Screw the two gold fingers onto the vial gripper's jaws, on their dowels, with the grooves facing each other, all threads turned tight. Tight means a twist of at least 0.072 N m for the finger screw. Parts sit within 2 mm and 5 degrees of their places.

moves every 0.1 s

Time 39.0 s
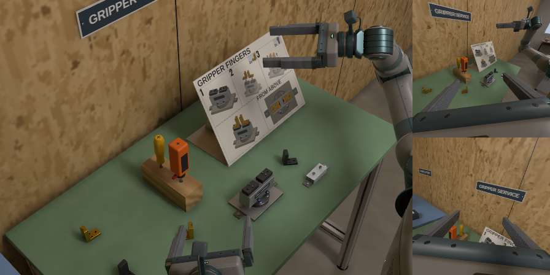C544 R534687524404516521520497598128e638734559 L501720409511536593597475499128e495769304

R501499499 L501499499
B497501495
B491502483
B482504467
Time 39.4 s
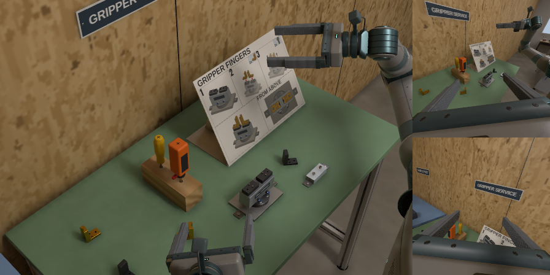C544 R540687526404517524523497597128e642734558 L503721412514536592597475495128e494769306

B473507452
B466509440
B462510433
B461511430
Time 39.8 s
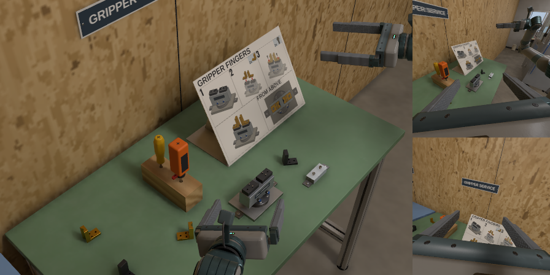C544 R579687530410516540540497591128e682733545 L522720425530536588594475478128e494768321

B463511432
B467509439
B473507450
B480505464
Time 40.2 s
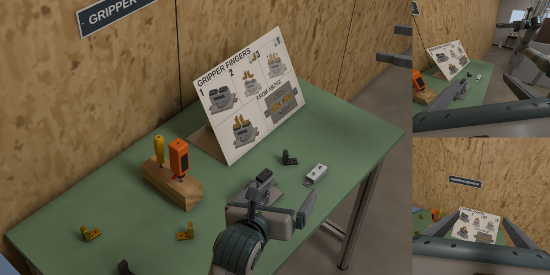C544 R614687528418516555555497583128e720734524 L540720434544536582589475463128e495769337

B489503480
hold
hold
hold
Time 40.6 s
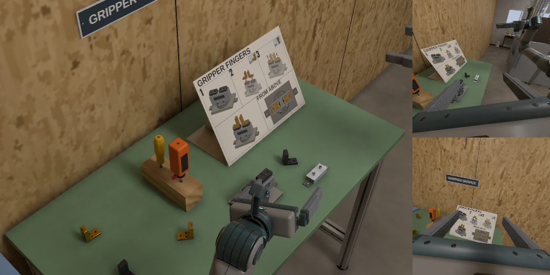C544 R618687528419517556557497582128e727734519 L542721435546536581589475461128e496769340

hold
hold
hold
hold
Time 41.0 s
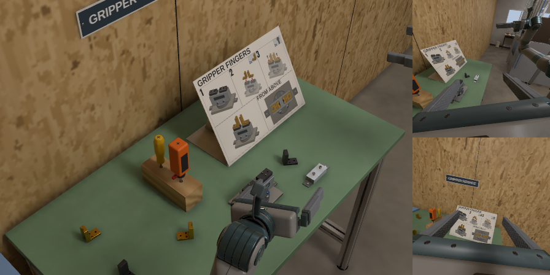C544 R619687528419516557557497582128e727734519 L543720434546536581589475461128e496769340

hold
hold
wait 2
L500499499
L499501502500499500500
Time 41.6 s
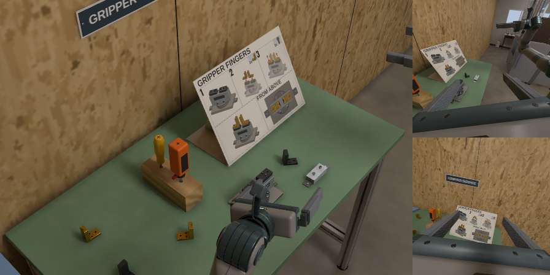C544 R618687528419516557557497582128e727734519 L542720435546536581589475461128e496769340

L497503506499498500500e499498498
L495505511498496500500e498495497
L491508516498494500500e497492493
L488512521497493500500e496490491
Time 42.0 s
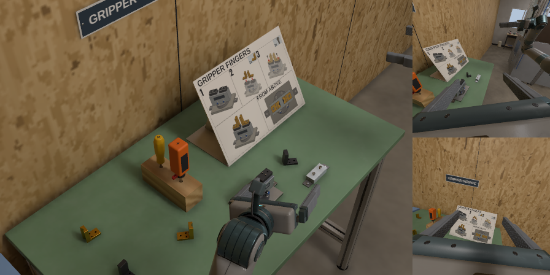C544 R618687528419516557557497582128e727734519 L541722438543538582590475464128e496767339

L483517525497491500500e496488489
L479521528497489501500e495486486
L475526530497487502500e496485487
L471531530496486503500e495483484
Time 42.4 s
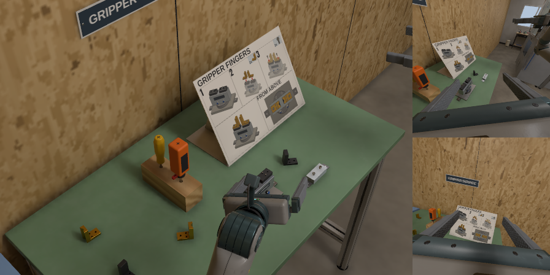C544 R618687528419516557557497582128e727734519 L535728447534541585593474475128e494763336

L466536529496486503500e496483483
L462540527497485504500e496482480
L458545523497485505500e496480477
L455548518497485506500e497482477
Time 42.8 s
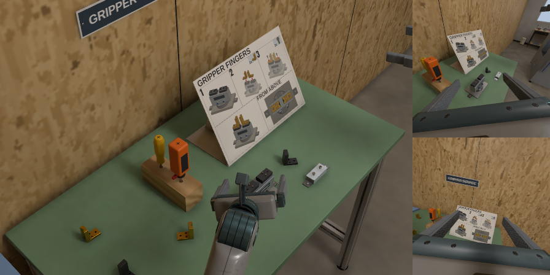C544 R618687528419516557557497582128e727734519 L524740456519546587597477491128e493757330

L452550512497486507500e498483477
L452551506498487508500e499483476
L453552500498488509500e499482474
L454551494498490509500e500483474
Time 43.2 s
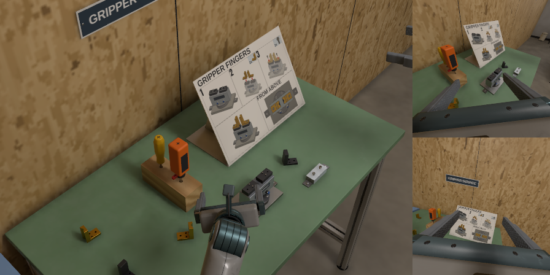C544 R618687528419516557557497582128e727734519 L509756460503549587599485505128e492752322

L457549490498491508500e501486476
L460546486498493507500e502488478
L465544484497494507500e502490480
L469539482498495506500e503492482
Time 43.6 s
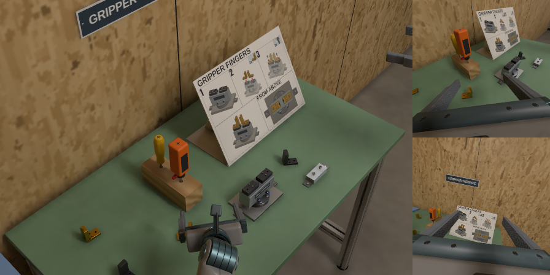C544 R618687528419516557557497582128e727734519 L496772456491551586599493514128e493747315

Re499500501 L475534483498496505500e502492485
L480528484498497504500e502494487
L485522486498498504500e501494491
L489515489
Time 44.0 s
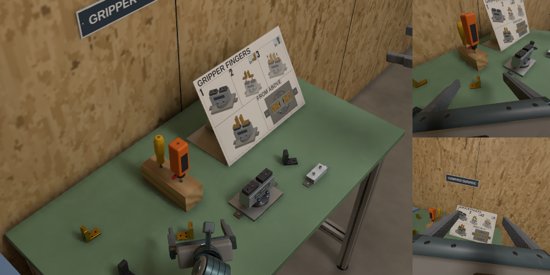C544 R618687528419516557557497582128e727733519 L488782452486552584598498518128e493745310

L494509493
hold
hold
hold
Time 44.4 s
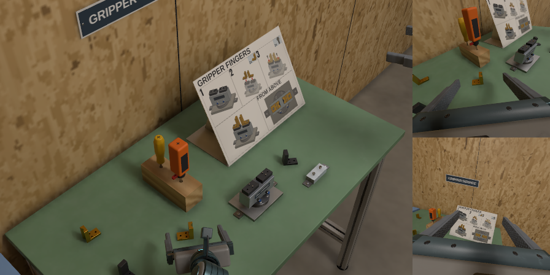C544 R618687528419516557557497582128e727734519 L487784450484552584598500518128e494745309

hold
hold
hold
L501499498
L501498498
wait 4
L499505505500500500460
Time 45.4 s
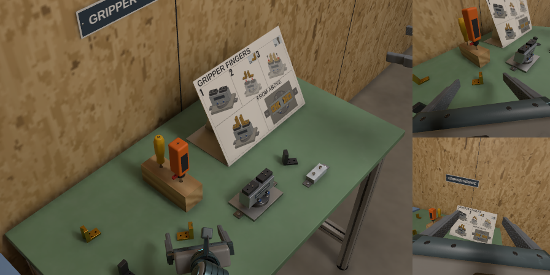C544 R618687528419516557557497582128e727734519 L487784450484552584598500518128e494745308

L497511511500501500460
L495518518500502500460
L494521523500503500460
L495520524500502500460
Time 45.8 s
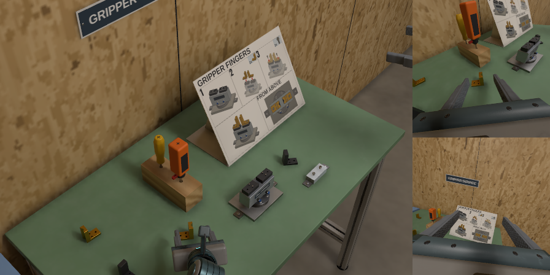C544 R618687528419516557557497582128e727734519 L485789455486553584599500517057e493747313

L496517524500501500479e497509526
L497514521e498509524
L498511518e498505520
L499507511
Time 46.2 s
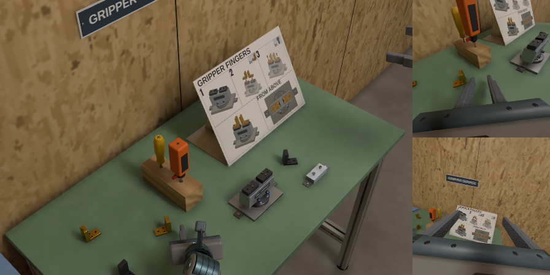C544 R618687528419516557557497582128e727733519 L484794462487553584599500516036e492750320

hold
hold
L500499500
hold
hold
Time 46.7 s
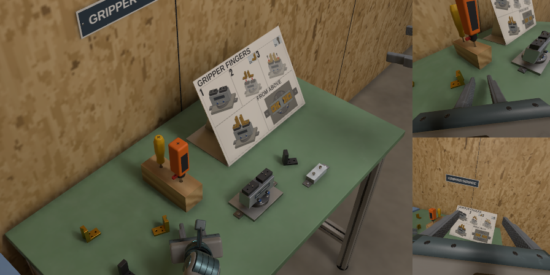C544 R618687528419516557557497582128e727733519 L484795464487553584599500516036e492750322

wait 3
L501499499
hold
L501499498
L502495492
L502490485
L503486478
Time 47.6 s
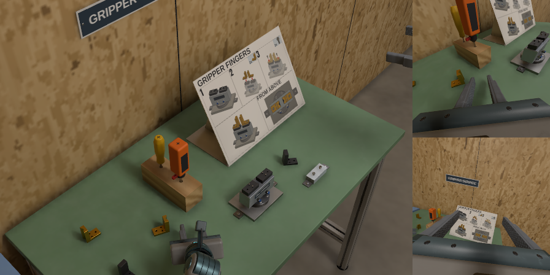C544 R618687528419516557557497582128e727733519 L484794461487553584599500516036e492749321

L503484475
L498482475501497500500
L490481478501494500533
L477481486501490500500
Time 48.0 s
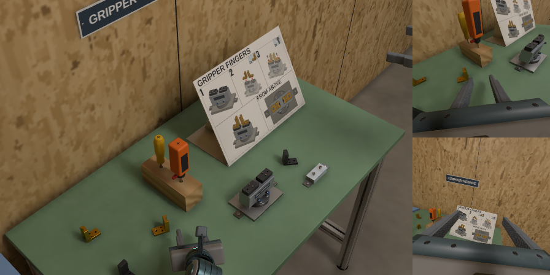C544 R618687528419516557557497582128e727733519 L483788454483552584598500520063e493747313

L464482494501487501523
L463486502501487501500e498499510
L467491507501488501500
L479496506
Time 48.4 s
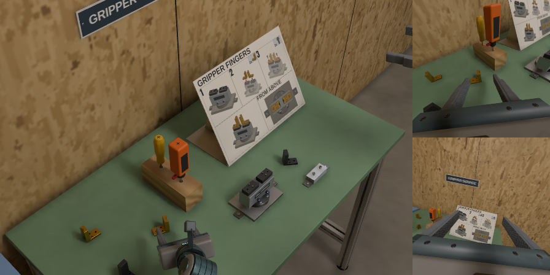C544 R618687528419516557557497582128e727734519 L472784454472551581595500532070e493747314

hold
L496499500500498500500
hold
hold
hold
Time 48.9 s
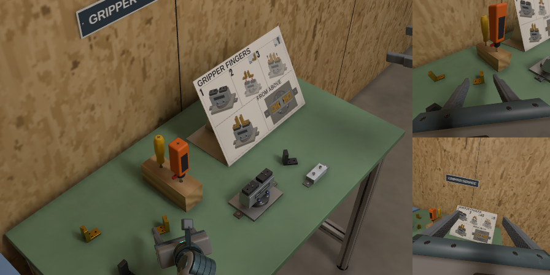C544 R618687528419516557557497582128e727733519 L470784455470551580594500535070e493747316

L498504506500499500473
L496510512500498500466
L494517519500497500500
L492520523500497500500
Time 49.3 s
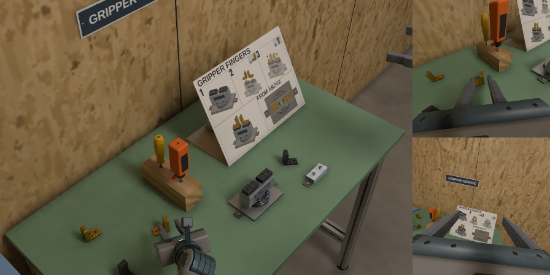C544 R618687528419516557557497582128e727733519 L469787458469551580593500536036e492749319

L492520525
L491517524
L492514521e500508524
L493511517e500505520
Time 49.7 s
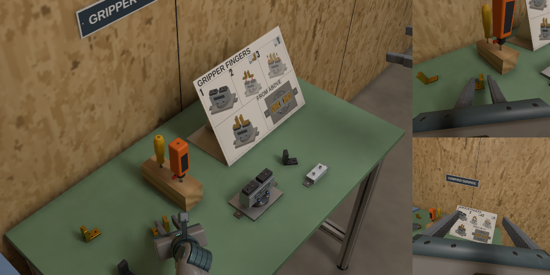C544 R618687528419516557557497582128e727733519 L466793466468552579593500538036e492753327

L495507510e500503514
Le500502508
L499500501
hold
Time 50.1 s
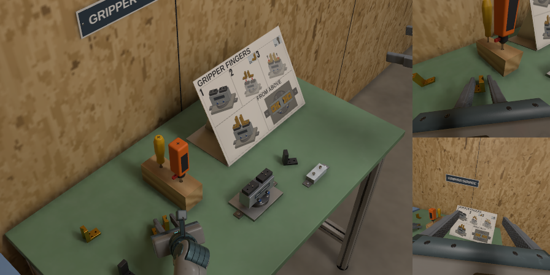C544 R618687528419516557557497582128e727733519 L465795469468552579593500538036e492754330

hold
L500499499500500500464
hold
hold
L501499499
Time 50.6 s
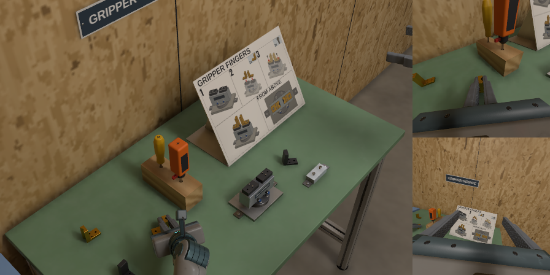C544 R618687528419516557557497582128e727733519 L465795469468552579593500538011e492754331

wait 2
L501489499501499500500
L503479500501498500500
L510466503500496500500
L519460506500494500500e497485513
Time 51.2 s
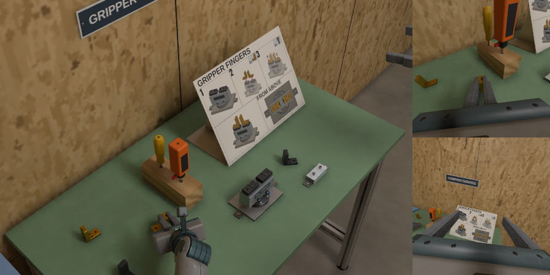C544 R618687528419516557557497582128e727733519 L465790469466551579592500540011e492753331

L532456511500492500500
L541455515500491500500
L549457518500490500500
L553461520500490500500
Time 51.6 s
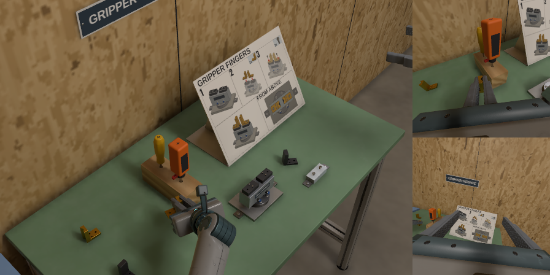C544 R618687528419516557557497582128e727734519 L477777474459552575588500548011e491749339

L556465520500490500500e505489555
L558468521500491500500e508486560
L560472521500491501500
L561475522500490501500
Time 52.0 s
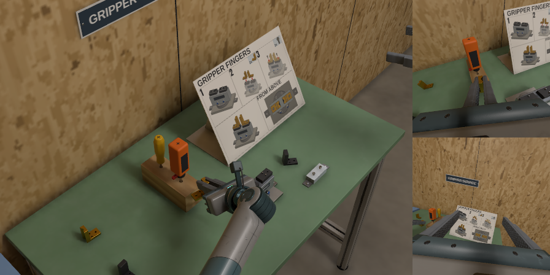C544 R618687528419516557557497582128e727734519 L495767481452552571583500556011e493745356

L562480522500490500500
L562483522500489500500e525490572
L560491521500489500500e530491571
L557499519500489500500e532480567
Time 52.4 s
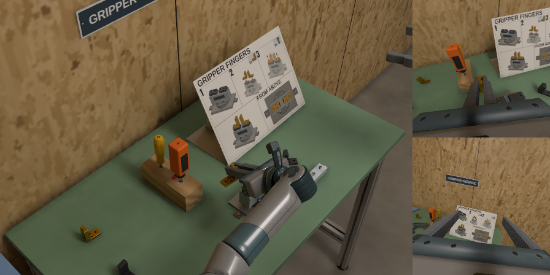C544 R618687528419516557557497582128e727734519 L514762488444552565576500565011e500742379

L547509515500490500500e528478553
Re498502500 L534517510501492500500e523479540
L520520505500494500500e515485525
Re498503501 L510519501e509492513
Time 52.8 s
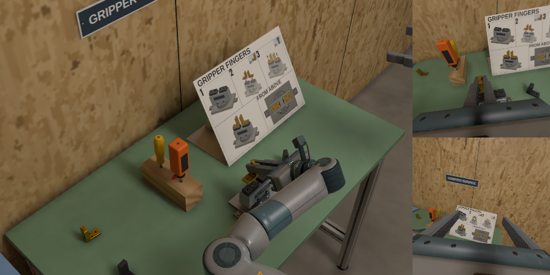C544 R619687528419516557557497582128e727734519 L527766493438551559569500572011e508736394

L503513500500498500500e503497505
hold
hold
hold
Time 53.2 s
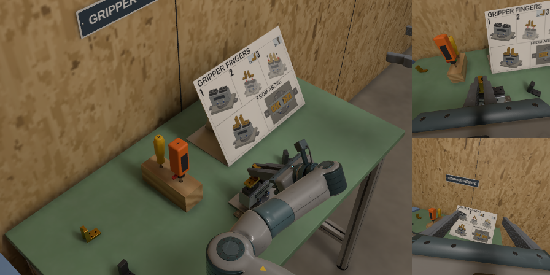C544 R618687528419516557557497582128e727733519 L528769493437551558568500574011e509735395

hold
hold
hold
hold
L500498498
hold
hold
L500499498
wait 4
L499501498e499496500
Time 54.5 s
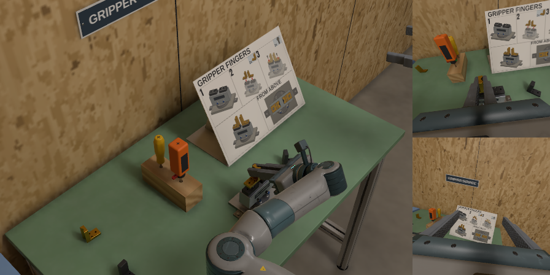C544 R618687528419516557557497582128e727733519 L527769493437551558568500574011e509735395

L498503497e499495499
L497504496e498491497
L497504496e497491496
L498503497e499493499
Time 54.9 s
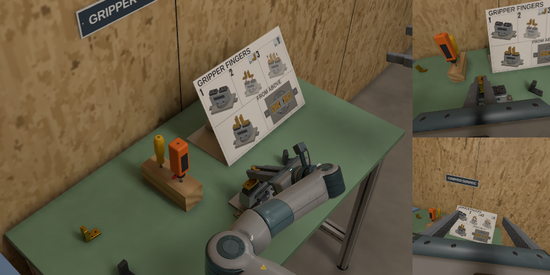C544 R618687528419516557557497582128e726734519 L527771492437551558568500574011e508732394

Re501500500
L500502498
L500504498
L500506499
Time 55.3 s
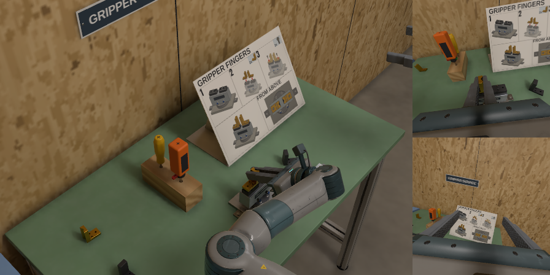C544 R618687528419516557557497582128e727734519 L526772492437551558568500574011e508732394

L500506499
hold
hold
hold
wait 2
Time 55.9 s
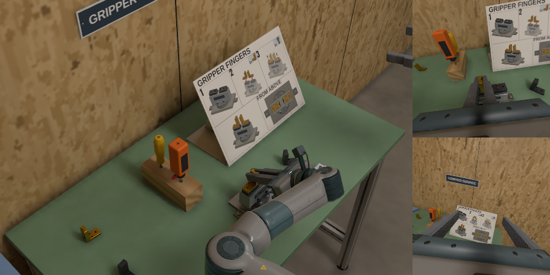C544 R618687528419516557557497582128e727734519 L526773492437551558568500574011e508733394

L500500498500500500510
L500500498500500500508
hold
hold
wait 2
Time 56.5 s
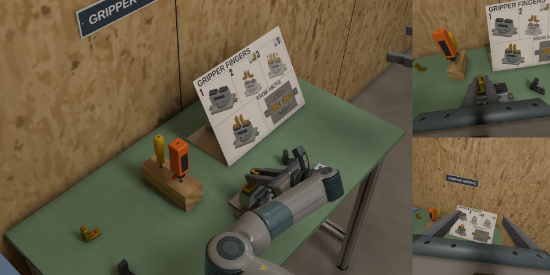C544 R618687528419516557557497582128e727734519 L526774492437551558568500574019e508733394

L505493494e501486501
L510487489e502475502
Re499501500 L515482485e503469502
L515480482500500500503e502470500
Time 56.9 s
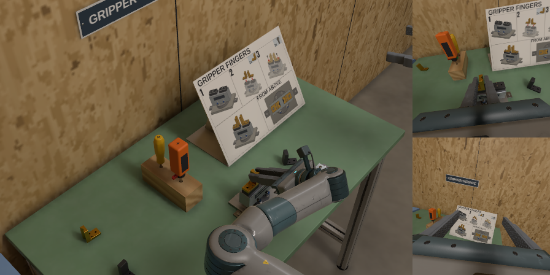C544 R618687528419516557557497582128e727733519 L529770489437551558568500574019e508727394

L505480476500501500500e496474489
L491481470500501499509e486479474
L470486465500502499500e476488456
L453492463500502499509e469496441
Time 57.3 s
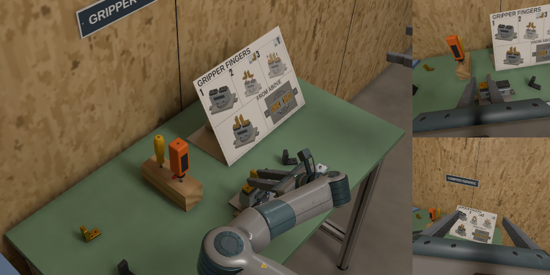C544 R618687528419516556557497582128e726734519 L526765481438551559569500573040e505720388

L441498464500502500500e468501433
L435502466500502500509e470504428
L433504469e475506430
L431506470500502500508e479509429
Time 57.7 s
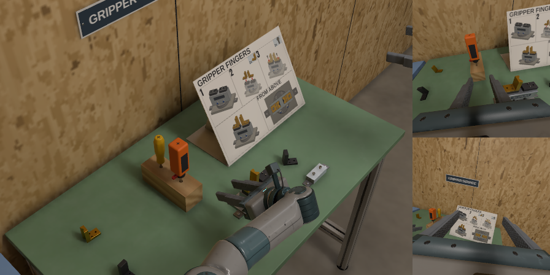C544 R618687528419516556557497582128e727734519 L506766471439551560570500571057e496721366

L430507472e484509434
L430508473500502500509e487512435
L430509474e491511441
L430510474500502500504e494511445
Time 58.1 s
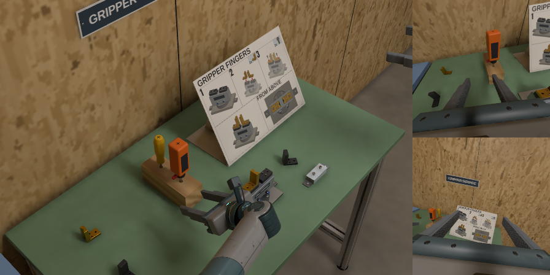C544 R618687528419516556557497582128e727734519 L484769463440552561572500570070e491724345

L429511476e497508453
L429511477e498509456
Re497502502 L429511478501501500500e500508465
L429512478501502501500e501507469
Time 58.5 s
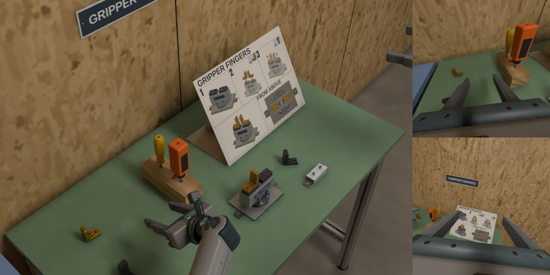C544 R618687528419516557557497582128e727733518 L461773456441552562573500569070e490726331

Re497501502 L429513479
L429513481500502501500
L429513483500502500500
L431515485
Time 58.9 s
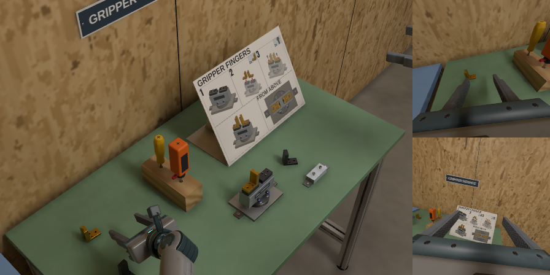C544 R618687528419516557557497582128e727733519 L438777450443552564574500567070e491728324

L436515489
L443515493501501500500
L455514499
L467511502500501501500
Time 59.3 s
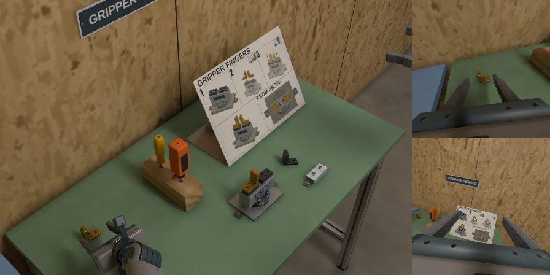C544 R618687528419516557557497582128e727733519 L421782448444552565575499566070e490730326

L481507503500501501500
L491503502
hold
hold
hold
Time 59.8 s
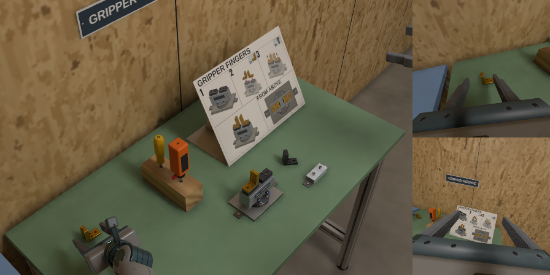C544 R618687528419516557557497582128e727733519 L417784449444551565576500565070e490730329

hold
hold
hold
L502500500e500497504
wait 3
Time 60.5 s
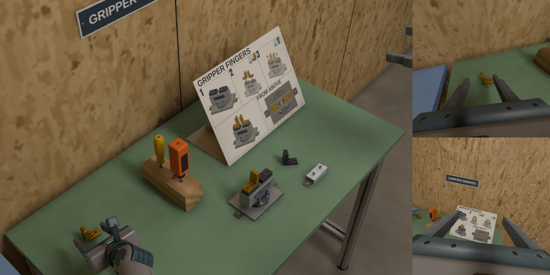C544 R618687528419516557557497582128e728733518 L417784449444551565576500565070e490730330

hold
L496507506500499500478
L492516513500498500466
L486523520
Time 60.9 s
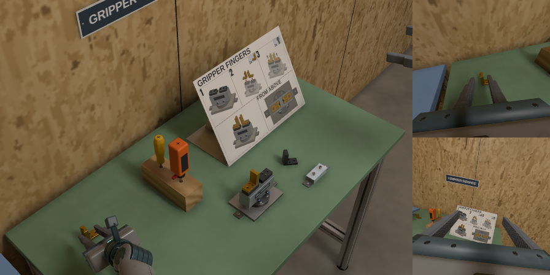C544 R618687527419516557557497582128e728733518 L416787452443551564575500566036e490731332

L483524523500498500500
L482520522
L484515519
L489509512
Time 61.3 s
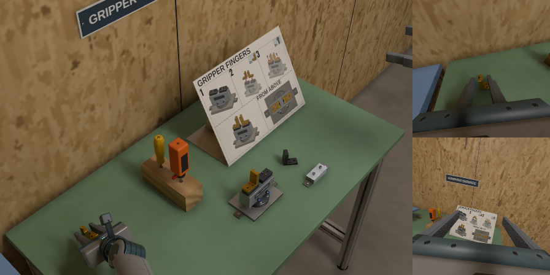C544 R618687528419516557557497582128e728733518 L410794459443551564574500567036e490735343

L494504506
hold
hold
hold
hold
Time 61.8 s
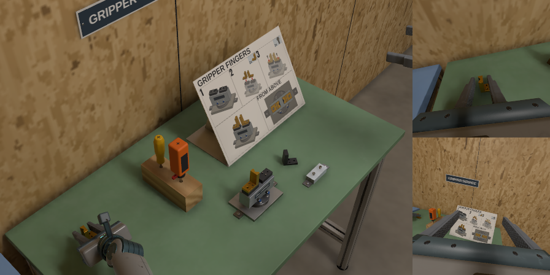C544 R618687528419516557557497582128e728733518 L409794460442551564574500567036e491736347

L501499499500500500464
hold
hold
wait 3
L504490498
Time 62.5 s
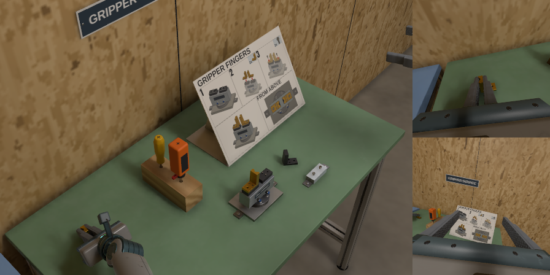C544 R618687528419516557557497582128e728733518 L409795460442551564574500567011e491736347

L508480497e499488493
Re495503503 L518466495500499500500e499481484
L528458493e499476478
L539452493e499476474
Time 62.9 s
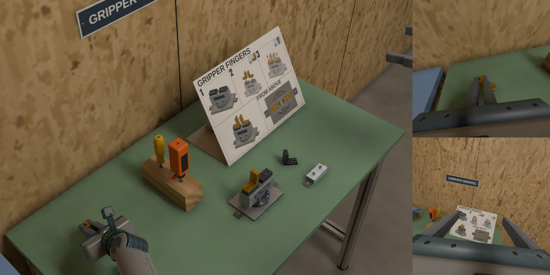C544 R618687528419516556557497582128e727733519 L413786459442551563574500568011e490731342

L548450495e500474475
L554450498e501475479
L558451500500499500500e502475484
L561454503e502478492
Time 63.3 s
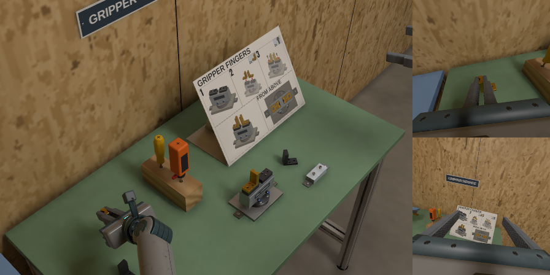C544 R618687527419516557557497582128e727734519 L429771458442551563573500568011e490723334

L563457504e503477495
L564460507500499499500e503478502
L566462508e503479507
L567465510e504478515
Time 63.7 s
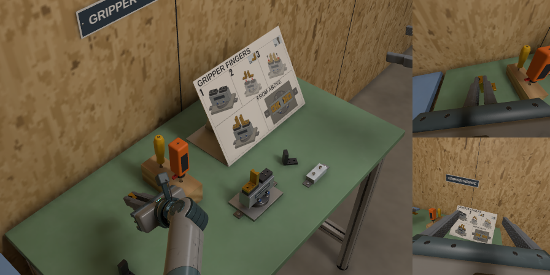C544 R618687528419516557557497582128e727734519 L448758460441551562572500569011e491717333

L568468512500499500500e505477521
L569470513e506477526
L570473515500499500500e507477532
L570476516e508477536
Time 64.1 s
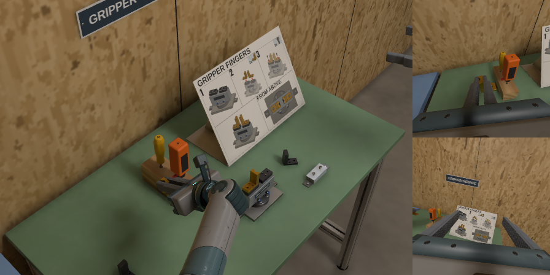C544 R618687528419516557557497582128e726734519 L470749465440551562572500570011e493709339

L570477517500499500500e510477541
L570480518e513477546
L571483519500498500500e516477551
L571487520e519479555
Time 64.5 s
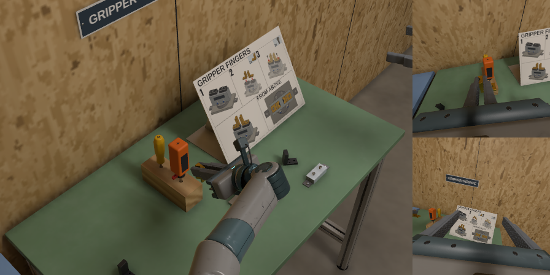C544 R618687528419516557557497582128e727734519 L492742471439551561571500570011e496702353

L571490522e522481558
L570494524500499500500e525484560
L569499526500499500500e529487563
L567506528500498500500e532493566
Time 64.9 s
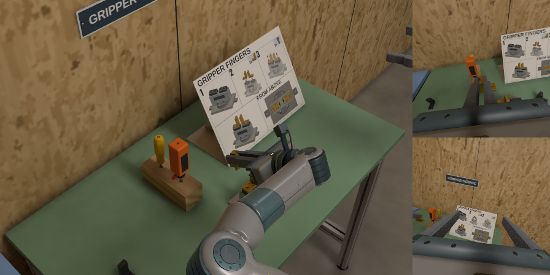C544 R618687528419516557557497582128e727734519 L514740479438551560570500571011e504696371

L564514530e534500567
L557526532e534510565
L547538533500499500500e531520560
L528549531e523530549
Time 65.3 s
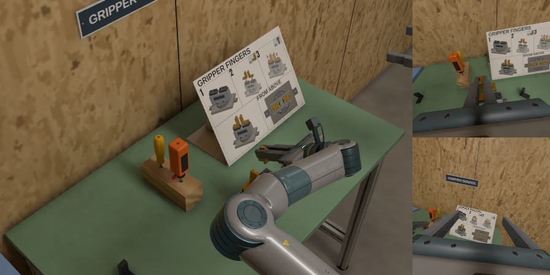C544 R619687528419516557557497582128e726734519 L533747489437551559569501573011e514697392

L512554527501499500500e514535536
L497551520e506535523
L490544513e500533513
L489533507500500499500
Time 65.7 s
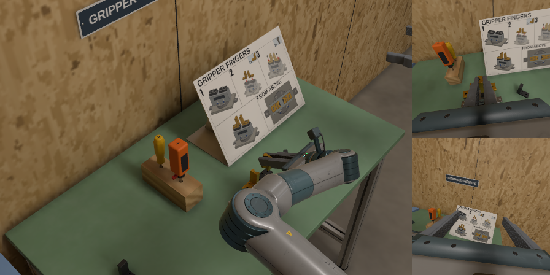C544 R618687528419516557557497582128e726734519 L534763497436551558568500574011e517707401

L491524503
L495514501
hold
hold
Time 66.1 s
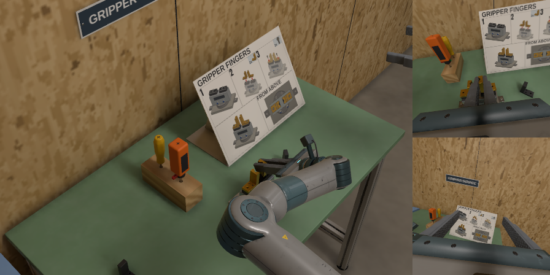C544 R618687528419516557557497582128e726734519 L532770498437552558568500574011e516712402

L500500499
hold
hold
hold
L500499498
hold
hold
hold
L500498498
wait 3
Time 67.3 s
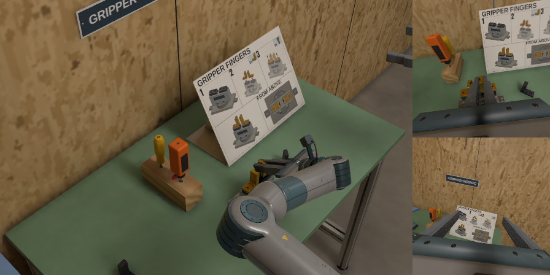C544 R618687528419516557557497582128e726734519 L532770498437552558568500574011e516712401

L500500498
L500502498
L499504498
L500505498
L500506498
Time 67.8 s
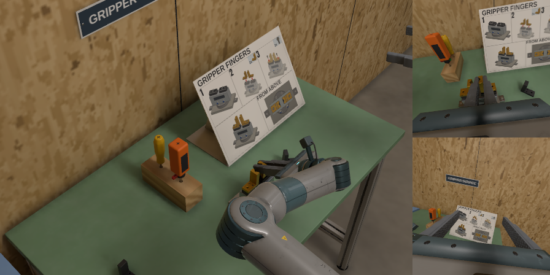C544 R618687528419516557557497582128e726734519 L532771498437552558568500574011e516713402

L500506499
hold
hold
L500500498
hold
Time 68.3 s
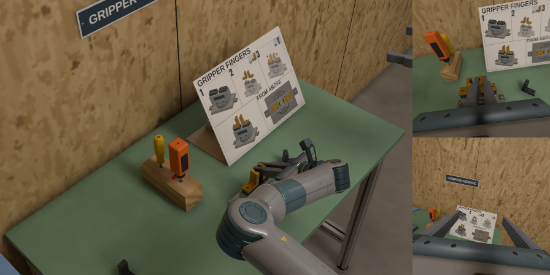C544 R618687528419516557557497582128e726734519 L532773498437552558568500574011e516714402

hold
L500500498500499500510
L500500498500499500508
hold
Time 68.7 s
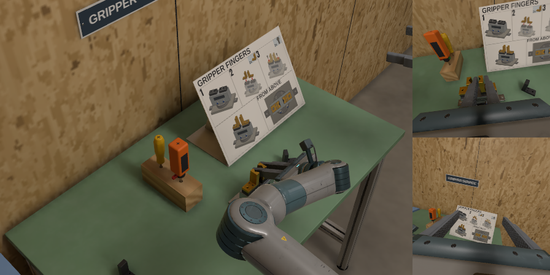C544 R618687528419516557557497582128e726734519 L532773498437552558567500574019e516715402

hold
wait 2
L505493494
L510487489
L515482485
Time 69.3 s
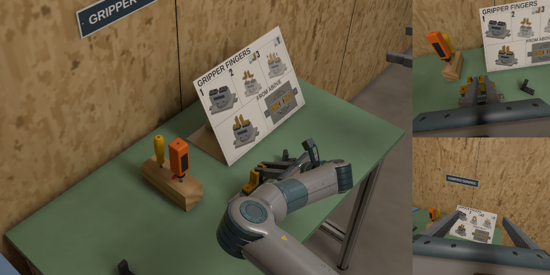C544 R618687528419516557557497582128e726734519 L534771496437551558567500574019e516714402

L518481484500502500500e504484499
L523482487500506500500e502485497
L530485493500512500504e500487495
L539492503500518500500e500494498
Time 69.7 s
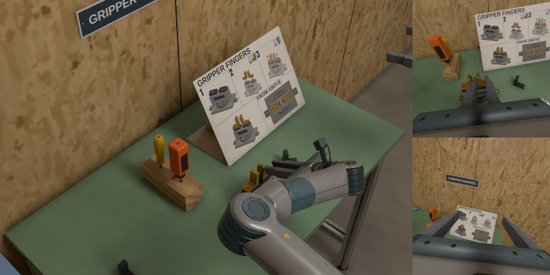C544 R618687528419516557557497582128e726734519 L541766493441551562573500569023e517709401

L546499513500522500506e502499502
L551508522500525500500e504507507
L553515527500526500503e504512509
L553521530500526500500e504519511
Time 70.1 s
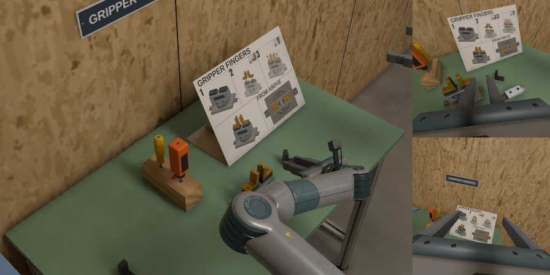C544 R618687528419516557557497582128e726734519 L557769500459552575588500548030e518710402

L552525531500527500500e505522512
L549531530500526500500e503527511
L544533528501525500500e503529510
L535535522501522500500e501530507
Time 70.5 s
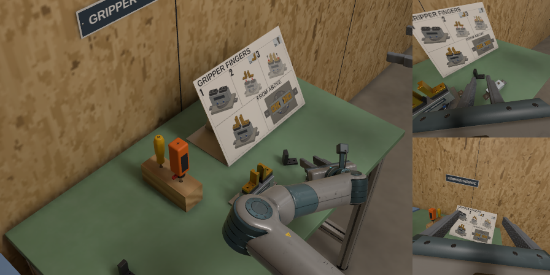C544 R618687528419516557557497582128e726734519 L572779510481552583598501522030e519717406

L526533516501519500500
L516529509500514499500
L509522504500509499500
L504514501
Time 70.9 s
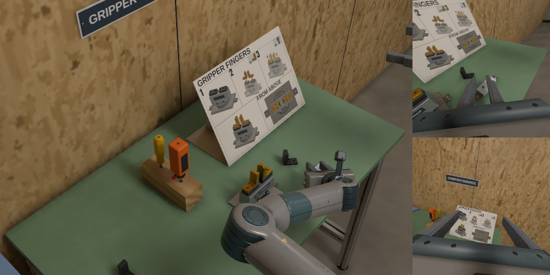C544 R618687528419516557557497582128e726734519 L577788514493552585600500508030e518725407

L502507500500503500500
hold
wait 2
L500499498
hold
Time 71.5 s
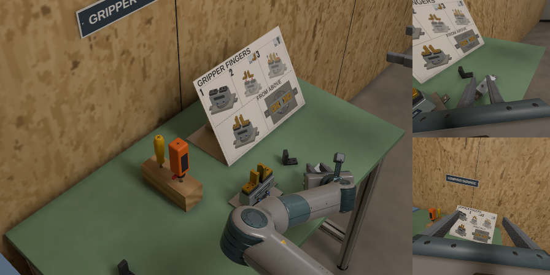C544 R618687528419516557557497582128e726734519 L578789514495552585600500506030e518727406

hold
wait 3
L500504500501500500492
L499509501e501508502
L499512501
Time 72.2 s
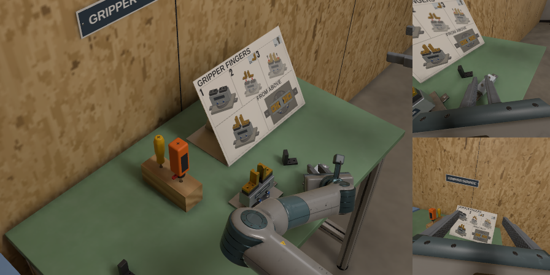C544 R618687528419516557557497582128e726734519 L577791514495551586600500506022e518728406

L500511500
hold
hold
L500500499
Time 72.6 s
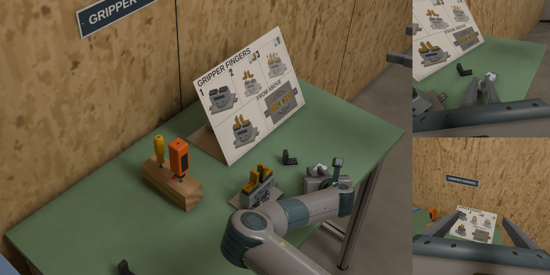C544 R618687528419516557557497582128e726734519 L577793515495551586600500506022e518730407

hold
L500499499500500500478
hold
hold
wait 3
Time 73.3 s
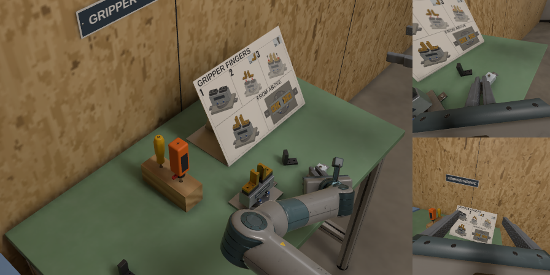C544 R618687528419516557557497582128e726734519 L577793515495551586600500506008e518730407

L500490498500499500500
L498480498500498500500
L490469496500494500500e500475498
L480462493500490500500e500469496
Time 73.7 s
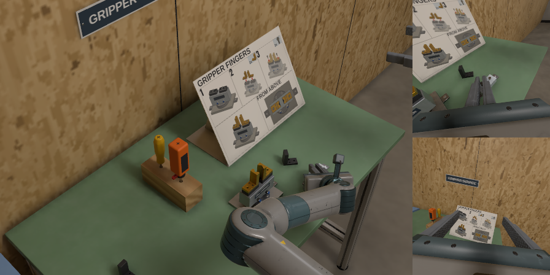C544 R618687528419516557557497582128e726734519 L577789514493551586600500508008e518727407

L466457489500485500500e495466490
L454455485500483500500e493466485
L444457482500481500500e490469481
L439461480500480500500e490470479
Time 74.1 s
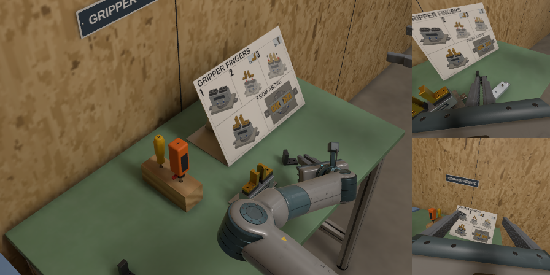C544 R618687528419516556557497582128e726734519 L564776511479551583597500524008e516716402

L437469480500479500500e490477480
L439477480500479500500e491485483
L448489483500480500500e494494490
L460501486500483501500e497502497
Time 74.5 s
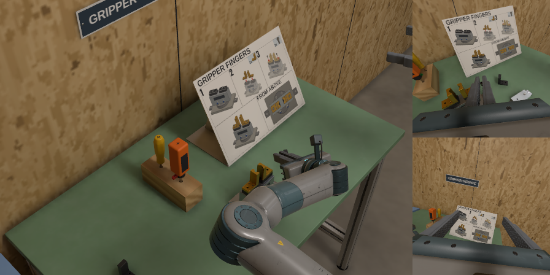C544 R618687528419516557557497582128e726734519 L545768505462552577589500545008e512710396

L475509490500488501500e500508503
L487513494500492501500e502509506
L495510497
hold
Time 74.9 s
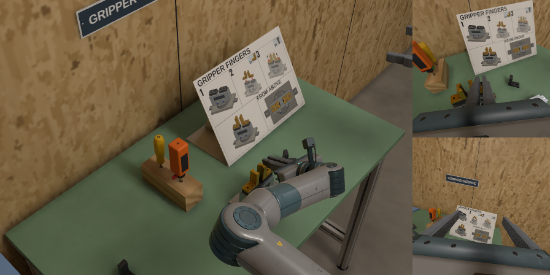C544 R618687528419516557557497582128e726734519 L539771503453551572584500555008e513712397

hold
L500500498
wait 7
L500500499
L500501499
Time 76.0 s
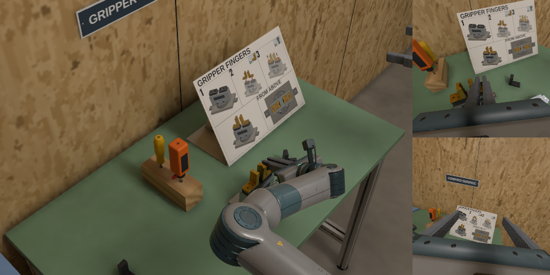C544 R618687528419516557557497582128e726734519 L539772503453551572583500555008e513712397

L500503499
L500504499
L500504498
L500504498
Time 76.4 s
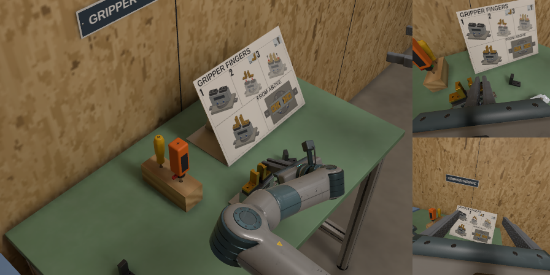C544 R618687528419516557557497582128e726734519 L539773503453551572583500555008e513714397

L500503498
hold
hold
hold
hold
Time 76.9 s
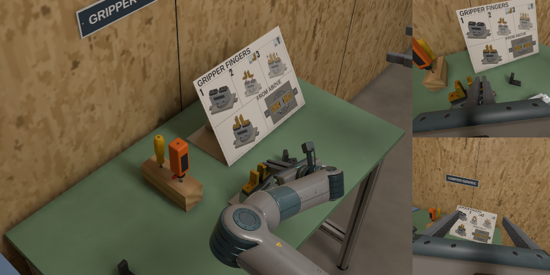C544 R618687528419516557557497582128e726734519 L539774503453551572583500555008e513714397

L500501499
L500503499
hold
hold
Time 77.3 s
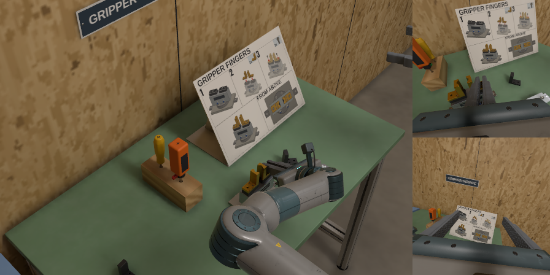C544 R618687528419516557557497582128e726734519 L539775503453551572584500555008e512715397

hold
L500500499500500500510
L500500499500500500507
hold
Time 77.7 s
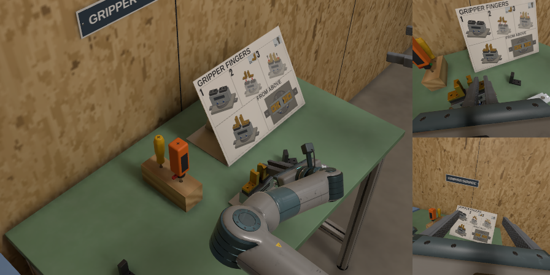C544 R618687528419516557557497582128e726734519 L539775503453551572584500555015e512715398

hold
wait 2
L503492495500501500500
L507486492500503500500
L514482492501507500500
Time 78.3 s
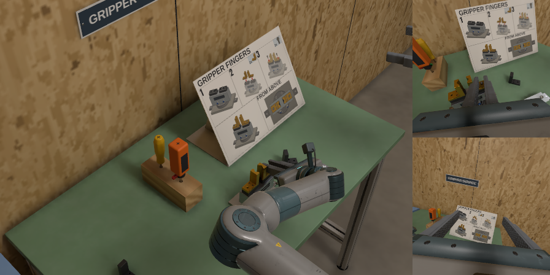C544 R618687528419516557557497582128e726734519 L539774502453551572584500554015e512714397

L522483495500512500505
L531487502500517500500e497491493
L540492510500521500504e500494498
L546498516500523500500e502500503
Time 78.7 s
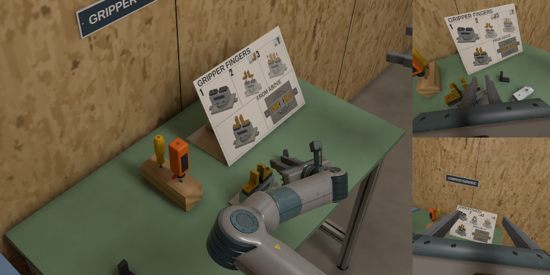C544 R618687528419516556557497582128e726734519 L548770502465551578591500540024e511711395

L550504520500524500505e504505507
L551509522500524499500e506509511
L552513523500524499500e507512513
L550517524501524499500e508516515
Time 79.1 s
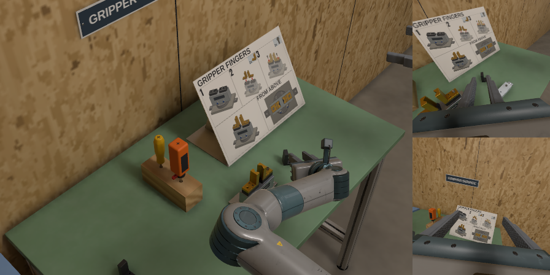C544 R618687528419516557557497582128e726734519 L564772510486552584599500516029e513713398

L549520524501524500500e509517516
L544524522501523500500e509518516
L539527519500522500500e508521515
L531527514500519500500e506521512
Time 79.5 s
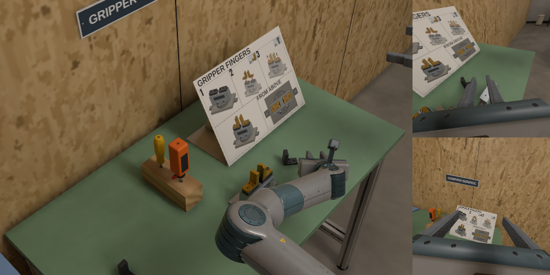C544 R618687528419516557557497582128e726734519 L578780518508552585600500491029e516718403

L522525509500516500500e503518507
L513522504501512500500e501519504
L507518501e499521502
Re501500499 L503512499e498517500
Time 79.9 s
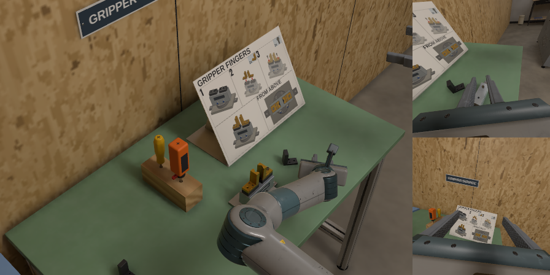C544 R618687528419516557557497582128e726734519 L584787520520551583597501476029e516724404

L501505499500502500500e499510500
Le500503500
hold
L500499499
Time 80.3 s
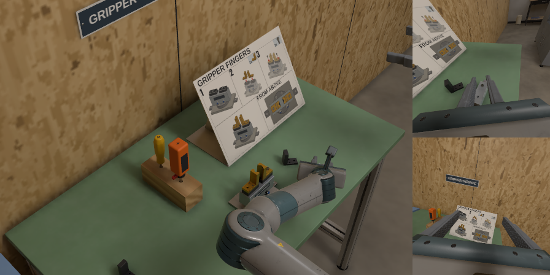C544 R618687528419516557557497582128e726734519 L584789520522551583597501475029e516726404

hold
hold
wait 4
L501504500500500500493
L501509502e501517503
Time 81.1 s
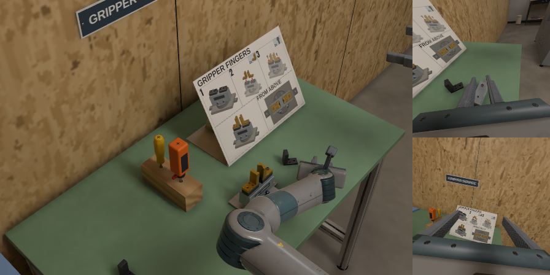C544 R618687528419516557557497582128e726734519 L584789520522551583597501475025e516726404

Re503499499 L501512502e500524501
L500511501
L500508499
hold
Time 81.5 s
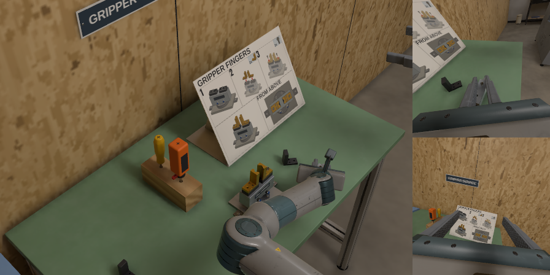C544 R618687528419516557557497582128e726734519 L584793521522552583597500475022e516733404

hold
hold
L500499499500500500478
hold
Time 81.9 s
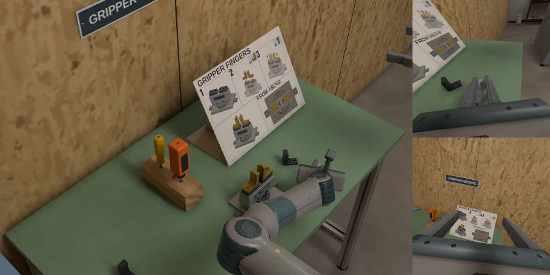C544 R618687528419516557557497582128e726734519 L584793521522552583597500475018e516733404

hold
hold
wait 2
L500489498
L500478498
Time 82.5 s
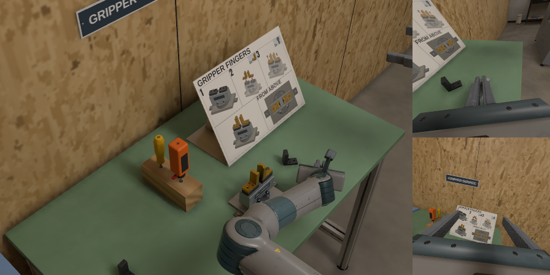C544 R618687528419516557557497582128e726734519 L584793521522552583597500475008e516733404

L497464497e499470497
L493454494e498457493
L484445489e494447484
L476440484e491440475
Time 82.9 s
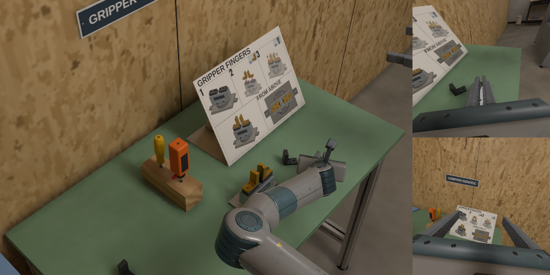C544 R618687528419516557557497582128e727733519 L582781520521552583597501475008e515722402

L467441478e488438465
L459444474e488439459
L453450470e488442453
L448456468e490446450
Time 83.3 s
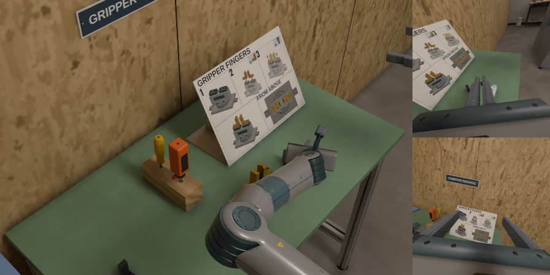C544 R618687528419516556557497582128e727733519 L570763513521551583597501475008e510703389

L445463466e493448448
L442470465e498449448
L439478463e502451451
L438486462e506454455
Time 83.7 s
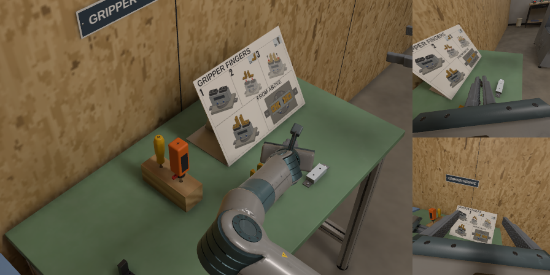C544 R618687528419516556557497582128e727734519 L552753502522551583597500474008e508688372

L437497462e506464461
L439509463e503477468
L445524467e493500475
L454538471e483521481
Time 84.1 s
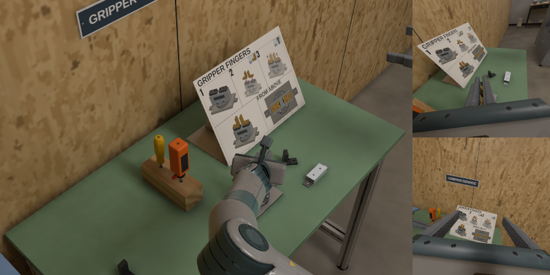C544 R618687528419516557557497582128e727734519 L534754492522551583597501475008e508679361

L466546477e477535485
L479544485e476543491
L490536492e481539496
L496526496500499500500
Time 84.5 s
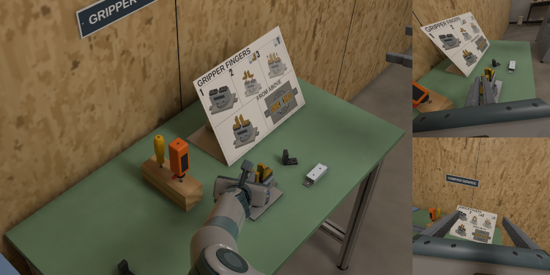C544 R618687528419516557557497582128e727733519 L525768486522552583597500474008e501691356

L499516498
hold
hold
hold
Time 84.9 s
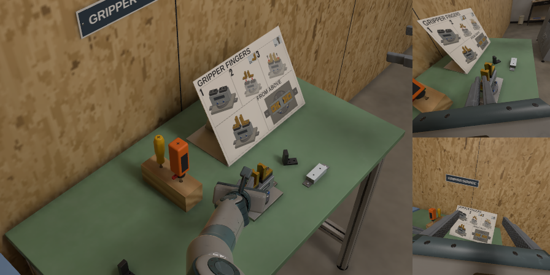C544 R618687528419516557557497582128e727733519 L525772486521552583597500475008e499696356

hold
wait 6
L501501500
L501502500
L500504500
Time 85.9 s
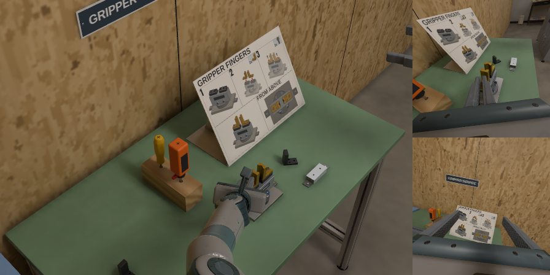C544 R618687528419516557557497582128e727733519 L525773486521552583597500475008e499696356

L500504499
L500505498
hold
hold
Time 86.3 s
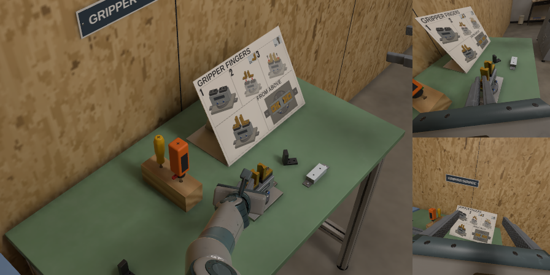C544 R618687528419516557557497582128e727733519 L525774486521552583597500475008e498698356

hold
hold
L500501499
L500503499
L500503499
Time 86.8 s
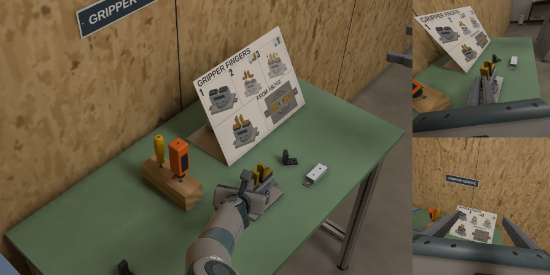C544 R618687528419516557557497582128e727733519 L525775486521552583597500475008e498699356

hold
hold
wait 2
L500500499500500500510
L500500499500500500507
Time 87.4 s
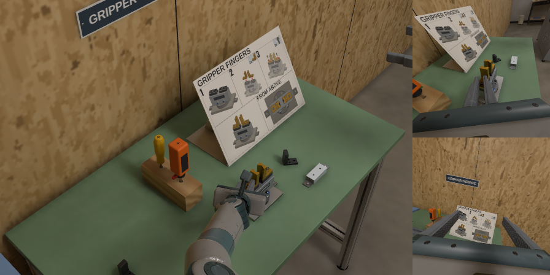C544 R618687528419516557557497582128e727733519 L525775486521552583597500475018e498699356

hold
hold
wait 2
L499493494
L497486490501497500505
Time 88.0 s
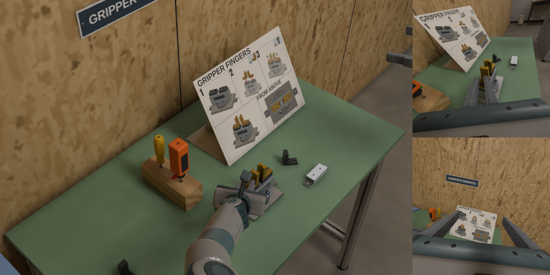C544 R618687528419516557557497582128e727733519 L525775486521552583597500475015e498699356

L492480488501492500500e497497481
L488476489501487500516e494505478
L482475491500482500500e493510479
L477474493500478500517
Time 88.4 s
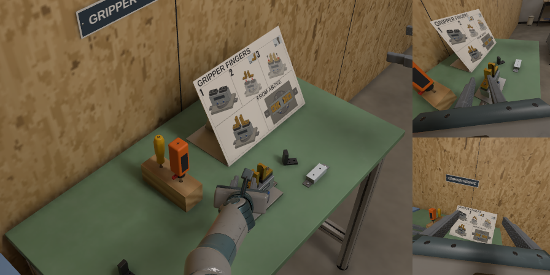C544 R618687528419516557557497582128e727733518 L521769483511551585599500487036e497699350

L473473494500476500500
L472473495500475500517
L470473497500475500500e501497502
L469474498500475500514e504491509
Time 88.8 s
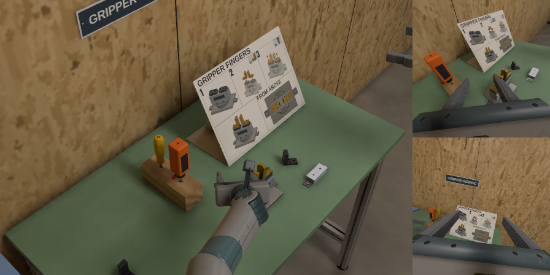C544 R618687528419516557557497582128e727733519 L513761482489552585599500513070e495702347

L468475500500475500500e506488514
L468477500500475500500e507488518
L468478501501475500500e508488522
L468480501501475500500e509487524
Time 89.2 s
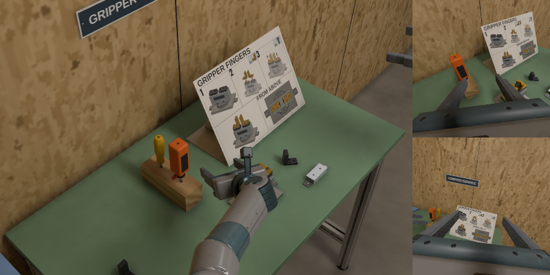C544 R618687528419516557557497582128e727733519 L503754482467552579592500539084e497698351

L468482502501475500500
L470485502500475500500
L473488503500477501500
L477492503500480501500
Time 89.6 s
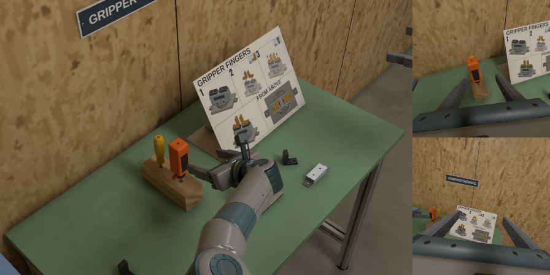C544 R618687528419516557557497582128e727733519 L493749483447552567578499562084e501694360

L482496503500484501500
L487500502500488500500e508498522
L492500501500492500500
hold
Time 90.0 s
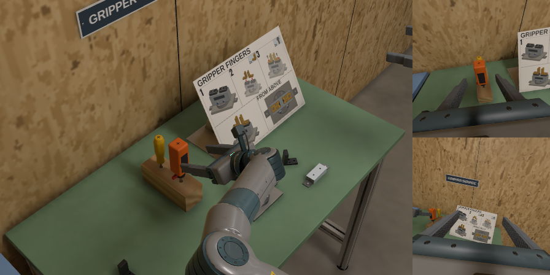C544 R618687528419516557557497582128e727733519 L488748485437552558568500573084e503693367

hold
hold
L492505505500499500484
L484511512
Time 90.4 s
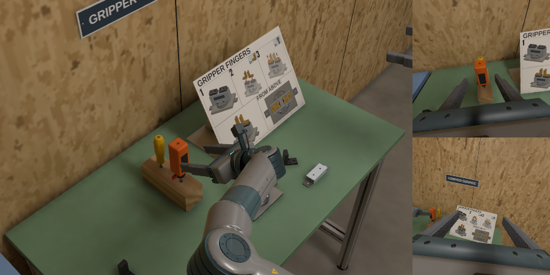C544 R618687528419516557557497582128e727733519 L487748485436551557567500574068e504693368

L476518519500498500500
L471521523e501520521
L470522524e502520523
L472520523
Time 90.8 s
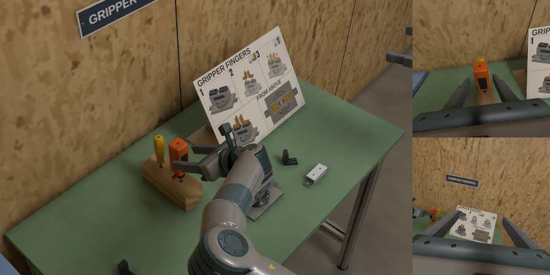C544 R618687528419516557557497582128e727733519 L479755492435552556566500576068e504699374

L475518519
L480515516
L486510510
hold
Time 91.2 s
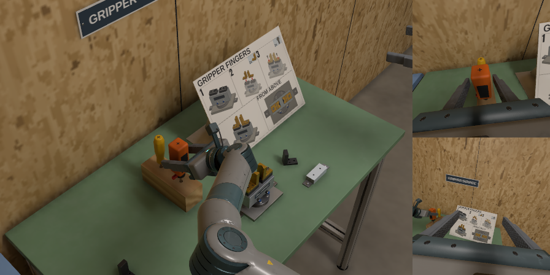C544 R618687528419516557557497582128e727733519 L472760498435552556565500576068e504704378

hold
hold
hold
hold
L500499498500500500460
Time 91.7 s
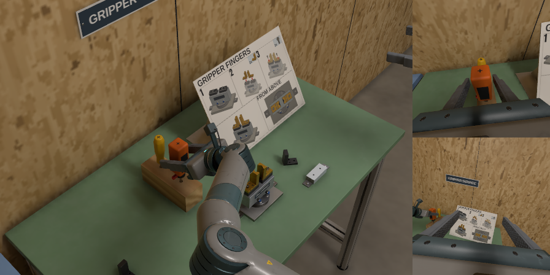C544 R618687528419516557557497582128e727733519 L471761499435552556566500576068e504705379

L500499498500500500460
L500499498500500500460
L500499498500500500490
L500499498501500500490
L500499498501500500490
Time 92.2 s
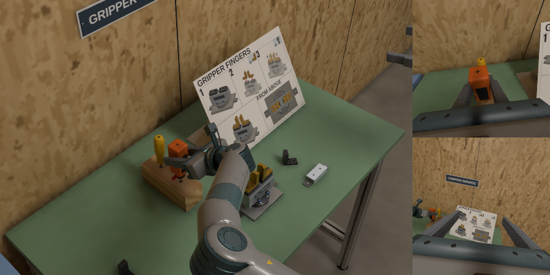C544 R618687528419516557557497582128e727733519 L471761499435551556566500575042e504705379

hold
hold
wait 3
L500488499
L500476500
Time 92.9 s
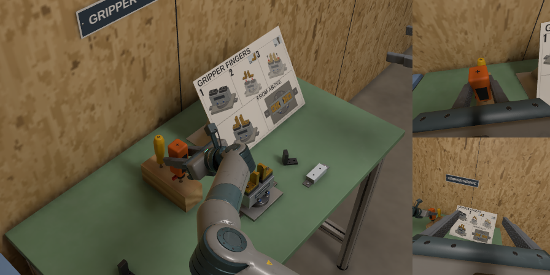C544 R618687528419516557557497582128e727733519 L471760499435551556566500575042e504705378

L501462500e507479500
L503452500
L506449500
L511447499
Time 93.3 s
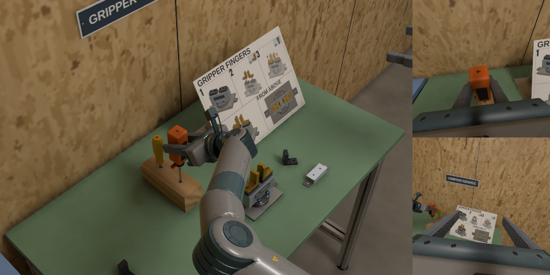C544 R618687528419516557557497582128e727733519 L472746499435551556566500575042e506698377

L525449495e512470498
L541452490e514467496
L555460486500501500500e515467496
L563467484e515470498
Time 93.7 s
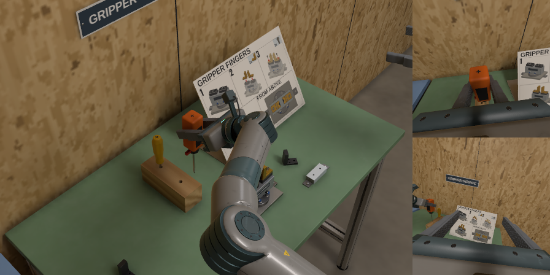C544 R618687528419516557557497582128e727733519 L484732497435551557566500575042e510688376

L567475482e516472500
L569483481499501499500e517475503
L568491481e517479506
L565499482e516483509
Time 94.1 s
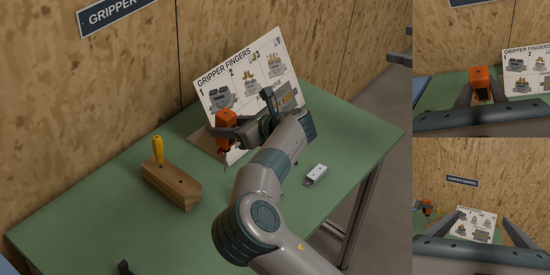C544 R618687528419516556557497582128e727734519 L506727492436552557567500574042e515679375

L555509485500501500500e512491512
L542517488e508498513
L526521492e503504512
L514520495
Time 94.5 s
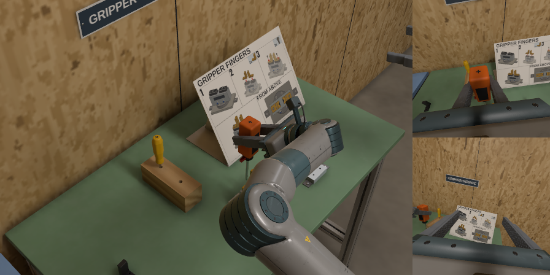C544 R618687528419516557557497582128e727733519 L519732489437551558567500574042e518677379

L506513497
hold
hold
hold
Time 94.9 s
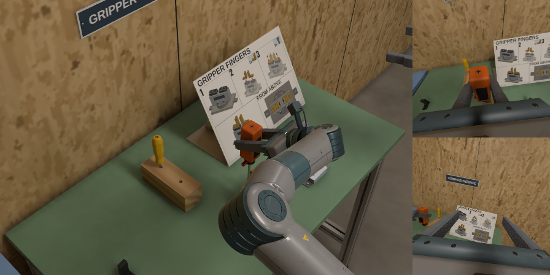C544 R618687528419516557557497582128e727733519 L520735489437552558567500574042e518678380

hold
L500499498
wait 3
L500498497
hold
hold
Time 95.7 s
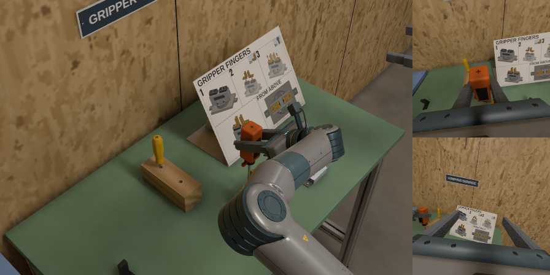C544 R618687528419516557557497582128e727733519 L519735488437552558567500574042e517678380

L500498498
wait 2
L499499499
L499501499
L499502499
L500504498
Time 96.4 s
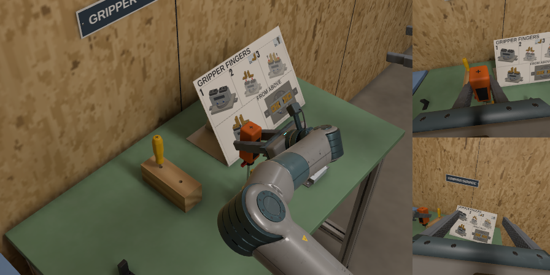C544 R618687528419516557557497582128e727733519 L519736489437552558567500574042e517678380

L500504498
L501504498
hold
hold
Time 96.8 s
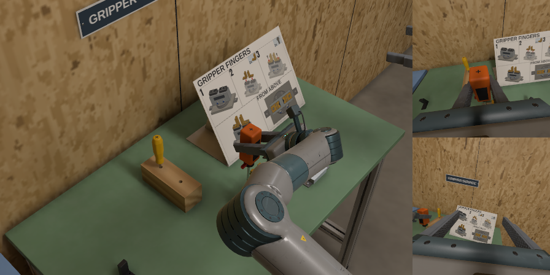C544 R618687528419516557557497582128e727733519 L519737489437552558567500574042e517679381

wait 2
L500500498
L500501498
L500502498
L500503498
L500504499
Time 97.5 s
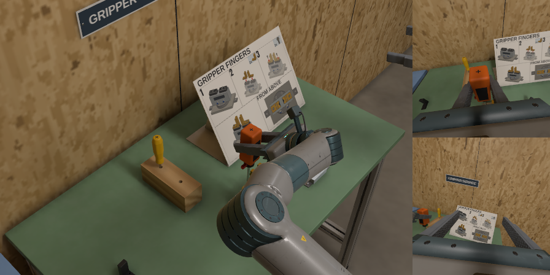C544 R618687528419516557557497582128e727733519 L519737488437551558567500574042e517680381

hold
hold
hold
hold
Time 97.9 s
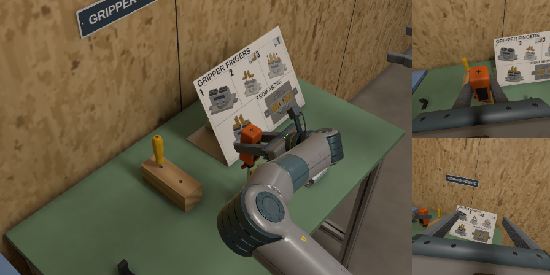C544 R618687528419516557557497582128e727733519 L519738488437551558567500574042e517680381

hold
hold
L499504499
hold
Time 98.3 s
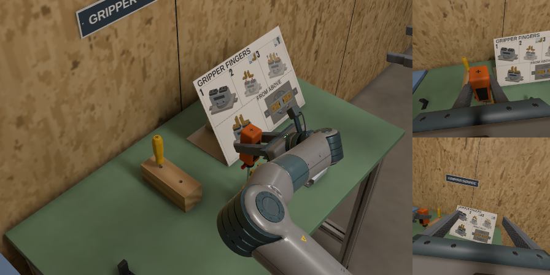C544 R618687528419516557557497582128e727733519 L519738488437551558567500574042e517680381

hold
hold
L500504498
hold
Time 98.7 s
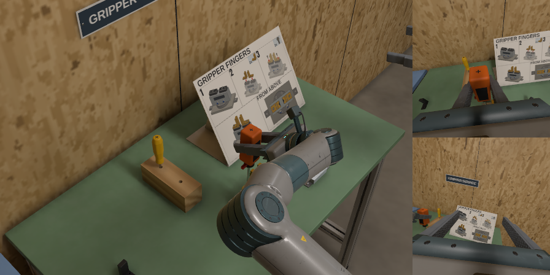C544 R618687528419516557557497582128e727733519 L519738488437551558567500574042e517680381

hold
hold
L499504499
hold
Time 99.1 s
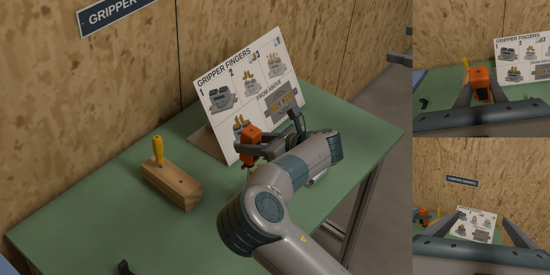C544 R618687528419516557557497582128e727733519 L519738488437551558567500574042e516680381

hold
hold
L500504499
hold
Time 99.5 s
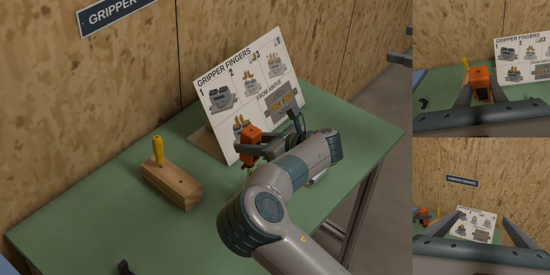C544 R618687528419516557557497582128e727733519 L519738488437551558567500574042e516680381

hold
hold
hold
hold
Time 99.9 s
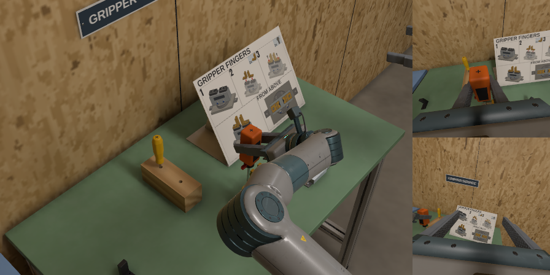C544 R618687528419516557557497582128e727733519 L519738488437551558567500574042e517680381

L500504498
hold
hold
hold
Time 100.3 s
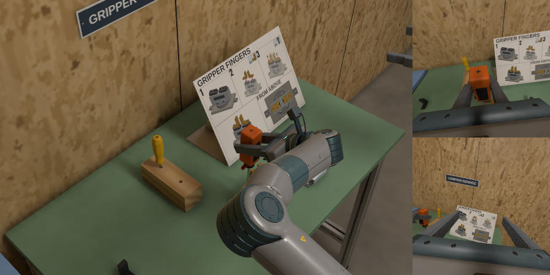C544 R618687528419516557557497582128e727733519 L519738488437551558567500574042e516680381

L499504499
hold
hold
hold
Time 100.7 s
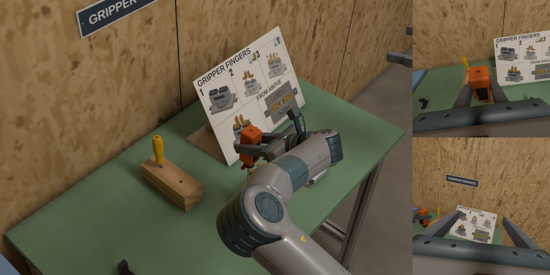C544 R618687528419516557557497582128e727733519 L519738488437551558567500574042e516680381

hold
hold
hold
hold
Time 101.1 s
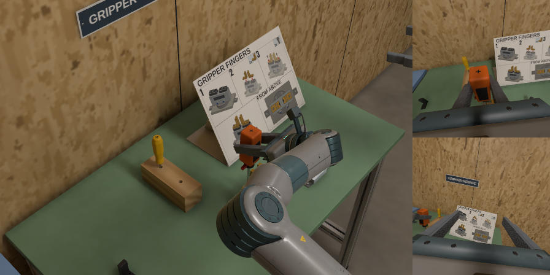C544 R618687528419516557557497582128e727733519 L519738488437551558567500574042e516680381

hold
hold
hold
hold
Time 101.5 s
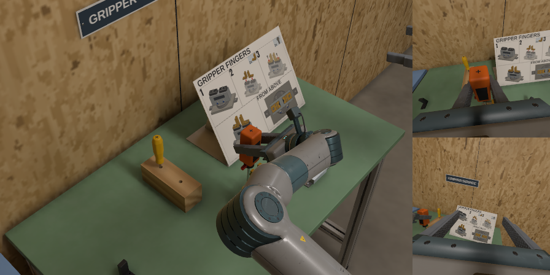C544 R618687528419516557557497582128e727733519 L519738488437552558567499574042e516680381

hold
hold
hold
hold
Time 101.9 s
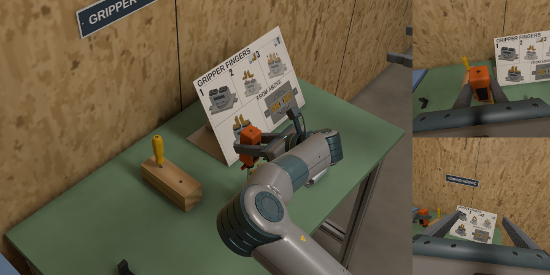C544 R618687528419516557557497582128e727733519 L519738488436552557567499575042e516680381

hold
hold
hold
hold
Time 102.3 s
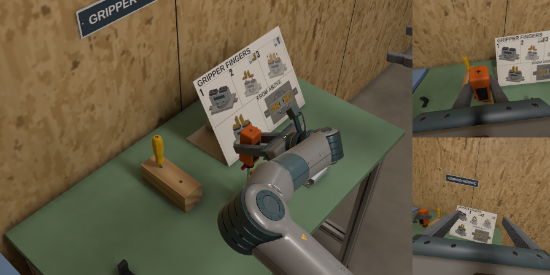C544 R618687528419516557557497582128e727733519 L519739488436552556566500575042e517680382

hold
hold
hold
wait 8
L500492499
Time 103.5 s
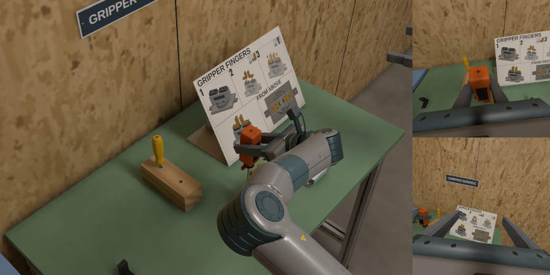C544 R618687528419516557557497582128e727733519 L519738488436552557566499575042e517680382

L501480500e504490495
L505463504e511481495
L512446510e518474499
L526436520e527473511
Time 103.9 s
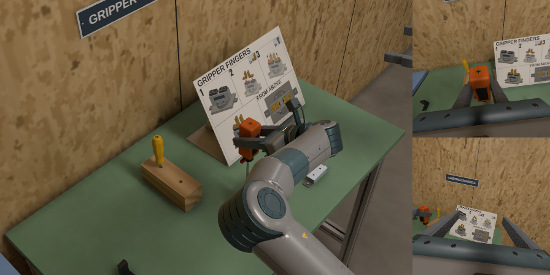C544 R617687528419517556557497582128e727733519 L519731491437552557567500574042e519676380

L536460528e532484528
L537487537500501501500e532497540
L534510538e528507543
L526527528e518515537
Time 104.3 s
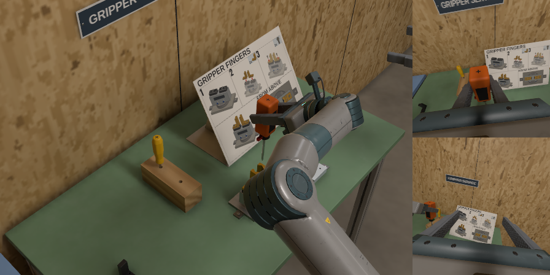C544 R619687528419516557557497582128e727733519 L531723501437552558568501574042e529672390

L517531516e510517528
L510528506e503516518
L505523501e500513512
L503514499
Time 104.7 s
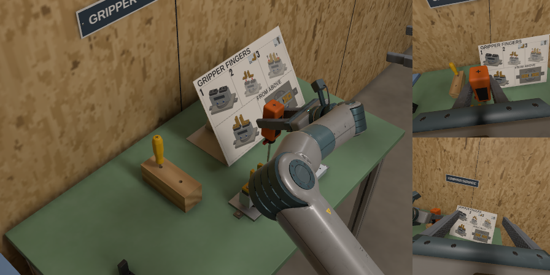C544 R618687528419516557557497582128e726733519 L535732505437551558568500573042e531677397

L501507499
hold
hold
hold
L500500498
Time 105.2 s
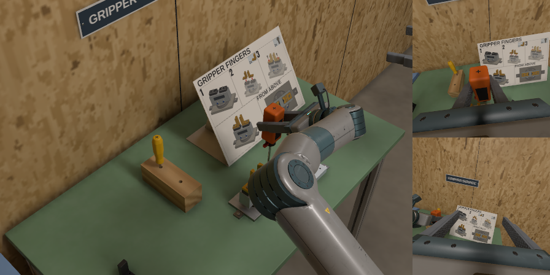C544 R618687528419516557557497582128e727733519 L535735506437551558568500573042e531678398

L500502498
L500503498
L500504498
L500504498
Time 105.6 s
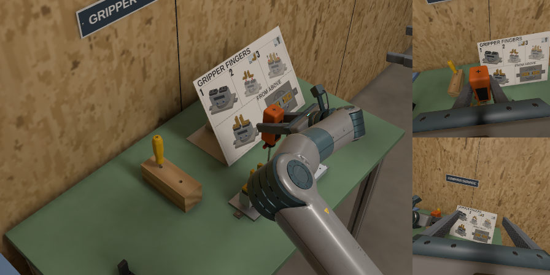C544 R618687528419516557557497582128e727733519 L535736506437551558568500573042e531678398

L500504498
hold
hold
hold
L500500498
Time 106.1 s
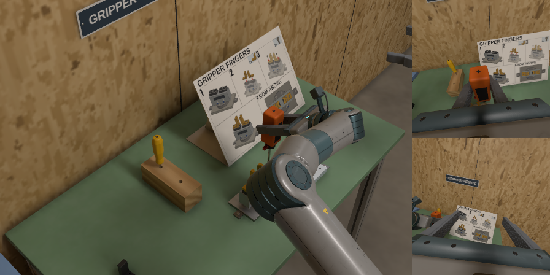C544 R618687528419516557557497582128e727733519 L535737506437551558568500573042e530679399

L500501498
L500503498
L500504498
hold
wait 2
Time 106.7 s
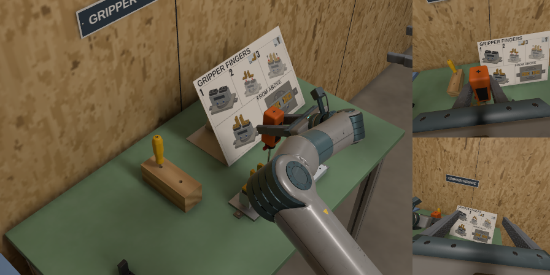C544 R618687528419516557557497582128e727733519 L535737505437551559568500573042e530680399

hold
hold
hold
L500504499
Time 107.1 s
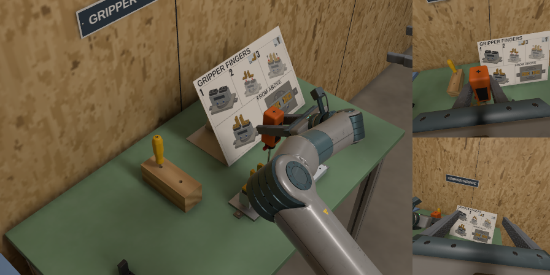C544 R618687528419516557557497582128e727733519 L535737505437551559568500573042e530680399

hold
hold
hold
hold
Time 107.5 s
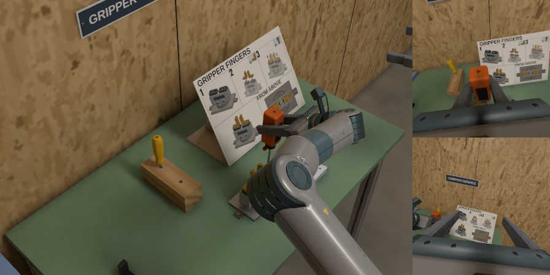C544 R618687528419516557557497582128e727733519 L535737505437551558568500573042e530680399

L500504498
hold
hold
L499504499
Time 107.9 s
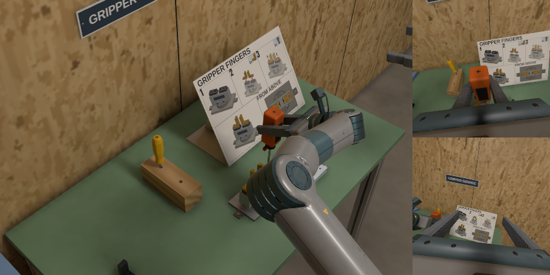C544 R618687528419516557557497582128e727733519 L535738505437551559568500573042e530680399

hold
hold
L500504498
hold
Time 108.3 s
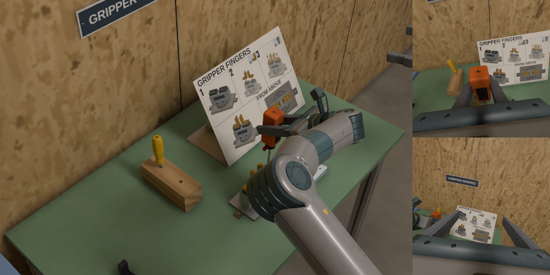C544 R618687528419516557557497582128e727733519 L535738505437551558568500573042e530680399

L500504498
hold
hold
hold
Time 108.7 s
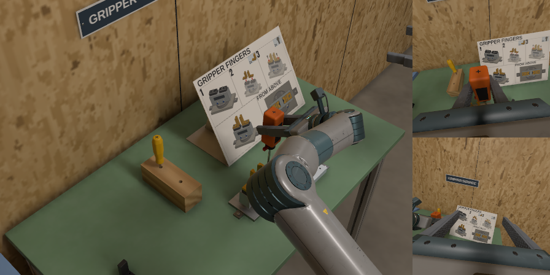C544 R618687528419516557557497582128e727733519 L535738505437551559568500573042e530680399

L500504499
hold
hold
L500504498
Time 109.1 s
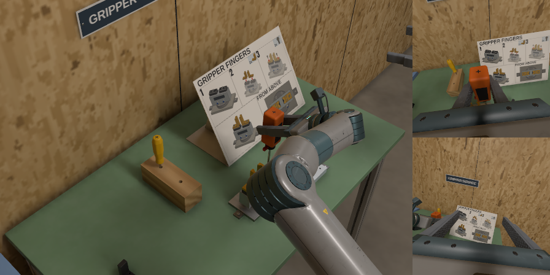C544 R618687528419516557557497582128e727733519 L535738505437551558568500573042e530680399

hold
hold
hold
L500504499
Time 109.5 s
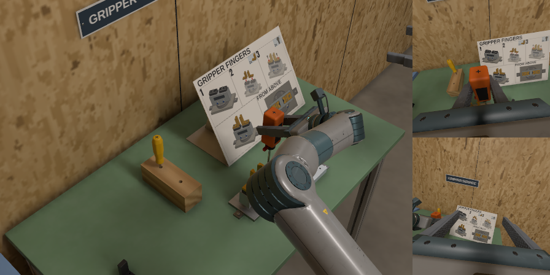C544 R618687528419516557557497582128e727733519 L535738505437551559568500573042e530680399

hold
hold
hold
hold
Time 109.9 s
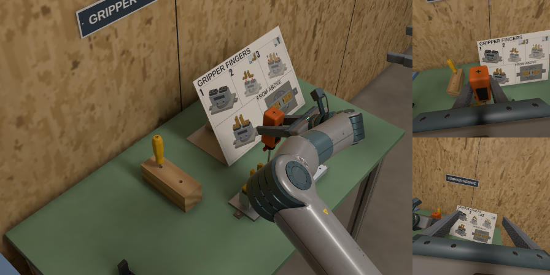C544 R618687528419516557557497582128e727733519 L535738505437551558568500573042e530680399

hold
hold
hold
hold
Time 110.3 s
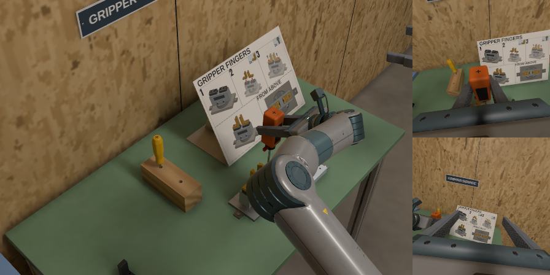C544 R618687528419516557557497582128e727733519 L535738506437551558568500573042e530680399

hold
hold
hold
L500503498
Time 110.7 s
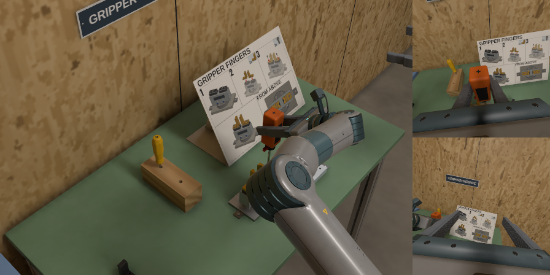C544 R618687528419516557557497582128e727733519 L535738506437551558568500573042e530680399

hold
hold
hold
hold
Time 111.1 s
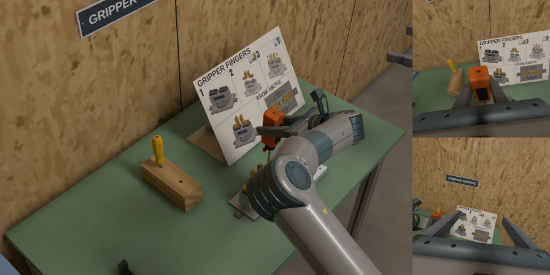C544 R618687528419516557557497582128e727733519 L535738505437551558568500574042e530680399

hold
hold
hold
hold
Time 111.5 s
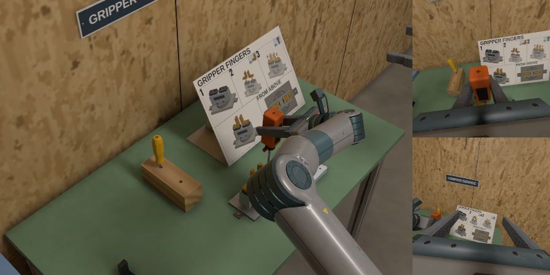C544 R618687528419516557557497582128e727733519 L535738505436551558567500574042e531680400

hold
hold
hold
hold
hold
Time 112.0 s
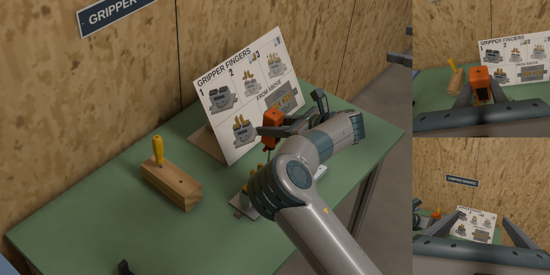C544 R618687528419516557557497582128e727733519 L535738505436551557567500575042e531680400

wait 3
L501494499
L502485498
L504472495
L504459490e505479487
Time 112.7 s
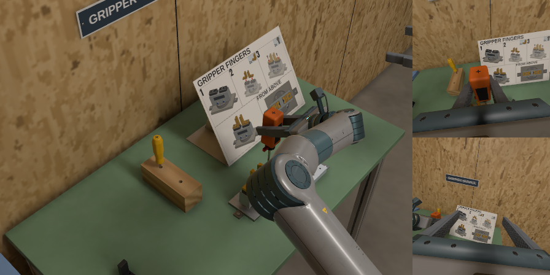C544 R618687528419517557557497582128e726734519 L535738506436552557567500574042e531680399

L492447485500501501500e498475476
L476448478e490478469
L454471482500499500500e479495470
L438484488e473505470
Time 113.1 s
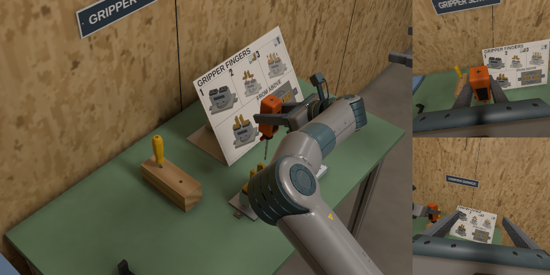C544 R619686527419516557557497582128e727733519 L530723501436551558568501574042e528673390

L432493491500499499500e471511472
L431498491e471515475
L433502491501499500500e473518478
L433508492e474521482
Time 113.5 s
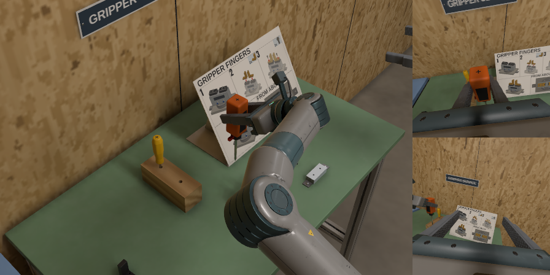C544 R618687528419516556557497582128e727733519 L508722499436552557567500574042e519676381

L433514495e476524486
L434519498500499500500e478526489
L437524499e480528494
L443528500e483528497
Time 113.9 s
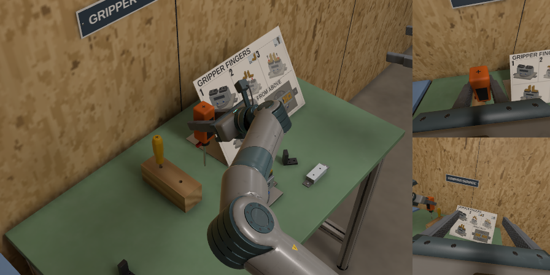C544 R618687528419516557557497582128e727733519 L487728498436552556566500575042e512684377

L453529501
L463528502
L475524502
L485520502
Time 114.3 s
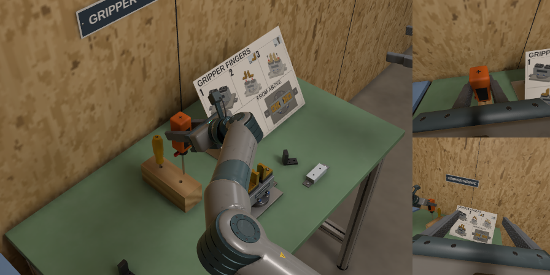C544 R618687528419516557557497582128e727733519 L473737499436552556566500575042e508692376

L493513500
hold
hold
hold
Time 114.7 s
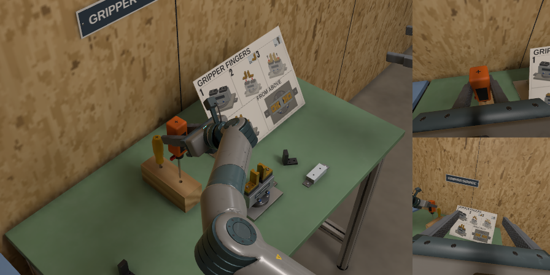C544 R618687528419516557557497582128e727733519 L471741499436552556566500575042e507694377

hold
hold
hold
L501498499
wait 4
L501500498
L501502498
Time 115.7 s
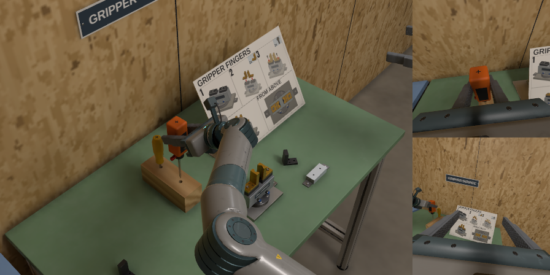C544 R618687528419516557557497582128e727733519 L471741500436552556566500575042e507694377

L500504498
L500506498
L500506498
L500506498
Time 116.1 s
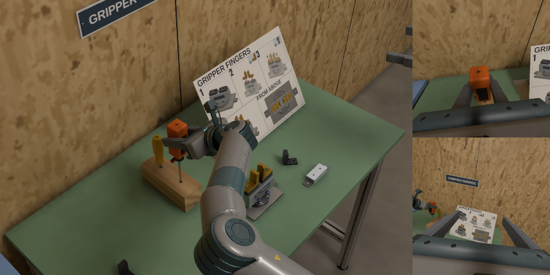C544 R618687528419516557557497582128e727733519 L471743500436552556566500575042e506695377

L500506498
L500506498
L501504498
hold
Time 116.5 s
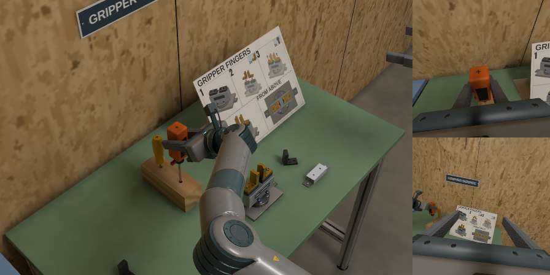C544 R618687528419516557557497582128e727733519 L471746500436552556566500575042e506697377

hold
hold
L500509498e500505504
L500519498e499509506
L500529499
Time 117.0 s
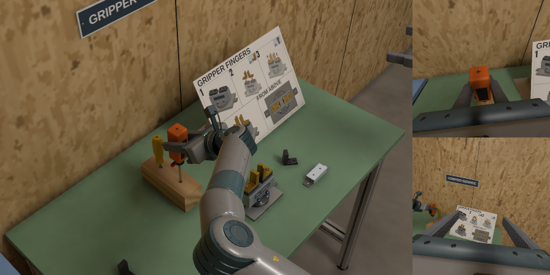C544 R618687528419516557557497582128e727733519 L471748499436552556566500575042e506698378

L501531499
L501527499
L501521498
L501515498
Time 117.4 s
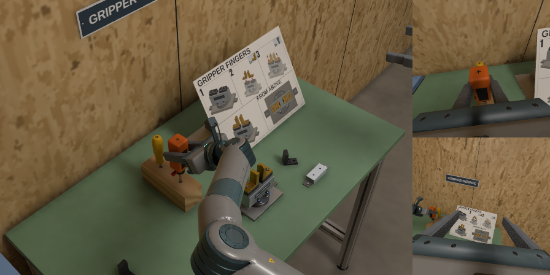C544 R618687528419516557557497582128e727733519 L471758500436552556566500575042e504703379

L501510498
hold
hold
hold
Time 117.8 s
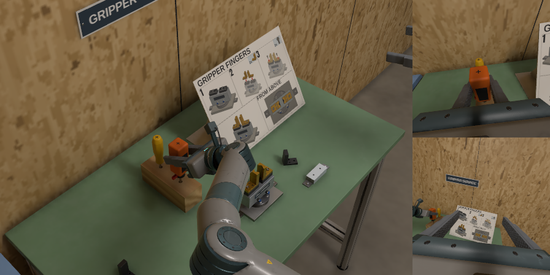C544 R618687528419516557557497582128e727733519 L471761500436552556566500575042e504705379

hold
L500499499501500500530
hold
hold
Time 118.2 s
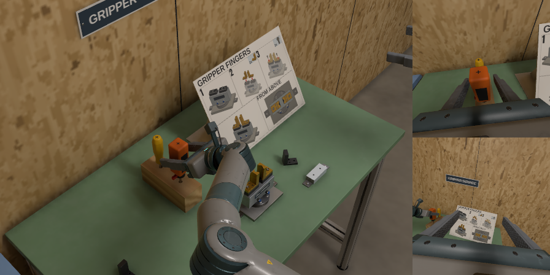C544 R618687528419516557557497582128e727733519 L471760500436551557566500575072e504705379

L500500498
hold
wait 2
L507493492
L514488486e501488494
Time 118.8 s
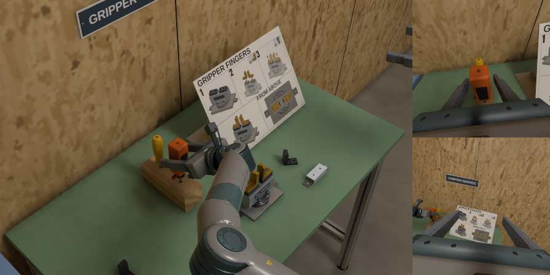C544 R618687528419516557557497582128e727733519 L472760499436551557566500575072e504705379

L521481480
L525478476
L528475473
L529473472
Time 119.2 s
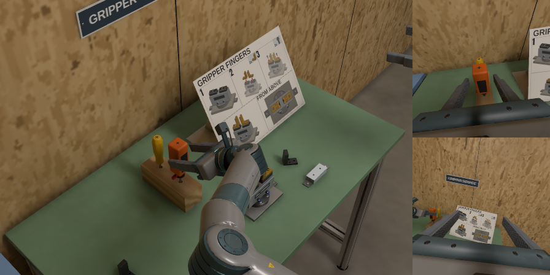C544 R618687528419516557557497582128e727734519 L479754493436551557566500575072e504699374

L528469474e504475485
L526467476
L521469481
L516475484
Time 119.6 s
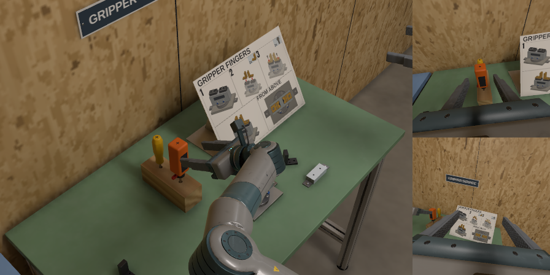C544 R618687528419516556557497582128e727734519 L488745486436551557566500575072e505691368

L510484489
hold
L502496497
hold
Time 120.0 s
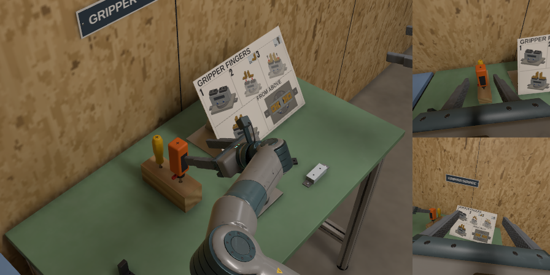C544 R618687528419516557557497582128e727734519 L490741483436551557566500575072e505689366

hold
L505500490500502500503
L510502480499505500513
L516505467499511499500e488501462
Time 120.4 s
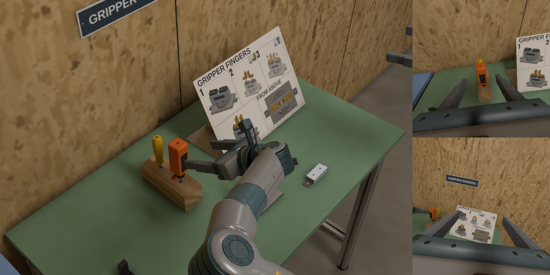C544 R618687528419516556557497582128e727734519 L492741480437551558568500573085e504689364

L521506459499516498510e486503449
L524508454498519498500e484506437
L527508452498522498505e486510433
L528509451497523498500e489512431
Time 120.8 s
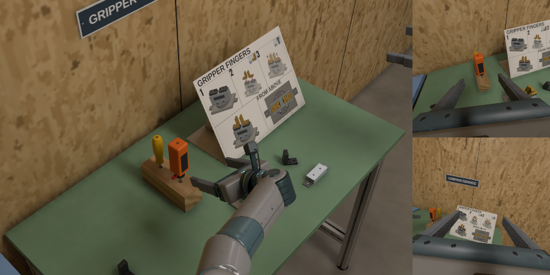C544 R618687528419516556557497582128e727733519 L499744467451554569582500558100e500690346

L528508451497522498500e492512430
L526508453497520498500e495513434
L524508456498518498500e499512442
L520506464498514499500
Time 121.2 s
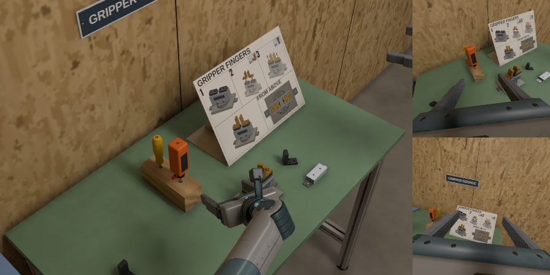C544 R618687528419516556557497582128e727733518 L507746452468556576592500539100e498694325

L516505471499510499500
L510503482499506499500
hold
hold
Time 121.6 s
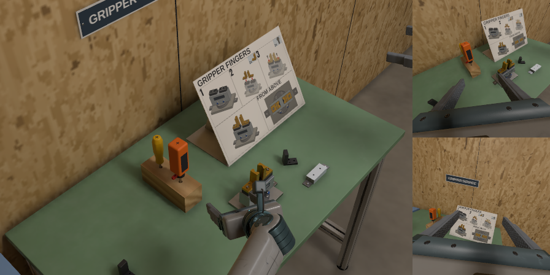C544 R618687528419516557557497582128e727733518 L510748447474557578595500532100e498696316

hold
hold
hold
hold
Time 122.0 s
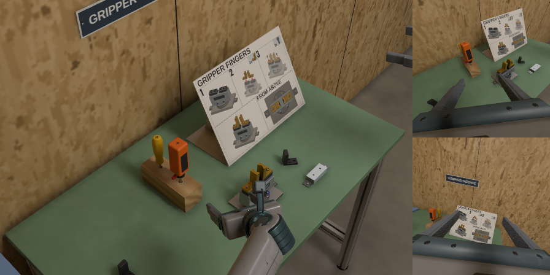C544 R618687528419516557557497582128e727733518 L510748447474557578595500532100e498696316

hold
hold
hold
hold
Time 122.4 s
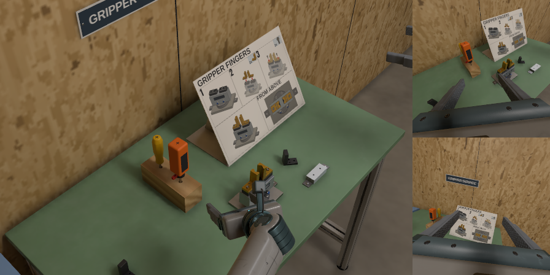C544 R618687528419516557557497582128e727733518 L510748447474557578595500532100e498696316

done
